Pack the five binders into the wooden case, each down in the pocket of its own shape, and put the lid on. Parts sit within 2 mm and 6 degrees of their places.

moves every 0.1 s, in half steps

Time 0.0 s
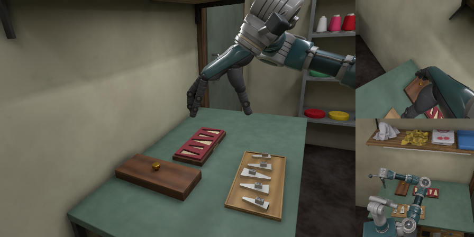C522 R520546368499600500401499515096t515488623i521606624m504606625r487607622l472604602e576523438

R503500497
R503494497
R502480499e501484502
R500462497e500466500
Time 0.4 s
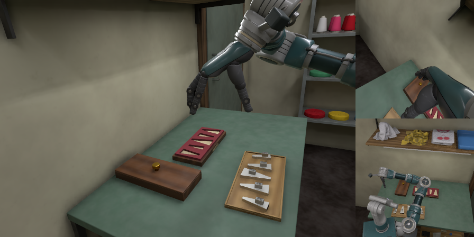C522 R520544368500600499401500515096t515488623i521606624m504606625r487607622l472604602e576522438

R502450496e500456500
R502450496e500456500
R503454497e500458500
R503458497e501460502
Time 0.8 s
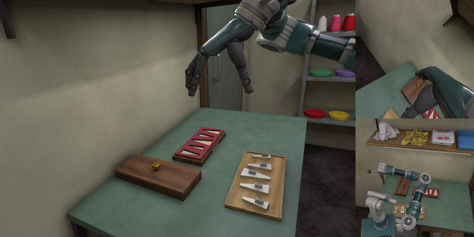C522 R520533368499600499401500515096t515488623i521606624m504606625r487607622l472604602e576512438

R503462497e501464502
R502468499e500468503
R502482499e498478504
hold
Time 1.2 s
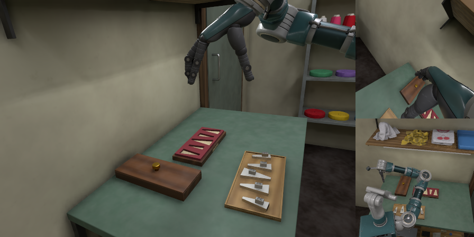C522 R520527368499600499401500515096t515488623i521606624m504606625r487607622l472604602e576505438

hold
hold
hold
R514506509501506502500t500501501i500499501m500498500r500498500l500499501
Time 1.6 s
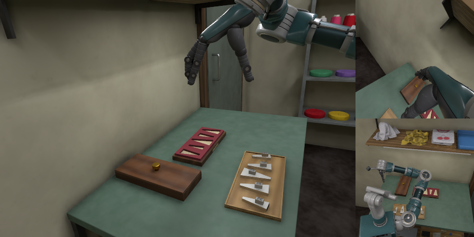C522 R520528369499600499401500515096t515488623i521606624m504606625r487607622l472604602e576505438

R525520523501512502500t500507501i500493501m500493500r500493500l500495503
R537542536501518502500t500511501i500488501m500488500r500488500l500492504
R544562541501522502500t500515501i500486501m500488500r500488500l501492504
R551586546501524502500t500513500i500488500m500488500r500488500l501492504
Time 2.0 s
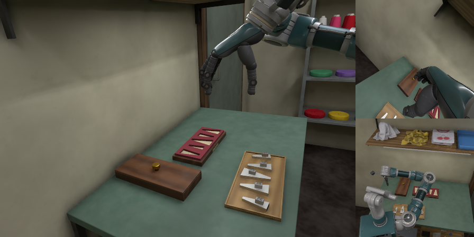C522 R528539377498600500404498529075t515502625i521591626m504593625r488593622l472596607e581509445

R554606546500526500500t500512500i500489500m500488500r500488500l500492503
R554618543500526500500t500513500i500490500m500488500r500488500l500490502
R553620536501524502500t500513500i500489500m500488500r500488500l500488501
R549622532501522502500t500501500i500497500m500496500r500494500
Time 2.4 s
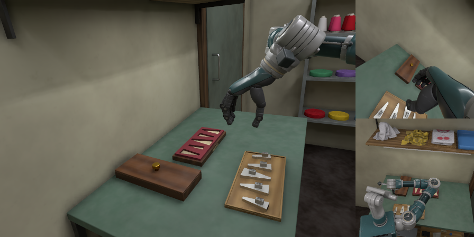C522 R539564387497600500411497546045t515518624i521577626m504578625r488578622l473581610e588520453

R548624530502522499500t500506499i500496499m500498499r500495500l500493500
R546626526502522499500t500499500i500497500m500498500r500498500l500499500
R545624524501520502500t500503500i500495500m500495500r500497500l500496500
R540610518501516502500t500503500r500498500
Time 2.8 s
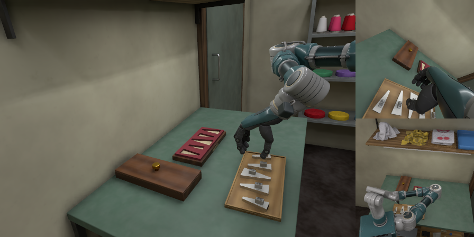C522 R548591393497600501419497559040t515519624i521573625m504574625r488574622l472576609e593534457

R533590514501512502500t500508499i500496499m500499500
R524566509503510500500t501517497i500492498m500497499
R515546505502506499500t500501500i500499500m500499500
R508522501t500494501i500503501
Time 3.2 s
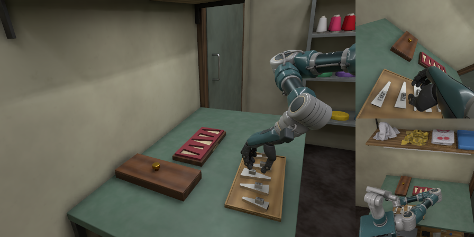C522 R552603395497600501423497563025t516530623i521568624m504572625r488573622l472575609e595542457

R504506499
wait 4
R500498497
R502498496
R502498496
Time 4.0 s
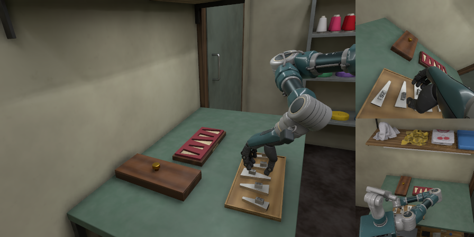C522 R552604395497600501423497563036t515521624i521572625m504572625r488573622l472575609e595543457

R502498496
hold
hold
R507512496500500503500
R512528495
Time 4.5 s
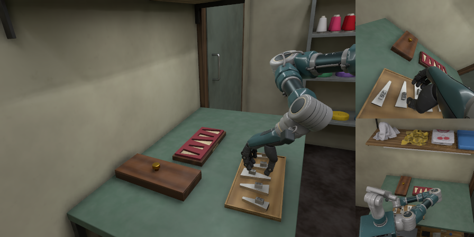C522 R553604395497600501423497563036t515521624i521572625m504572625r488573622l472575609e595543457

R512542495
R505548496
R502542499
R502532499e499508498
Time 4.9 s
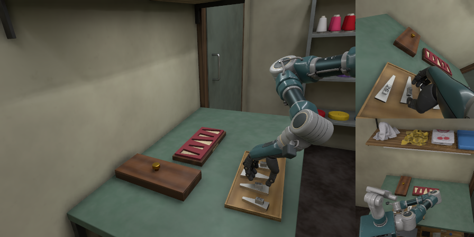C522 R554613394496600501423497563036t515521624i521572625m504572625r488573622l472575609e596548456

R502518499
hold
hold
hold
Rt501511500i500494500
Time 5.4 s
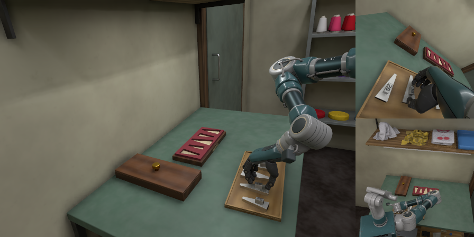C522 R554616395496600501423497563036t515521624i521572625m504572625r488573622l472575609e595548456

hold
Ri500494500
Ri500494500
Rt500503500i500494500
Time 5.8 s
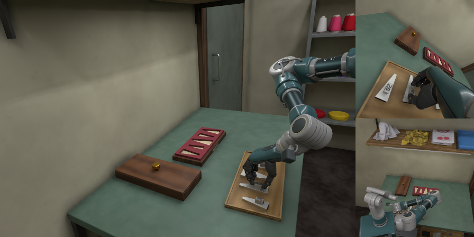C522 R554616395496600501423497563023t516531624i521566626m504572625r488573622l472575609e595548456

Rt500505500i500494500
Rt500508499i500493499
Rt500510498i500492499
Rt500510497
Rt500508497
hold
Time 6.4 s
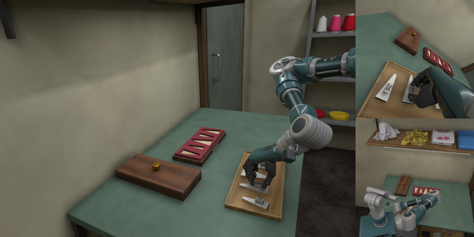C522 R554616395496600501423496563022t515532625i522564627m504572625r488573622l472575609e595548456

hold
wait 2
R502496496
R502490496
R502472499
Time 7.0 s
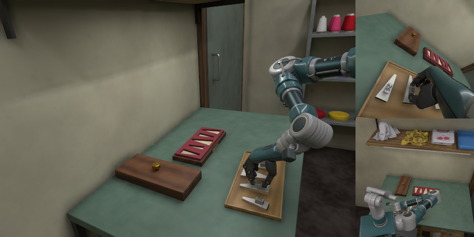C522 R554615394496600501423497563021t515532624i522564627m504572625r488573622l472575609e595548456

R501456504
R495444525500502500500
R492444555
R486456590499502498500
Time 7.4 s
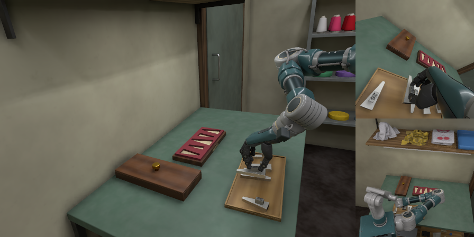C522 R553605400496600501423497564021t514532624i522564627m504572625r488573622l472575609e601541461

R481472618499504498500
R477486629499506498500
R477494632
R477496632500504500500
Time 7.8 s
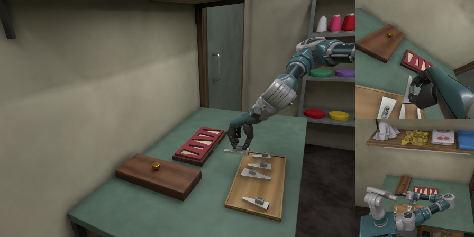C522 R546602431498600500425498566021t514532624i522564627m504572625r488573622l472575609e623534469

R477498632500504500500
R477498632499504498500
R477498632500506497500
R477496632
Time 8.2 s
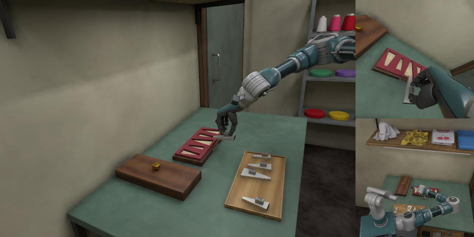C522 R540602459500600500427500569021t514532624i522564627m504572625r488573622l472575609e634531471

R477498629500504500500
R479498622500504500500
R481500609500504500500e487498501
R486502590500504500500e482496500
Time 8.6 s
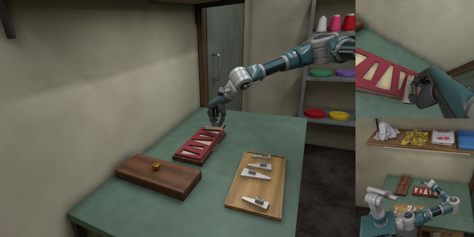C522 R535602485501600499429502571021t514532624i522564627m504572625r488573622l472575609e634531471

R487504567
R493510538503502500500
R498512515
R500508503
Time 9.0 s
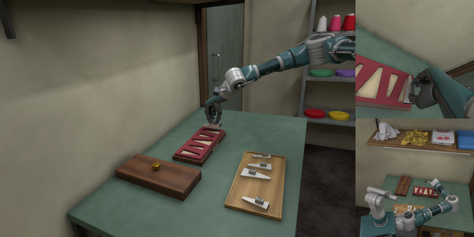C522 R533604493501600500430501572021t514532624i522564627m504572625r488573622l472575609e631531471

hold
hold
hold
R503500497
R503504497501504502500
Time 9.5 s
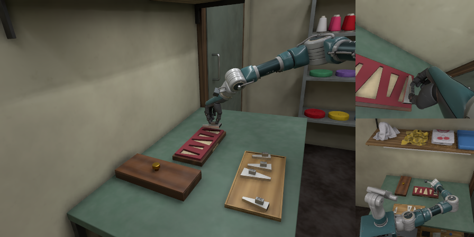C522 R533605493501600500430501572021t514532624i522564627m504572625r488573622l472575609e631531471

R502508499
R502510499500504503500
R503510500500504503500
R503510500503506503500
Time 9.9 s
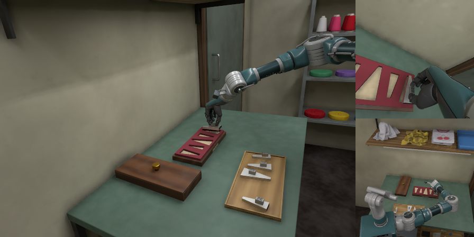C522 R534607493499600500433500574021t514532624i522564627m504572625r488573622l472575609e630532470

R502510499
R502508499500502500500
R502506499
R500508497
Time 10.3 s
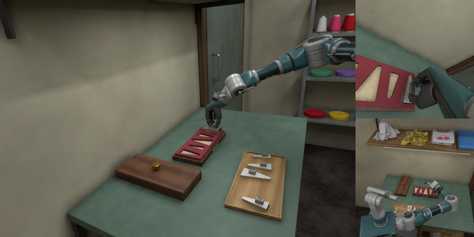C522 R533610494499600500434499575021t514532624i522564627m504572625r488573622l472575609e629532470

R499508498
R496504501
R496502501501500502500
R499504498504500507500
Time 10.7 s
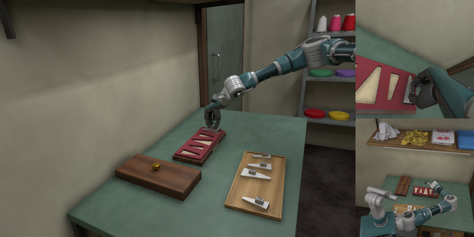C522 R532611494498600501434498575021t514532624i522564627m504572625r488573622l472575609e628533470

R506506498506502510500
R507506496508502512500
R506506495506500510500
R502498499500500500500
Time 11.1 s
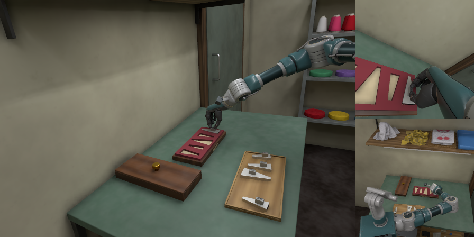C522 R533611494490599505435490575012t515538622i521558626m504572625r488573622l472575609e631533470

R498500501496500493500
R497502500t499493502
Rt499490503
Rt499489503
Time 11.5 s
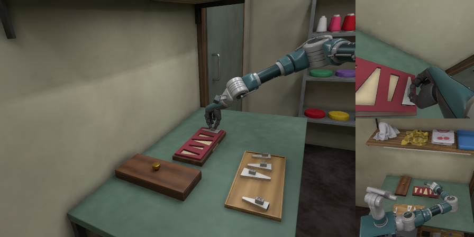C522 R532611494493600503435493575019t513530625i521556625m504572625r488573622l472575609e630533470

Rt500490502
Rt501499500i500502500m500497500r500497500l500496500
Rt502499498i500515500r500496500l500497500
R503502497499500498500t501496499i500517500m500501500r500501500l500501500
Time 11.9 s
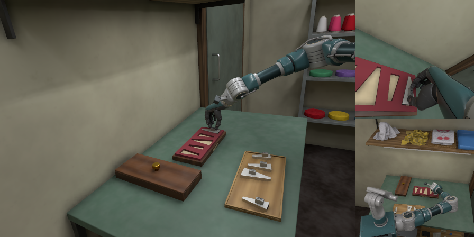C522 R532611494493600503435493575023t514526625i521559625m504570625r488571622l472572609e630533470

R503500497i499519499m500502500r500502500
R502494499i500507500
R503484497i500500501
R502470496
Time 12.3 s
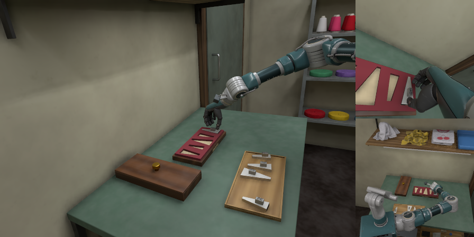C522 R532611494494600503434494575037t515522625i521575625m504572625r488573622l472575609e630533470

R504464480500512500500
R504466456502530499500
R507476430500552497500
R509484407500568497500
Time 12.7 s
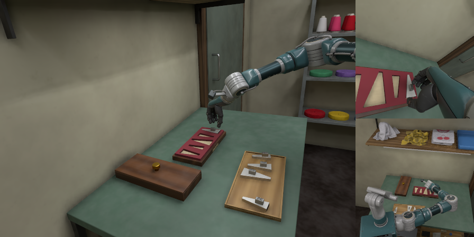C522 R534604484495600504458495590036t515522625i521573626m504572625r488573622l472575609e628532470

R511492394502578499500
R512496389502582499500
R513500390500584497500e400514471
R513500390499582496500
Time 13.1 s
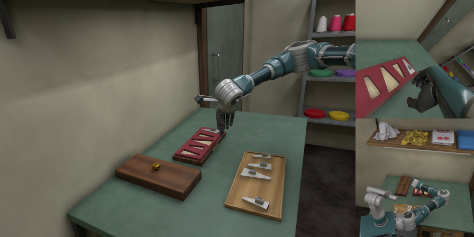C522 R536603465498600506509494599036t515522625i521572626m504572625r488573622l472575609e611535466

R512498389500582497500e405512458
R513500387499582498500e407494454
R513498390499582498500e414478453
R511498392499584498500e425472454
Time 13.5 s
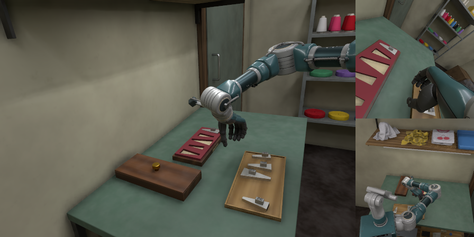C522 R540603442502600505563495577036t515522625i521572626m504572625r488573622l472575609e592534456

R513498390499584498500e434466455
R513498390499582498500e445462458
R511496392499582498500e457466466
R513498393498584501500e473486478
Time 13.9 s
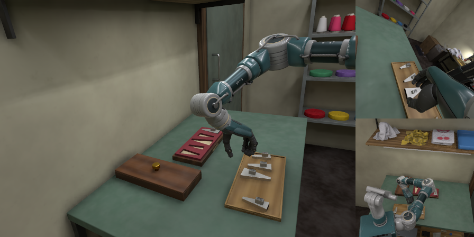C522 R543603420504600503596495527036t515522625i521572626m504572625r488573622l472575609e580527448

R513498393498584501500e489504491
R514500392497584500500e500512500
R513500390498584501500e504514505
R514500392498584501500e512524511
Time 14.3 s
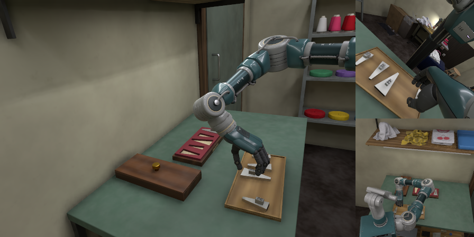C522 R546603394504600501592496460036t515522625i521572626m504572625r488573622l472575609e579528447

R512502402498576501500
R510508417498566501500
R508514437498550501500
R506518458498532501500
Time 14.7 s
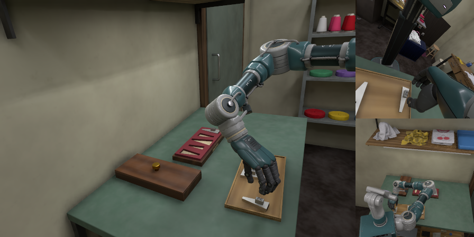C522 R549604380504600499569497428036t515522625i521572626m504572625r488573622l472575609e582531449

R503516476498518501500
hold
R502502496
hold
hold
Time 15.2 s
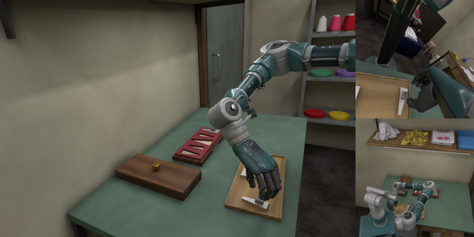C522 R549607377503600498563497423036t515522625i521572626m504572625r488573622l472575609e582533449

hold
R500512503500502500500
R499524508
R501534507
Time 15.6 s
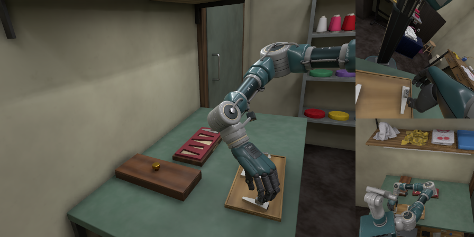C522 R548610378503600498563496422036t515522625i521572626m504572625r488573622l472575609e582534449

R501536502
R502534499
R500526497
R502514496
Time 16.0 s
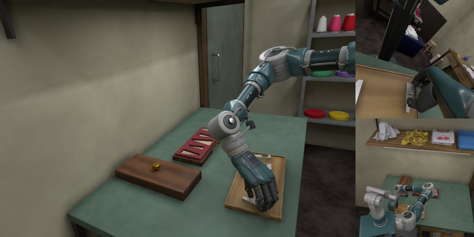C522 R548617378503600498563496422036t515522625i521572626m504572625r488573622l472575609e582537448

hold
hold
Rt502510500i500493500
Rt502511499i500494500
Rt501509500i500493500
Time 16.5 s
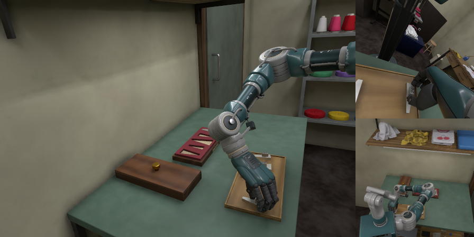C522 R549617378503600498563496422026t516529625i521567626m504572625r488573622l472575609e582538448

Ri500493500
Rt500502500i500493499
Rt500504499i500491498
R502500499t500506498i500490497
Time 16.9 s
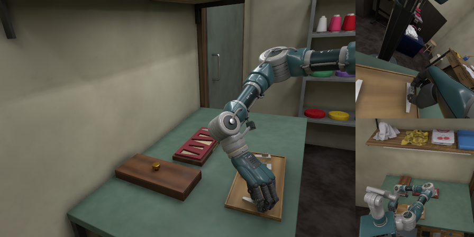C522 R549617378503600498563496422023t516530625i521563626m504572625r488573622l472575609e582538448

Rt500508498i500491498
Rt500509497
Rt500510497
Rt501512497
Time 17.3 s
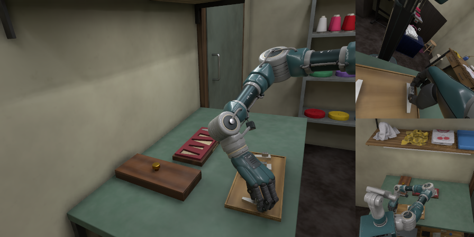C522 R548617378503600498563496422022t515531624i522563626m504572625r488573622l472575609e582538448

hold
hold
R502496499
R502490499
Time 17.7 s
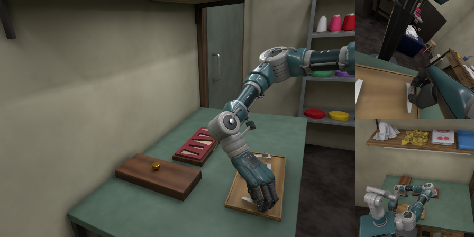C522 R549617378503600498563496422021t515532625i522563627m504572625r488573622l472575609e582538448

R502474499
R501456502500496500500
R496444520500482500500
R492444542499462498500
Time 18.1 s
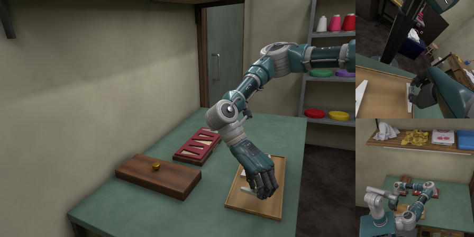C522 R548607382503600498570496428021t514532624i522563627m504572625r488573622l472575609e582534449

R484460567500440497500
R479476585500424497500
R477490595499416496500e472488474
R478496599500412497500e472486474
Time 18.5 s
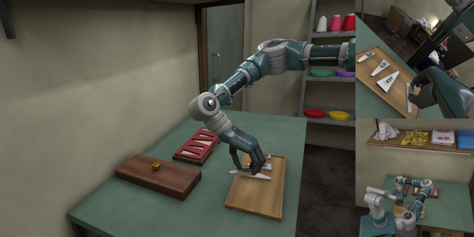C522 R543603400506600499597494476021t514532624i522563627m504572625r488573622l472575609e578531446

R478500599503412497500e473474476
R478498599503412497500e480468480
R478498599503412497500e493472492
R479500601503412497500e503480503
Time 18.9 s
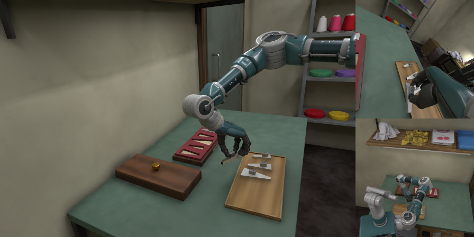C522 R537603422506600504592493539021t514532624i522563627m504572625r488573622l472575609e576525443

R478500602504410499500e517482517
R478500602506410500500e528478526
R479500601506412500500e539484535
R480498602506412500500
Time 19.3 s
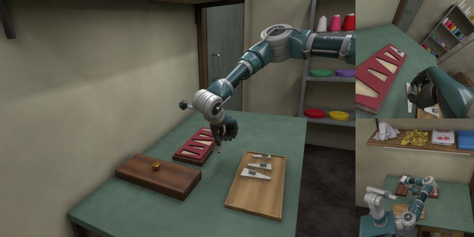C522 R531603444503600509550491586021t514532624i522563627m504572625r488573622l472575609e582520448

R480500602506412500500e570492553
R480500602504410502500e588516561
R478500602504410502500e601518561
R479500603504412505500e606524554
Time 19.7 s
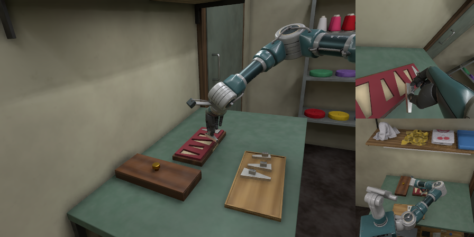C522 R525603466496599510487489599021t514532624i522563627m504572625r488573622l472575609e599521461

R481500597504418505500e605522544
R484504588504424505500e584514530
R485510571503436503500e558512518
R489514552503452503500e539516511
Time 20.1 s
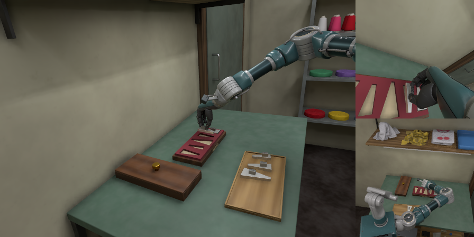C522 R521605483490599508441488580021t514532624i522563627m504572625r488573622l472575609e616524468

R495518531501472504500e522520507
R499518511500488503500
R501510502501496502500
R500502497
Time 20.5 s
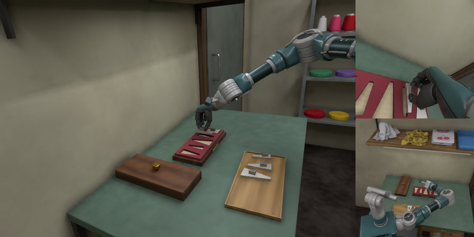C522 R520608486488599507435487574021t514532624i522563627m504572625r488573622l472575609e619527468

hold
hold
R503498497
R504502499501502507500
R506508498502504511500
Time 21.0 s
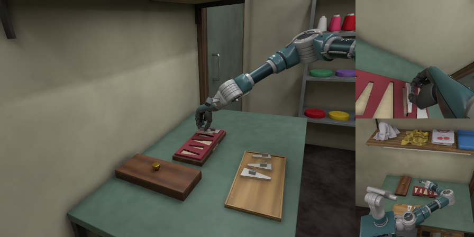C522 R520608486486599508435485575021t514532624i522563627m504572625r488573622l472575609e619527469

R506510498
R505508496501502504500
R503508497
R505508496
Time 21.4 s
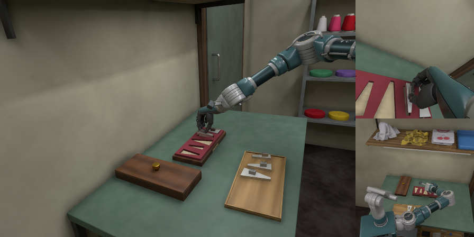C522 R521611486482598508437482576021t514532624i522563627m504572625r488573622l472575609e620529469

R506506495
R508502493499500498500
R505504496496500493500
R499504498492500488500
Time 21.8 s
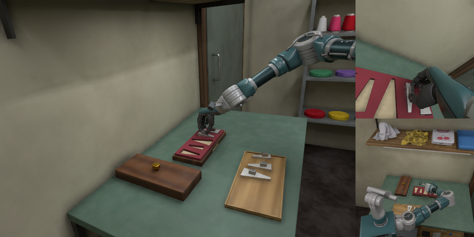C522 R522612485483598508437483576021t514532624i522564627m504572625r488573622l472575609e619529469

R496506501492500485500
R496506501494500487500
hold
R500500497499500498500
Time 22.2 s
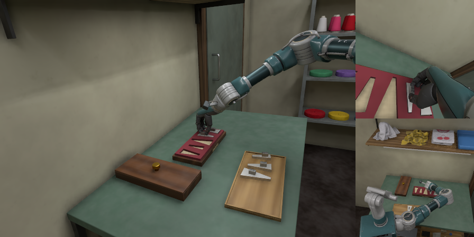C522 R521613485492600503436493577021t514533624i522564627m504572625r488573622l472575609e616528468

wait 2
Rt501500500i500495499
R502498499t500501500i500499500
R502496499t500499500i500501500m500501500r500501500l500501500
R502492496t500499500i500502500m500502500r500502500l500502500
R502482496t500498500i500503500m500503500r500503500l500503500
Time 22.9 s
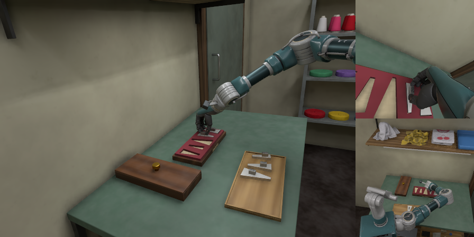C522 R521613485493600503436493577024t514530625i522566627m504573625r488574622l472576609e616528468

R505468493500498500500t500498500i500503500m500504500r500504500l500504500
R521458482500496500500t501492500i499509499m500506500r500506500l500506500
R541456464499492498500i499506499m500504500r500503500l500504500
R563468442500488497500m500501500r500500499l500501500
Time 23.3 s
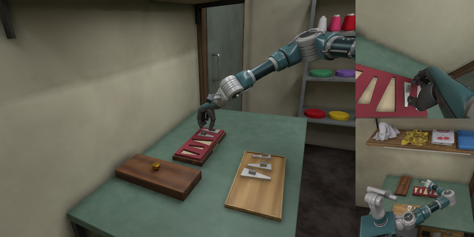C522 R525605482493600502434493575037t515524625i522573626m504579625r488579622l472582610e623526469

R580482425500486497500i499500499m500497500r500497500l500498500
R588492415500484497500m500496500r500496500l500496500
R589496414499482496500t500499500i500499500m500495500r500496500l500496500
R591500415499482496500m500496500r500497500l500496500
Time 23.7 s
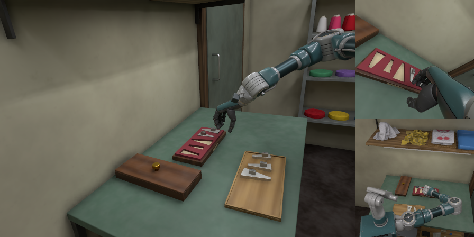C522 R543602466494600502425494566037t515522625i521573625m504575625r488575621l472578610e641528471

R592502414499482496500r500498500l500497500
R591504412499482496500
R588504415499482496500e578516482
R579506426500484497500
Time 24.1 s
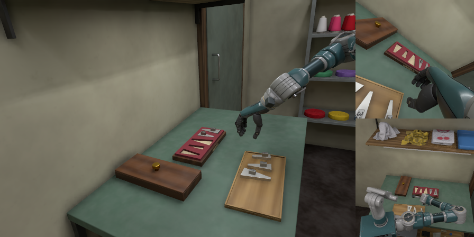C522 R563603448496600501417496556036t515521625i521572626m504573625r488573621l472575610e657531469

R564510439500488497500
R544516456499490496500
R527518471499494498500
R514514485
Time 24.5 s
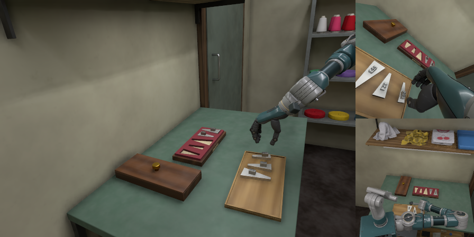C522 R573605439497600501414497550036t515521625i521572626m504573625r488573621l472575610e664532467

hold
hold
hold
R500522497
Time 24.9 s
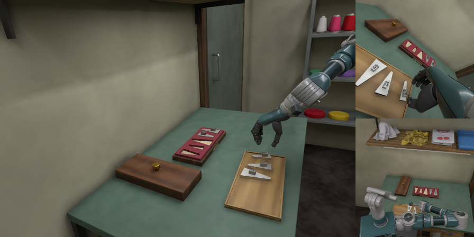C522 R574607438497600501413497550036t515521625i521572626m504573625r488573621l472575610e664532467

R499544496500498500500
R500542497
R502526499
R502520499e505518496
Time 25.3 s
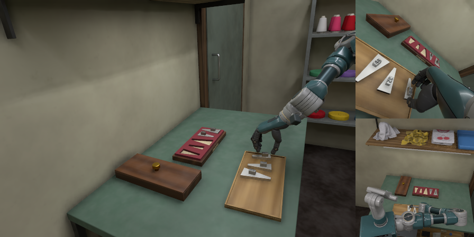C522 R574615438497600500413498549036t515521625i521572626m504573625r488573621l472575610e660531468

R502514496e513528494
R499504496
hold
hold
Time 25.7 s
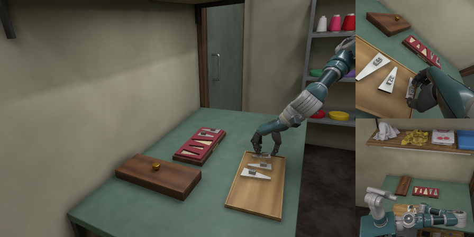C522 R574616438497600500413497549036t515521625i521572626m504573625r488573621l472575610e660534468

hold
Rt502511500i500494501
hold
Rt501509500i500493500
Ri500493499
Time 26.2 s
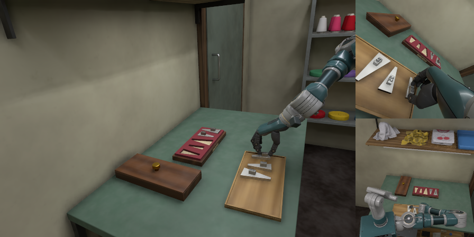C522 R574616438497600500413497549024t516531625i521567627m504573625r488573621l472575610e660534468

Ri500492498
Rt500503499i499489497
Rt500505498i499489497
Rt500505498
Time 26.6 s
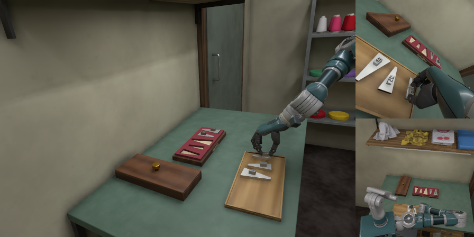C522 R574616438497600500413497549023t516529625i521562626m504573625r488573621l472575610e660534468

Rt500507498
Rt500511497
hold
hold
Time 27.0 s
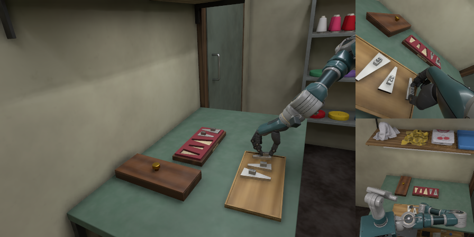C522 R574616438497600500413497549023t514529625i521561626m504573625r488573621l472575610e660534468

R500496497
R500490497
R502476499e514496495
R497462500e514492495
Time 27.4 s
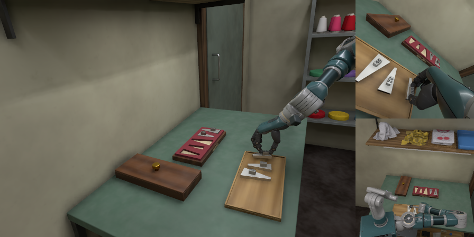C522 R574613438497600500413497549022t514530624i521562626m504573625r488573621l472575610e662534468

R478452506500504500500e497488503
R452450515499508498500e465484512
R422460526500510497500e426480519
R397476534500514497500
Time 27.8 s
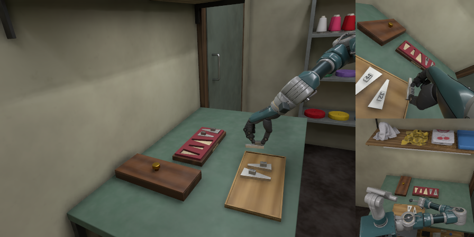C522 R567605441498600500415498553022t514530624i521562626m504573625r488573621l472575610e654531470

R385486539500516497500
R384494538499516498500
R387496538499516498500
R390496538499516498500
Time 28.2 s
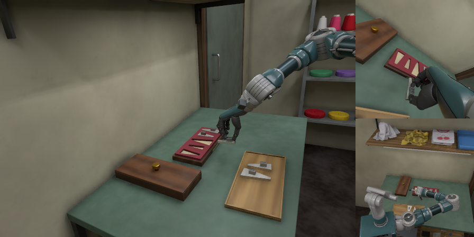C522 R539603450501600499422501563022t514530624i521562626m504573625r488573621l472575610e629526470

R396500536499514498500
R406504532502514499500
R425508526502512499500
R445514519500508500500
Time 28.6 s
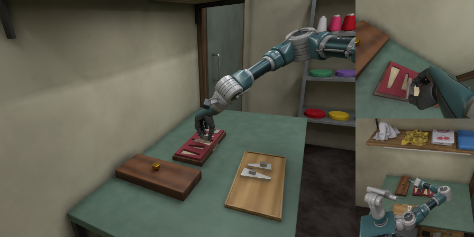C522 R520604456503600498429503570022t514530624i521562626m504573625r488573621l472575610e609525466

R471516512
R491514505
R500508500
hold
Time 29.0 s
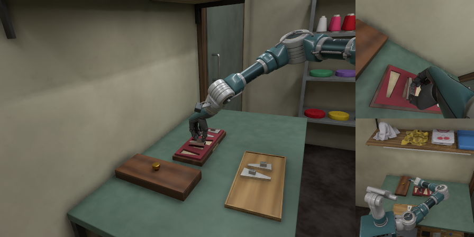C522 R514608458503600498430503572022t514530624i521562626m504573625r488573621l472575610e605526464

hold
hold
R502500499499504498500
R497504503493510492500
R494506502492514488500
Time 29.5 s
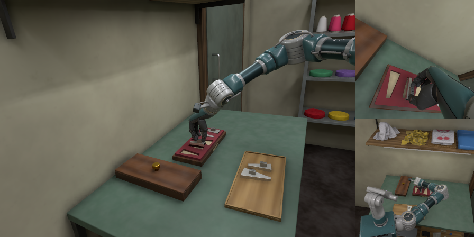C522 R514608459505600496433506574022t514530624i521562626m504573625r488573621l472575610e604526463

R496508501495510491500
R499508498
R503508500499500498500
R500506500
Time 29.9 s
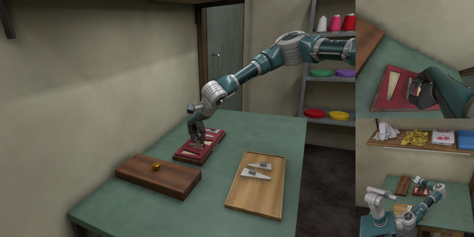C522 R513610459509599493436511576022t514530624i521562626m504573625r488573621l472575610e601527462

R497504500
R494502500501500502500
R499504498504502507500
R506506498508502512500
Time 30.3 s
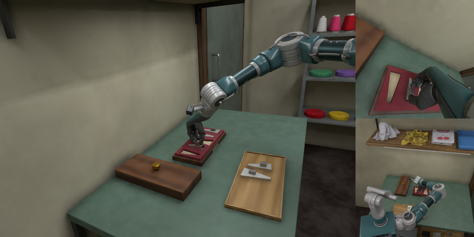C522 R512612459507600494436509577022t513530624i521561626m504573625r488573621l472575610e600528462

R509508498510500515500t501504500
R507508496510500515500t502507500
R506504495505500509500t503511499
R503500495501500504500t504516497
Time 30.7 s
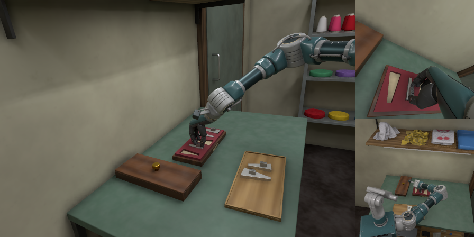C522 R513613459498600499436499577023t513529625i521561626m504573625r488573621l472575610e603529463

Rt504516496
Rt504513497
Rt503509498i500493498
Rt501503499i500497499
R502498499t500499500i500501500
Rt500499500m500502500r500502500l500502500
R502494499t500499500i500502500m500503500r500503500l500503500
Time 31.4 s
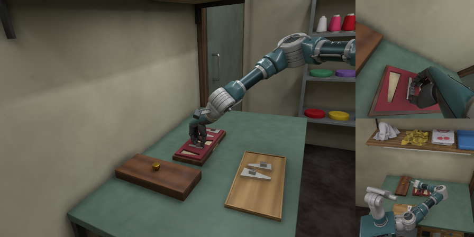C522 R513613459497600499436499577024t513529625i521564626m504573625r488573621l472575610e603529463

R500480497t500498500i500502500m500503500r500503500l500503500
R502464496500502500500t501494500i500506500m500505500r500505500l500505500
R511456488500518500500t501491499i500509499m500506500r500506500l500506500
R520458477500536500500t501494499i500506499m500504500r500504500l500504500
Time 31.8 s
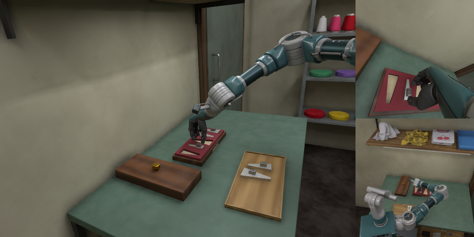C522 R514607458497600499440499580036t514523625i521570626m504579625r488579621l472582610e604527463

R528468462502558499500t501497499m500499500r500500501l501500500
R534482451502576499500t501500500m500497500r500497500l500497500e448492474
R538494446502586499500m500496500r500496500
R539496447502588499500m500496500r500496500l500497500
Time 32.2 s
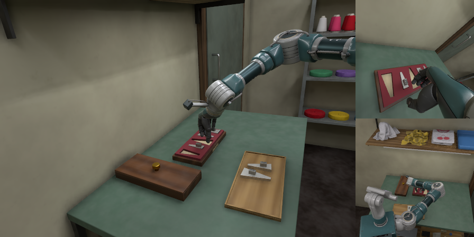C522 R520603450497600501487498599039t515521625i521572625m504577625r488578622l472580610e596526459

R542500447500590497500m500496500r500496500l500496500
R542500447500590497500m500496500r500496500l500495500
R542500447500588497500e453498467
R540498446500588497500
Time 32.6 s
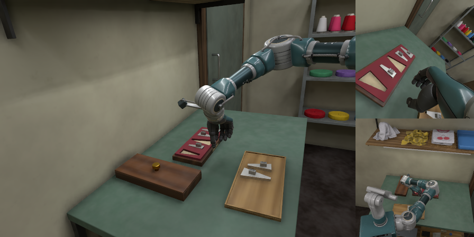C522 R529603440499600503550498587037t515521625i521572625m504573625r488573622l472575610e586528452

R539496447500588497500
R540500449499590498500
R540500449499590498500
R540500449499588498500
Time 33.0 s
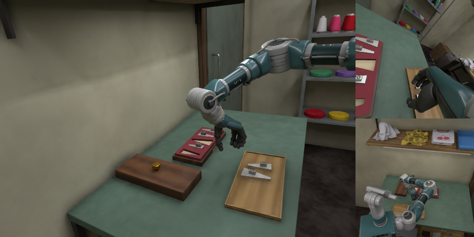C522 R537602430501600502592498538037t515521625i521572625m504572625r488573622l472575610e583531450

R540500449499588498500
R542500450499590498500
R542500450499590498500e525452523
R542502450499588498500e532444528
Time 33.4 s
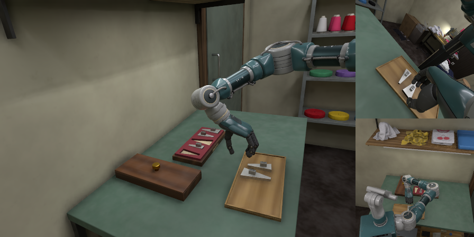C522 R546603420503600501597498475037t515521625i521572625m504572625r488573622l472575610e588530454

R534502457499580498500
R532510464497566500500
R521514476497548500500
R514516482497530500500
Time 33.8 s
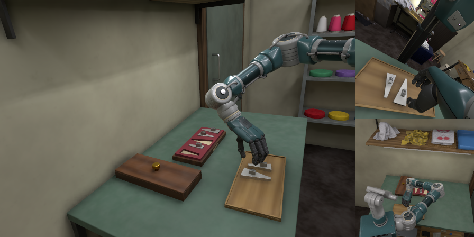C522 R553604412503600499574497433037t515521625i521572625m504572625r488573622l472575610e597528460

R506512489500516500500
hold
hold
R503500497
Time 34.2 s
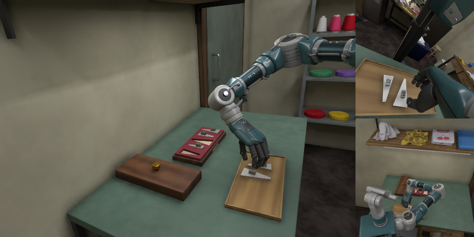C522 R553606411503600499569497428037t515521625i521572625m504572625r488573622l472575610e599529461

R503502497
R503510503
R501522507
R501534507
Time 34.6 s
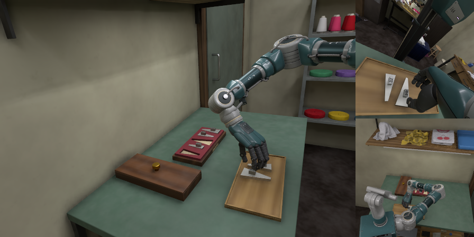C522 R553609412503600499569497428037t515521625i521572625m504572625r488573622l472575610e599530461

R501540502500500500500
R502536499
R502528499500500500500
R502516499
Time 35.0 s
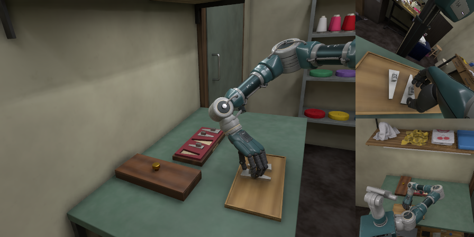C522 R553616413503600498569497428037t515521625i521572625m504572625r488573622l472575610e597533460

hold
hold
Rt500503499i500494500
Rt501512500i500494501
Ri500494501
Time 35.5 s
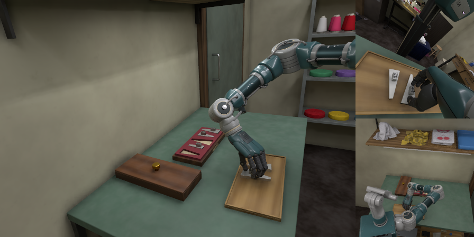C522 R553617413503600498569497428027t515528625i521567626m504572625r488573622l472575610e597533459

Ri500494500
Ri500494499
Rt500503499i499491498
Rt501505498
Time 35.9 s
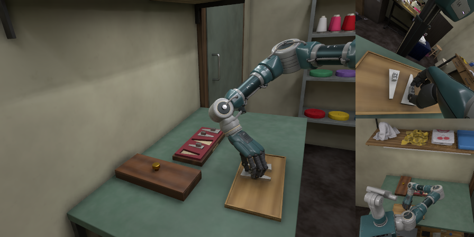C522 R553617413503600498569497428023t515530625i521563626m504572625r488573622l472575610e597533460

Rt500505498
Rt501507498
Rt501510497
Rt501512497
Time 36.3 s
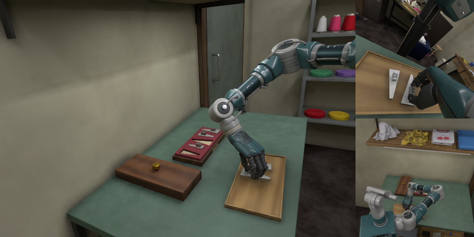C522 R553617413503600498569497428022t515530624i521563626m504572625r488573622l472575610e597533460

hold
hold
R502494499
R502488499
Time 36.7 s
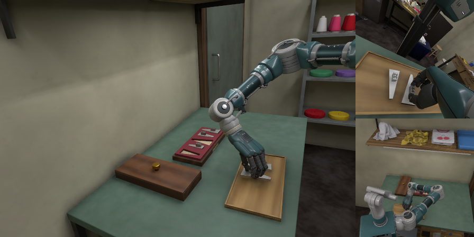C522 R553616413503600498569497428021t515532624i521564626m504572625r488573622l472575610e597533460

R500472497
R500456500500496500500
R495446510500480500500
R489446521500462500500
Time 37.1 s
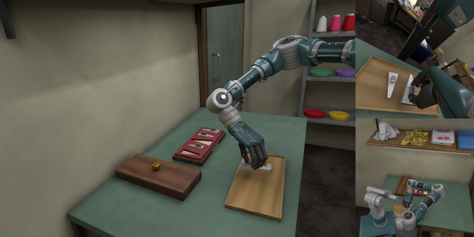C522 R553607414503600499576497435021t515533624i521565626m504572625r488573622l472575610e598530460

R479460534501442502500e462478480
R476476545501424502500e455480473
R473488551500416500500e451488468
R474496552500414500500
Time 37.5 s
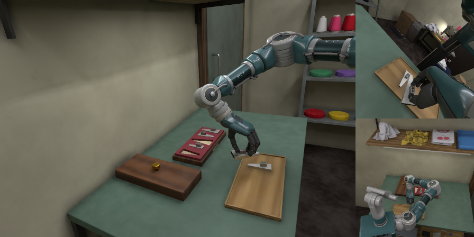C522 R546603425503600500599497484021t515533624i521565626m504572625r488573622l472575610e589526455

R472500553501412502500
R472500553501412502500
R472498553501412502500
R472498553501412502500
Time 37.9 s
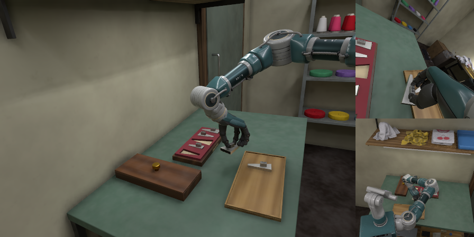C522 R540603436501600501588498547021t515533624i521565626m504572625r488573622l472575610e586524452

R474500555501412502500e511478506
R474500555501412502500
R474500555501412502500
R472500553500412500500
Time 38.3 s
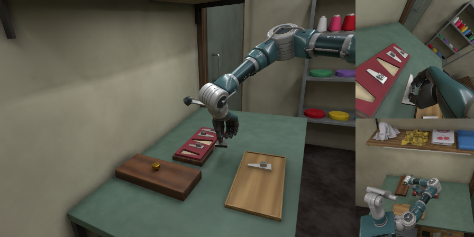C522 R533603448501600501542499591021t515533624i521565626m504572625r488573622l472575610e590520455

R472500553500412500500
R471498555498412501500e560504535
R472500556498412501500e570510537
R474500555500414503500
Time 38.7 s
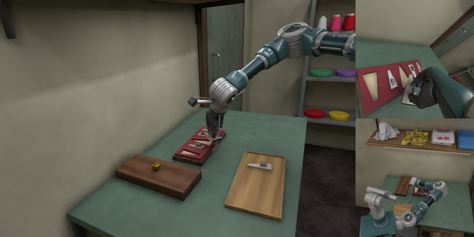C522 R527603458501600500487500599021t515533624i521565626m504572625r488573622l472575610e601520462

R475502551500418503500
R476504545501424502500e561522524
R480512538501438502500
R487516527500454503500
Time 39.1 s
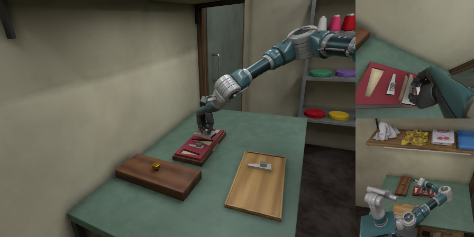C522 R522604468501600500438500578021t515533624i521565626m504572625r488573622l472575610e613524467

R492518515500472503500
R498518504
R502510499500496500500
hold
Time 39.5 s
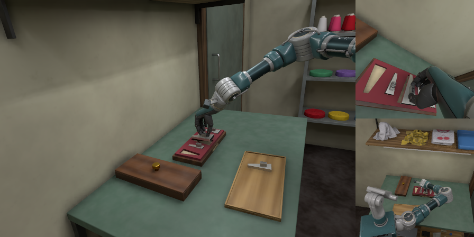C522 R521608470501600500428500570021t515533624i521565626m504572625r488573622l472575610e614525467

hold
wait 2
R502502499498502501500
R502506499
R502508499498504501500
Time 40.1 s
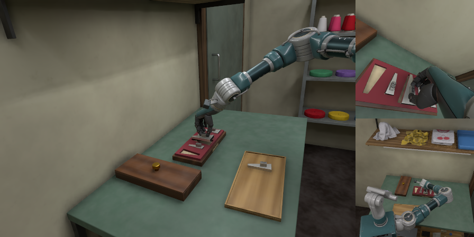C522 R521609470500600499429501570021t515533624i521565626m504572625r488573622l472575610e614525467

R502510496
R500510497500502500500
R499508498
R497504500
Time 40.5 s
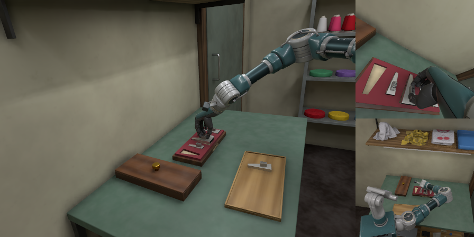C522 R520611470500600499430501571021t515533624i521565626m504572625r488573622l472575610e613526467

R496502501
R498504501504500505500
R503506497505500509500
R506506498505500512500t500501500
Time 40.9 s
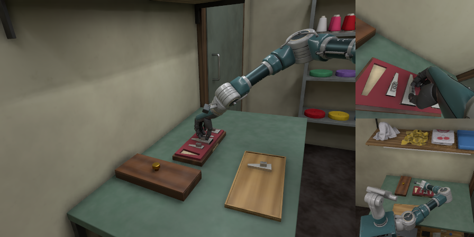C522 R520613471497600501430498571021t515532624i521564626m504572625r488573622l472575610e613527467

R506506498506500510500t500502500
R505504496504500507500
Rt501507499
Rt502510498
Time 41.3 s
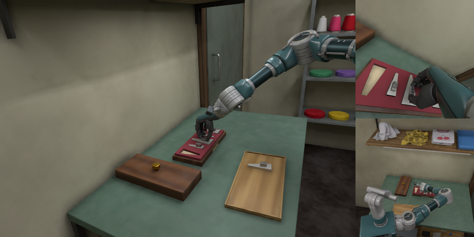C522 R520613470492600503430492571022t514531625i521563626m504572625r488573622l472575610e614528467

Rt502512497
Rt500502499i500494498
Rt500499500i500498499
Ri500499500
R503498497t500498500i500501500m500502500r500502500l500502500
R503494497t500498500i500502500m500503500r500503500l500503500
R503482497t500497500i500502500m500503500r500503500l500503500
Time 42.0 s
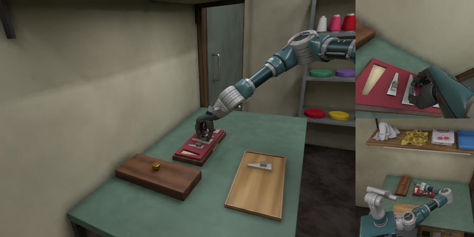C522 R520613470492600503430492571025t514529625i521565626m504574625r488575622l472577610e615528467

R502466496501504502500t500494500i500506500m500505500r500505500l500505500
R509458486500518500500t501492500i500507499m500505500l500505500
R520458474500534500500m500502500r500502500l500503500
R531468462500556497500i500502500m500498500r500498500l500499500
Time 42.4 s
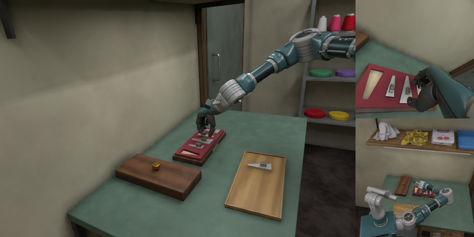C522 R522606468492600504440492580039t515522625i521572625m504579625r488579622l472582610e616526468

R539480453500574497500m500496500r500496500l500497500
R542490445500582497500m500496500r500496500l500497500e439494479
R545498445499584498500m500496500r500496500l501496500e431494473
R545500445499586498500l501496499e437502473
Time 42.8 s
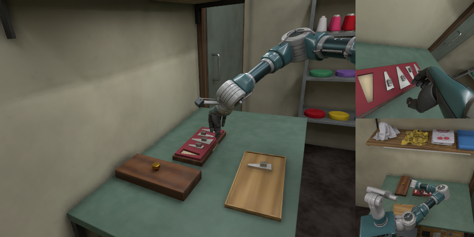C522 R531603459495600506493493600037t515521625i521573626m504574625r488575622l472578610e605525464

R546498446497586497500
R546498446497586497500
R545500445497586497500e457510479
R545500445499586498500
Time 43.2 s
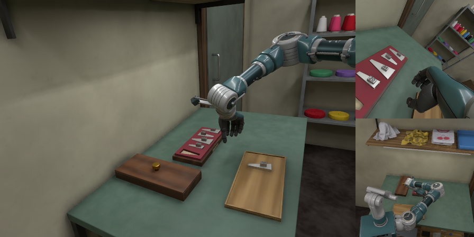C522 R541603448500600506553495585037t515521625i521573626m504573625r488573622l473575609e595527459

R543500446499586498500
R547500448499586498500
R545500448497586500500
R545500448497586500500
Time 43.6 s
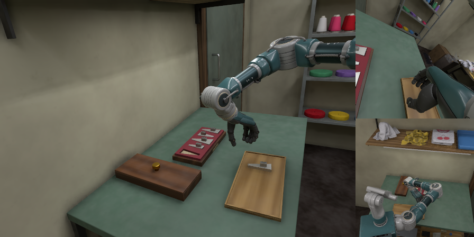C522 R549603439503600505589495544037t515521625i521573626m504573625r488573622l473575609e594530458

R545500448497586500500
R547500448498586501500
R546502449498586501500
R541504456498576501500
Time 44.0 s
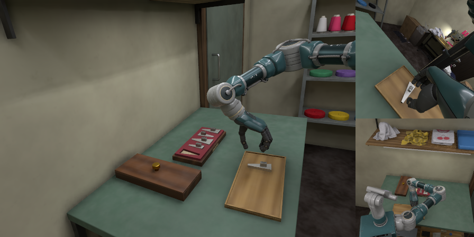C522 R560603427503600501597497476037t515521625i521573626m504573625r488573622l473575609e602533462

R534508463498562501500e534460518
R525514470498546501500e521454511
R514514480498532501500e519486507
R509512489
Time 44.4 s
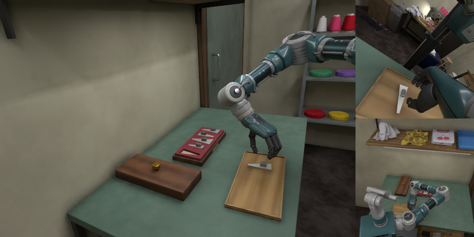C522 R565605422503600500584498445037t515521625i521573626m504573625r488573622l473575609e608528465

hold
R502500499500502500500
hold
hold
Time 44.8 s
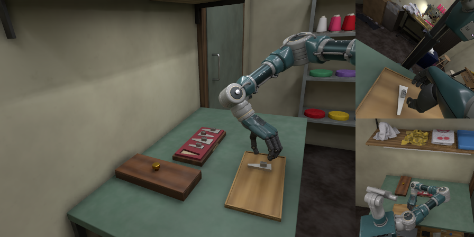C522 R566606421503600499581497442037t515521625i521573626m504573625r488573622l473575609e609528465

R503512503
R501524507
R502534506
R501538502
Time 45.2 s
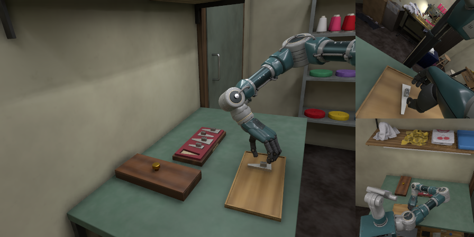C522 R566610422503600499581497442037t515521625i521573626m504573625r488573622l473575609e608530465

R502534499
R500526497
R502514496
hold
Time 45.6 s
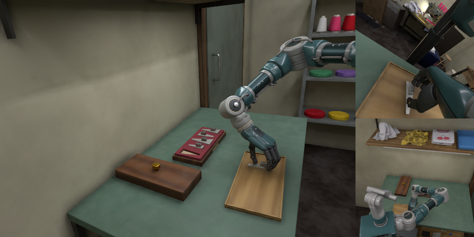C522 R566617422503600499581497442037t515521625i521573626m504573625r488573622l473575609e606532464

R502498499
hold
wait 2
Rt501512500i500494500
hold
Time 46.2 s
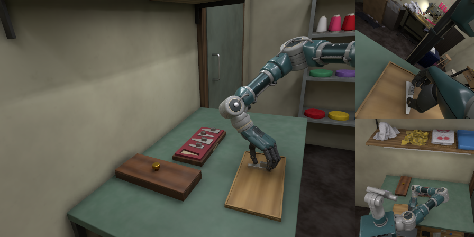C522 R566617423503600499581497442034t515523625i521571626m504573625r488573622l473575609e606532464

Ri500493500
Ri500493500
Ri500492499
Rt500503499i500491498
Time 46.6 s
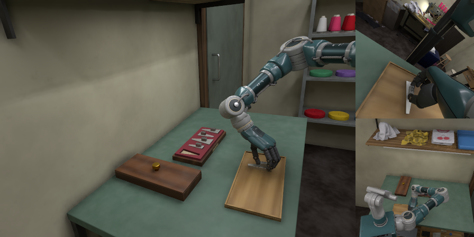C522 R566617422503600499581497442023t516531625i521565626m504573625r488573622l473575609e607532464

Rt501505498i499491498
Rt500506498
Rt501508498
Rt501511497i500493498
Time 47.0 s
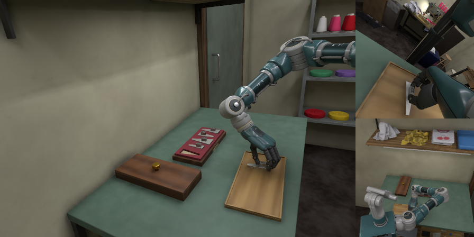C522 R566617423503600499581497442023t515530625i521562626m504573625r488573622l473575609e607532464

Rt501513497
hold
hold
R503496497
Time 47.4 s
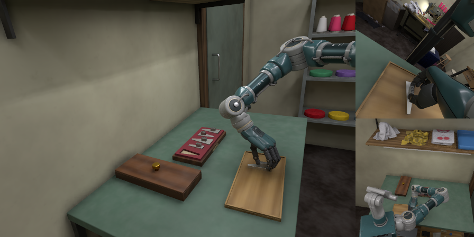C522 R566617422503600499581497442021t514532624i522564626m504573625r488573622l473575609e606532464

R502490499
R502474499
R499458498500498500500
R489448502500484500500
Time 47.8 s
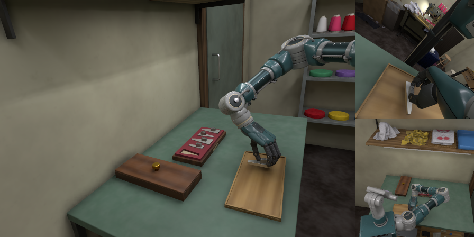C522 R566612423503600499582497442021t514532624i522564627m504573625r488573622l473575609e608531465

R475446508500466500500
R459458514500446497500e443480478
R448474519500430497500e427482465
R440488523503422497500
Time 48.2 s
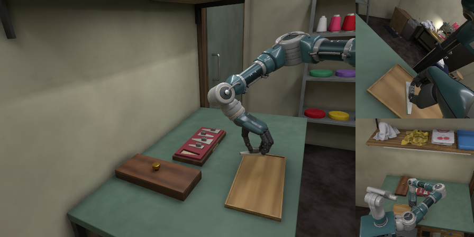C522 R558603426504600500597496476021t514532624i522564627m504573625r488573622l473575609e598527460

R442496524503418497500
R442498524503418497500
R442500524503418497500e445480458
R442500524503418497500e452470460
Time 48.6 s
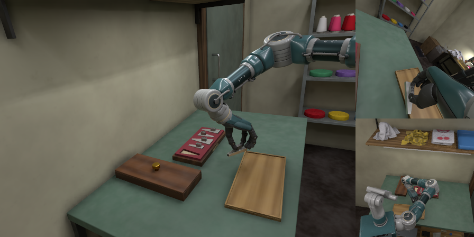C522 R544603432505600504594494535021t514533624i522564627m504573625r488573622l473575609e585525451

R440498526503418500500e465474469
R440498526503418500500e480480480
R441500527504416499500e491486489
R443500526506416500500e499496498
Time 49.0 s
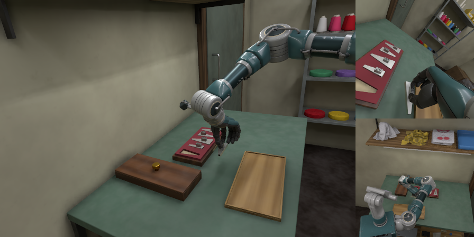C522 R533603437503600507563492577021t514533624i522564627m504573625r488573622l473575609e580520447

R443500526504418502500
R442498527503418503500
R442498527503418503500
R442500527504416502500e535514531
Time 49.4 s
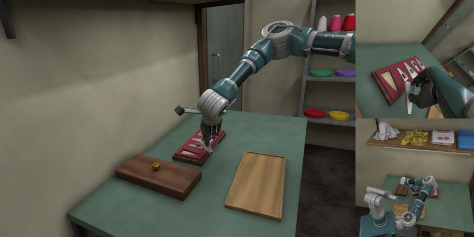C522 R518603443497599510501490600021t514533624i522564627m504573625r488573622l473575609e583518449

R443502529504418502500e543524537
R447504528503422503500e542514533
R452504524501430504500
R461510519501442504500
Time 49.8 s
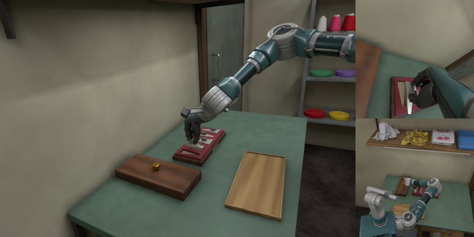C522 R506603448491599508448488584021t514533624i522564627m504573625r488573622l473575609e591520456

R469516514501456504500
R484518506500474503500
R496518501500488503500
hold
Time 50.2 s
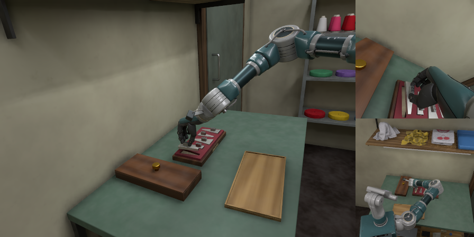C522 R501607450488599506431487571021t514533624i522564627m504573625r488573622l473575609e593522457

hold
hold
hold
R502500499
R503502497501502502500
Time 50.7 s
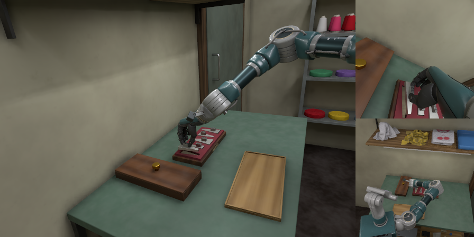C522 R501608450487599506431487571021t514533624i522564627m504573625r488573622l473575609e593523457

R503506497502508506500
R505508496502510509500
R503508497501508507500
R503508497501504504500
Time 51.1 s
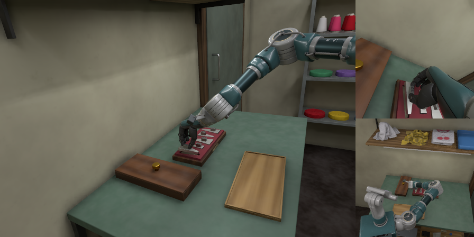C522 R501610450483598508436483575021t514533624i522564627m504573625r488573622l473575609e592524457

R503510497
R505510496
R506504495
R508502493
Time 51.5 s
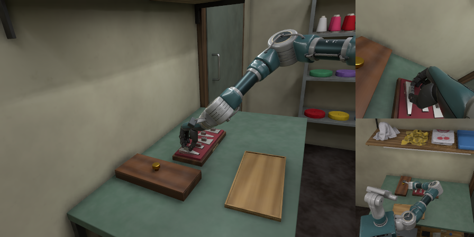C522 R502612450483598508436482575021t514533624i522564627m504573625r488573622l473575609e592526457

R505504496498500494500
R500506500494500490500
R496506501492500488500
R496504501494500490500
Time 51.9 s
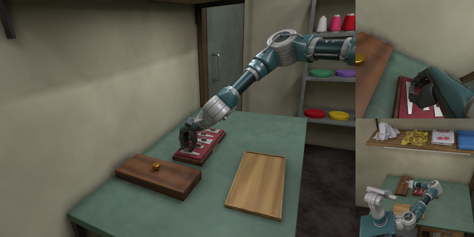C522 R502614450490599504435490575021t514533624i522564627m504573625r488573622l473575609e591525456

R499502498496498493500
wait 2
R502498499t501500500i499493498
Rt500499500i500497499
R502496499i500501500
R503494497t500501500i500502500m500502500r500502500l500502500
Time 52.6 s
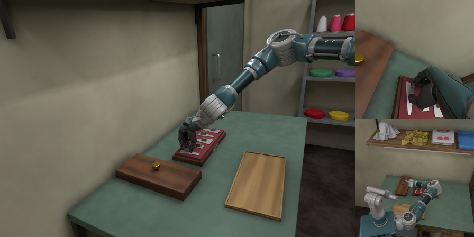C522 R502613450492600503434492575023t514531625i522564626m504573625r488573622l473575609e590525456

R503482497t500500499i500503500m500503500r500503500l500503500
R499468496500498500500t500498500i500503500m500503500r500503500l500503500
R486458483499488498500t500494500i500505500m500505500r500505500l500505500
R468456467500474497500t501487500i500511499m500510500r500509500l500509500
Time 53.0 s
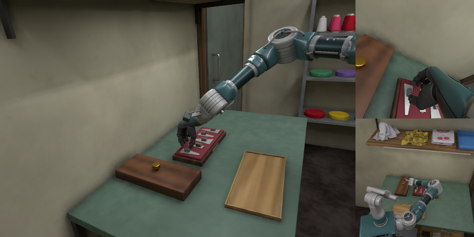C522 R501608449492600503432493573029t514529624i522569627m504577625r487577622l473579609e591523456

R444464442499454496500i500509499m500507500r500506500l500506500
R427478426499438493500i499505499m500502500r500502500l500502500
R418488418499432493500i499500500m500498500r500498500l500497500
R419492420500432494500m500496500r500496500l500496500
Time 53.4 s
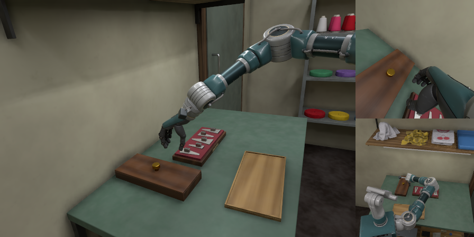C522 R486603435497600500408497539047t515518624i521577625m504582625r487582622l473584609e583521450

R430494429500438497500m500496500r500496500l500496500
R444496440500448497500m500495500r500496500l500497500
R459498456499462498500
R472500468500474500500
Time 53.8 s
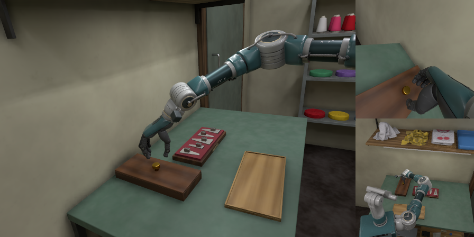C522 R474602422500600500400500502044t515518624i521576626m504577625r487577622l473580609e574525441

R487500482l500499500
R498498491500496500500
hold
hold
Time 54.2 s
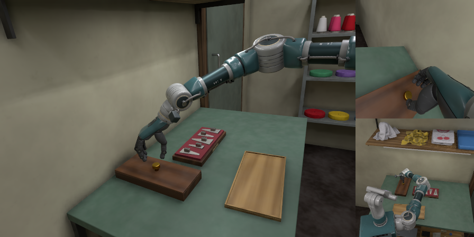C522 R472602420500600500400500496044t515518624i521576626m504576625r487577622l473579609e573527439

hold
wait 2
R504498499
hold
R503498497
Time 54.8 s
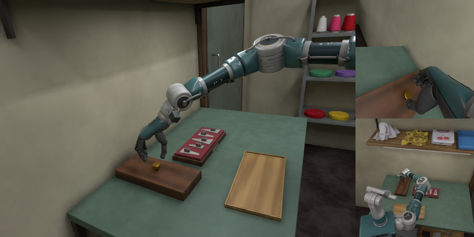C522 R472602420500600500400500496044t515518624i521576626m504576625r487577622l473579609e573527440

hold
hold
R508512501
R512526505501498502500
R511536504
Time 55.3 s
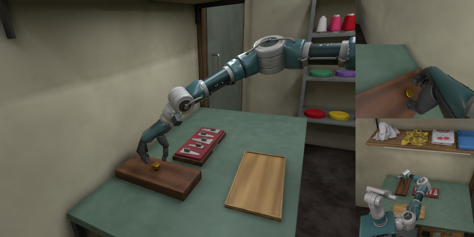C522 R473606421500600500400500496044t515517624i521576626m504576625r487577622l473579609e573528440

R504538499
R502534496
R503526497
R503512500
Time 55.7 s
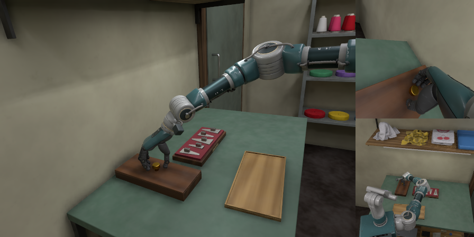C522 R473613421500600500400500495044t515517624i521576626m504576625r487577622l473579609e573532439

R503504497
hold
hold
Rt501507500i500494500m500493500r500493500
Rt502515501i501494501m500494502r499493501
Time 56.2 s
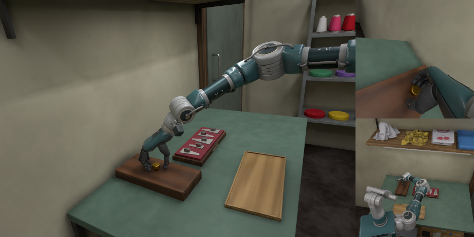C522 R473613421500600500400500495041t515519624i521575626m504574625r487575622l473579609e573532439

Rt502514500i501493500m500494501r499492500
Ri500492500m500492500r500492500
Rt500505499i499492499m500491499r501491499
Rt500506499i499493499m500492499r501494499
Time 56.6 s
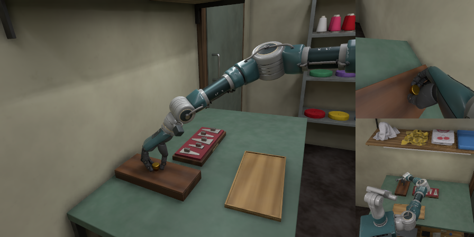C522 R473613421500600500400500495021t517530625i521566626m504566627r487564622l473579609e573532439

Rt500510498i499490498m500490497
Rt500512497i500490498m500489496
Rm501488495
Rt500513497
Rt499514496
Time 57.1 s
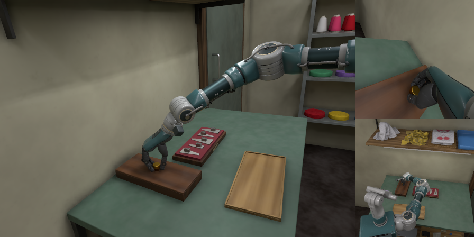C522 R473614421500600500400500495018t516529625i521563626m504561626r488561621l473579609e573533439

Rt499515496
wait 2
R503494497
hold
R502494499
hold
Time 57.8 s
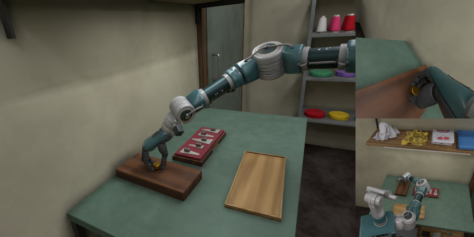C522 R473613421500600500400500495018t516529625i521563626m504561626r488561621l473579609e573532439

R502496496
hold
R503494497
R503492497
R503484497
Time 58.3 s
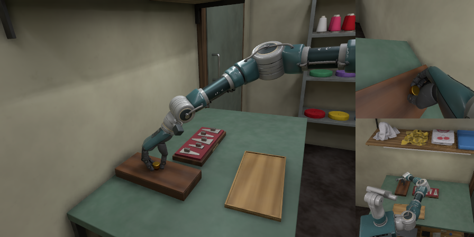C522 R473613421500600500400500495018t516529625i521562626m504561626r488561621l473579609e573532439

R503474497
R503462497
R503452497
R506442500500504500500
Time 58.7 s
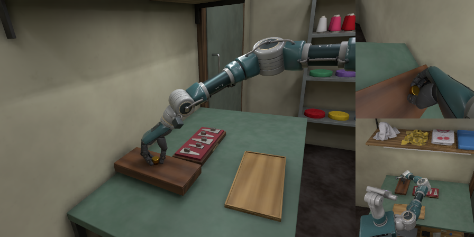C522 R473606421500600500400500495018t516529625i521562626m504561626r488561621l473579609e574528441

R511436506500508500500e509462511
R524438521500520497500e516454515
R540448542500538497500
R556464560500554497500
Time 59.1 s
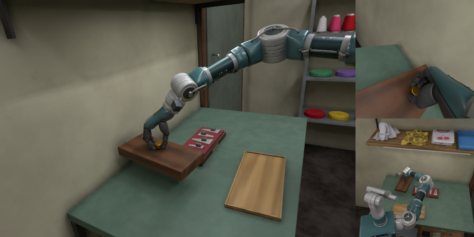C522 R477594426501600500401501511018t516529625i521562626m504561626r488561621l473579609e578519445

R566480575500566497500
R574490584499574496500e542496535
R580496592499582496500
R586498598499586496500
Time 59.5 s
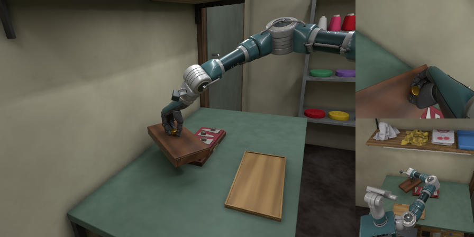C522 R492592445502600498420503560018t516529625i521562626m504561626r488561621l473579609e588515453

R587498599499586496500
R584502596499584496500
R579508590497580497500
R565518574497566497500
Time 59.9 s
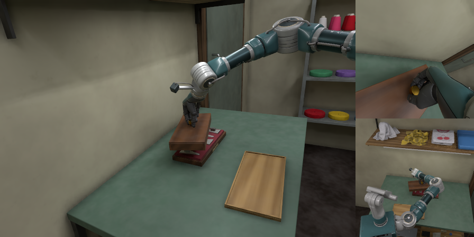C522 R509592466501600495470505595018t516529625i521562626m504561626r488561621l473579609e595515458

R548532551497546497500
R529536527499526498500
R514528509
R506516500502502499500
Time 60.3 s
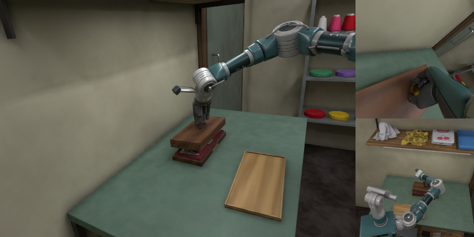C522 R515600474501600493492507599018t516529625i521562626m504561626r488561621l473579609e596519459

hold
hold
hold
R500498497497500497500
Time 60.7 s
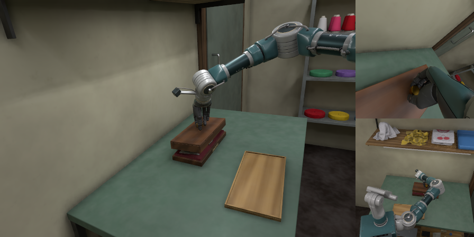C522 R515600474501600493492507599018t516529625i521562626m504561626r488561621l473579609e595519458

R499502498493500495500
R499504498492500497500
R502506499496500498500
R503506497499500498500
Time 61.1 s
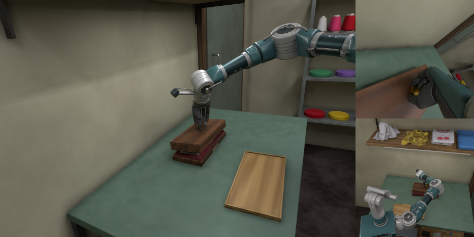C522 R515602474504599489493511599018t516529625i521562626m504561626r488561621l473579609e594520458

R502506496
R500506494
R499504493
R501502492
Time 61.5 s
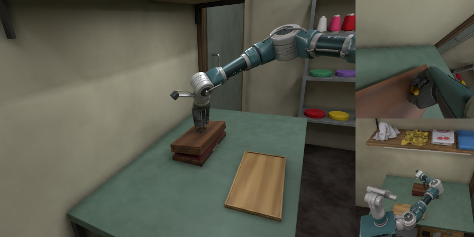C522 R515604474505599489493511599018t516529625i521562626m504561626r488561621l473579609e593521457

R501498492
R502498490503500500500
R501502489506500498500t498505498m500499499
R502502487506500498500t498508498
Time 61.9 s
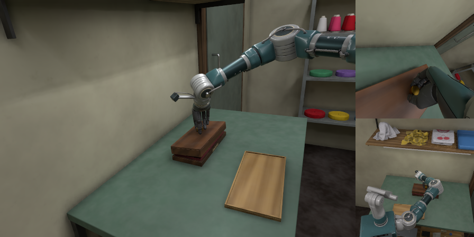C522 R515605473505599491493509599018t516529625i521562626m504562626r488561621l473579609e592521457

R505500490t498511496m500499498
R509500492501500502500t498514495m500496497
R512502492505500506500t499517495m500494497
R513506494506498510500t499519495m500490496
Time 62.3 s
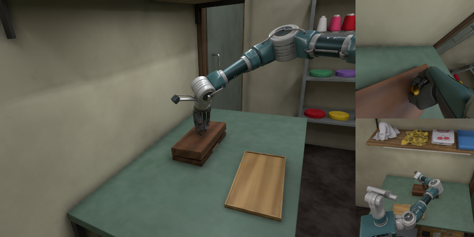C522 R516606472503600494493506600019t515531624i522564626m504564626r488561621l473579609e593521457

R512508495506498510500
R507508496504500507500e512518508
R505506496501500504500e507516505
hold
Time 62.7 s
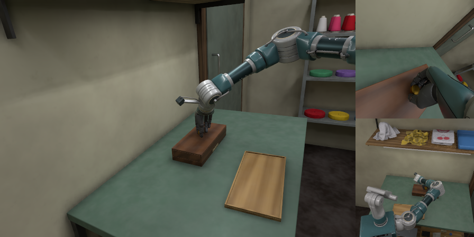C522 R516608471497600497492503600018t515531625i522564626m503564626r488561621l473579609e596523459

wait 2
Rt498501500i500495499m501498500
Rt499500500i500499500m500499500
Rt500499500i500501500m500501500r500501500l500501500
R505500496i500502500m500502500r500502500l500502500
Rt500499500i500502500m500503500r500503500l500503500
Rt500498500i500502500m500503500r500503500l500503500
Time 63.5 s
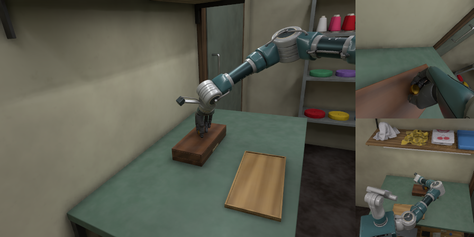C522 R516608471497600497492503600023t515529625i522567627m503566626r488564621l472581609e596523459

Rt500493499i499507499m500508499r500508500l500507500
Rt500490499i499510498m500510499r500510500l500509500
Ri499509498m501509499r500508500l500505500
Ri499503500m501503500l500499500
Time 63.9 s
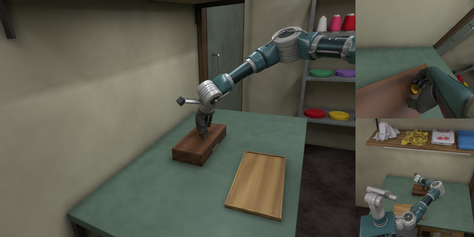C522 R517608471497600497492503600042t515520624i521577625m504576625r488574621l472589609e596523459

Ri500499500
Ri500497500m500499500
Ri500498500m500498500l500497500
hold
Rm500499500l500496500
Rl500495500
Rl500495500
Rl500495500
R502498499
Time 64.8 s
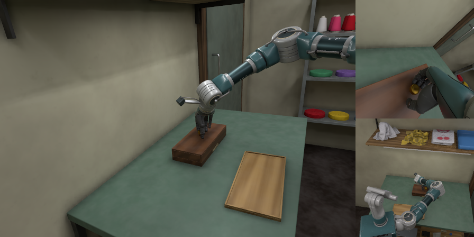C522 R517608471497600497492503600041t515519624i521575625m504575625r488574621l472578609e596523459

R503500500
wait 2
R502500499
hold
R502498499t500497500i500503500m500504501r500503500l500503500
R502488499t500492500i501510500m500511501r500509500l501505500
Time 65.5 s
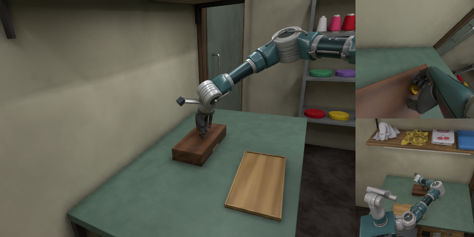C522 R517608472497600497492503600040t515519624i521574625m504574625r488575621l472577609e596523459

R502476496t500491500i501512500m500514500r500510500l501508500
R503456495i500507500m500508500l500506500
R505440493i500501500m500501500
R519424486m500498500l500502500
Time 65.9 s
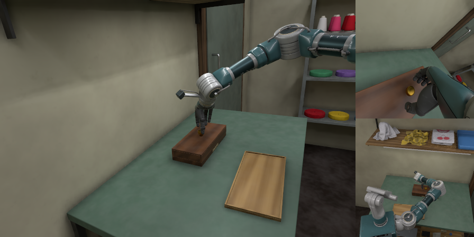C522 R517600471497600497492503600061t515510624i521585625m504586626r488585621l472586609e598520460

R536420474
R555432460
R569452448
R570472447
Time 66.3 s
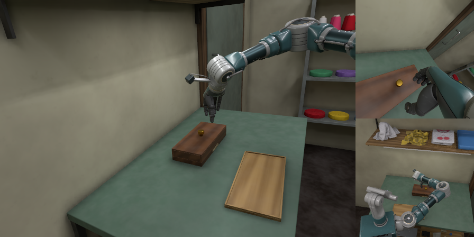C522 R528586464496600497492502600060t515509624i521584625m504585625r488585621l473587609e609516465

R561484452
R548490463
R534492473e521498506
R520494483e510496502
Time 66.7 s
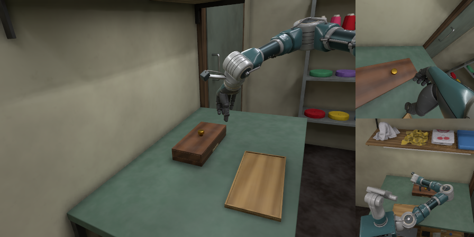C522 R538583456496600497492503600060t515509624i521584625m504585625r488585621l473587609e616516467

R509498492502500499500e503498500
hold
hold
hold
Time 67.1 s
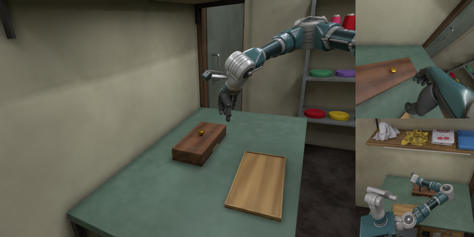C522 R539583456497600498492502600060t515509624i521584625m504585625r488585621l473587609e616516467

hold
hold
hold
hold
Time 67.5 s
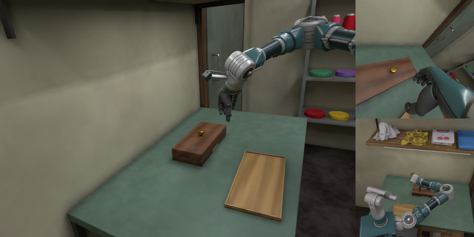C522 R539583456497600498492502600060t515509624i521584625m504585625r488585621l473587609e616516467

hold
hold
hold
hold
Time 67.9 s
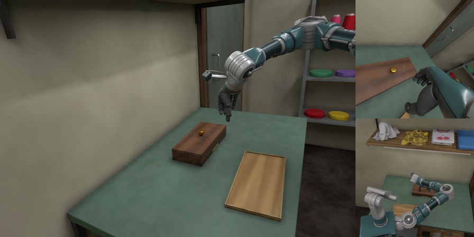C522 R539583456497600498492502600060t515509624i521584625m504585625r488585621l473587609e616516467

done
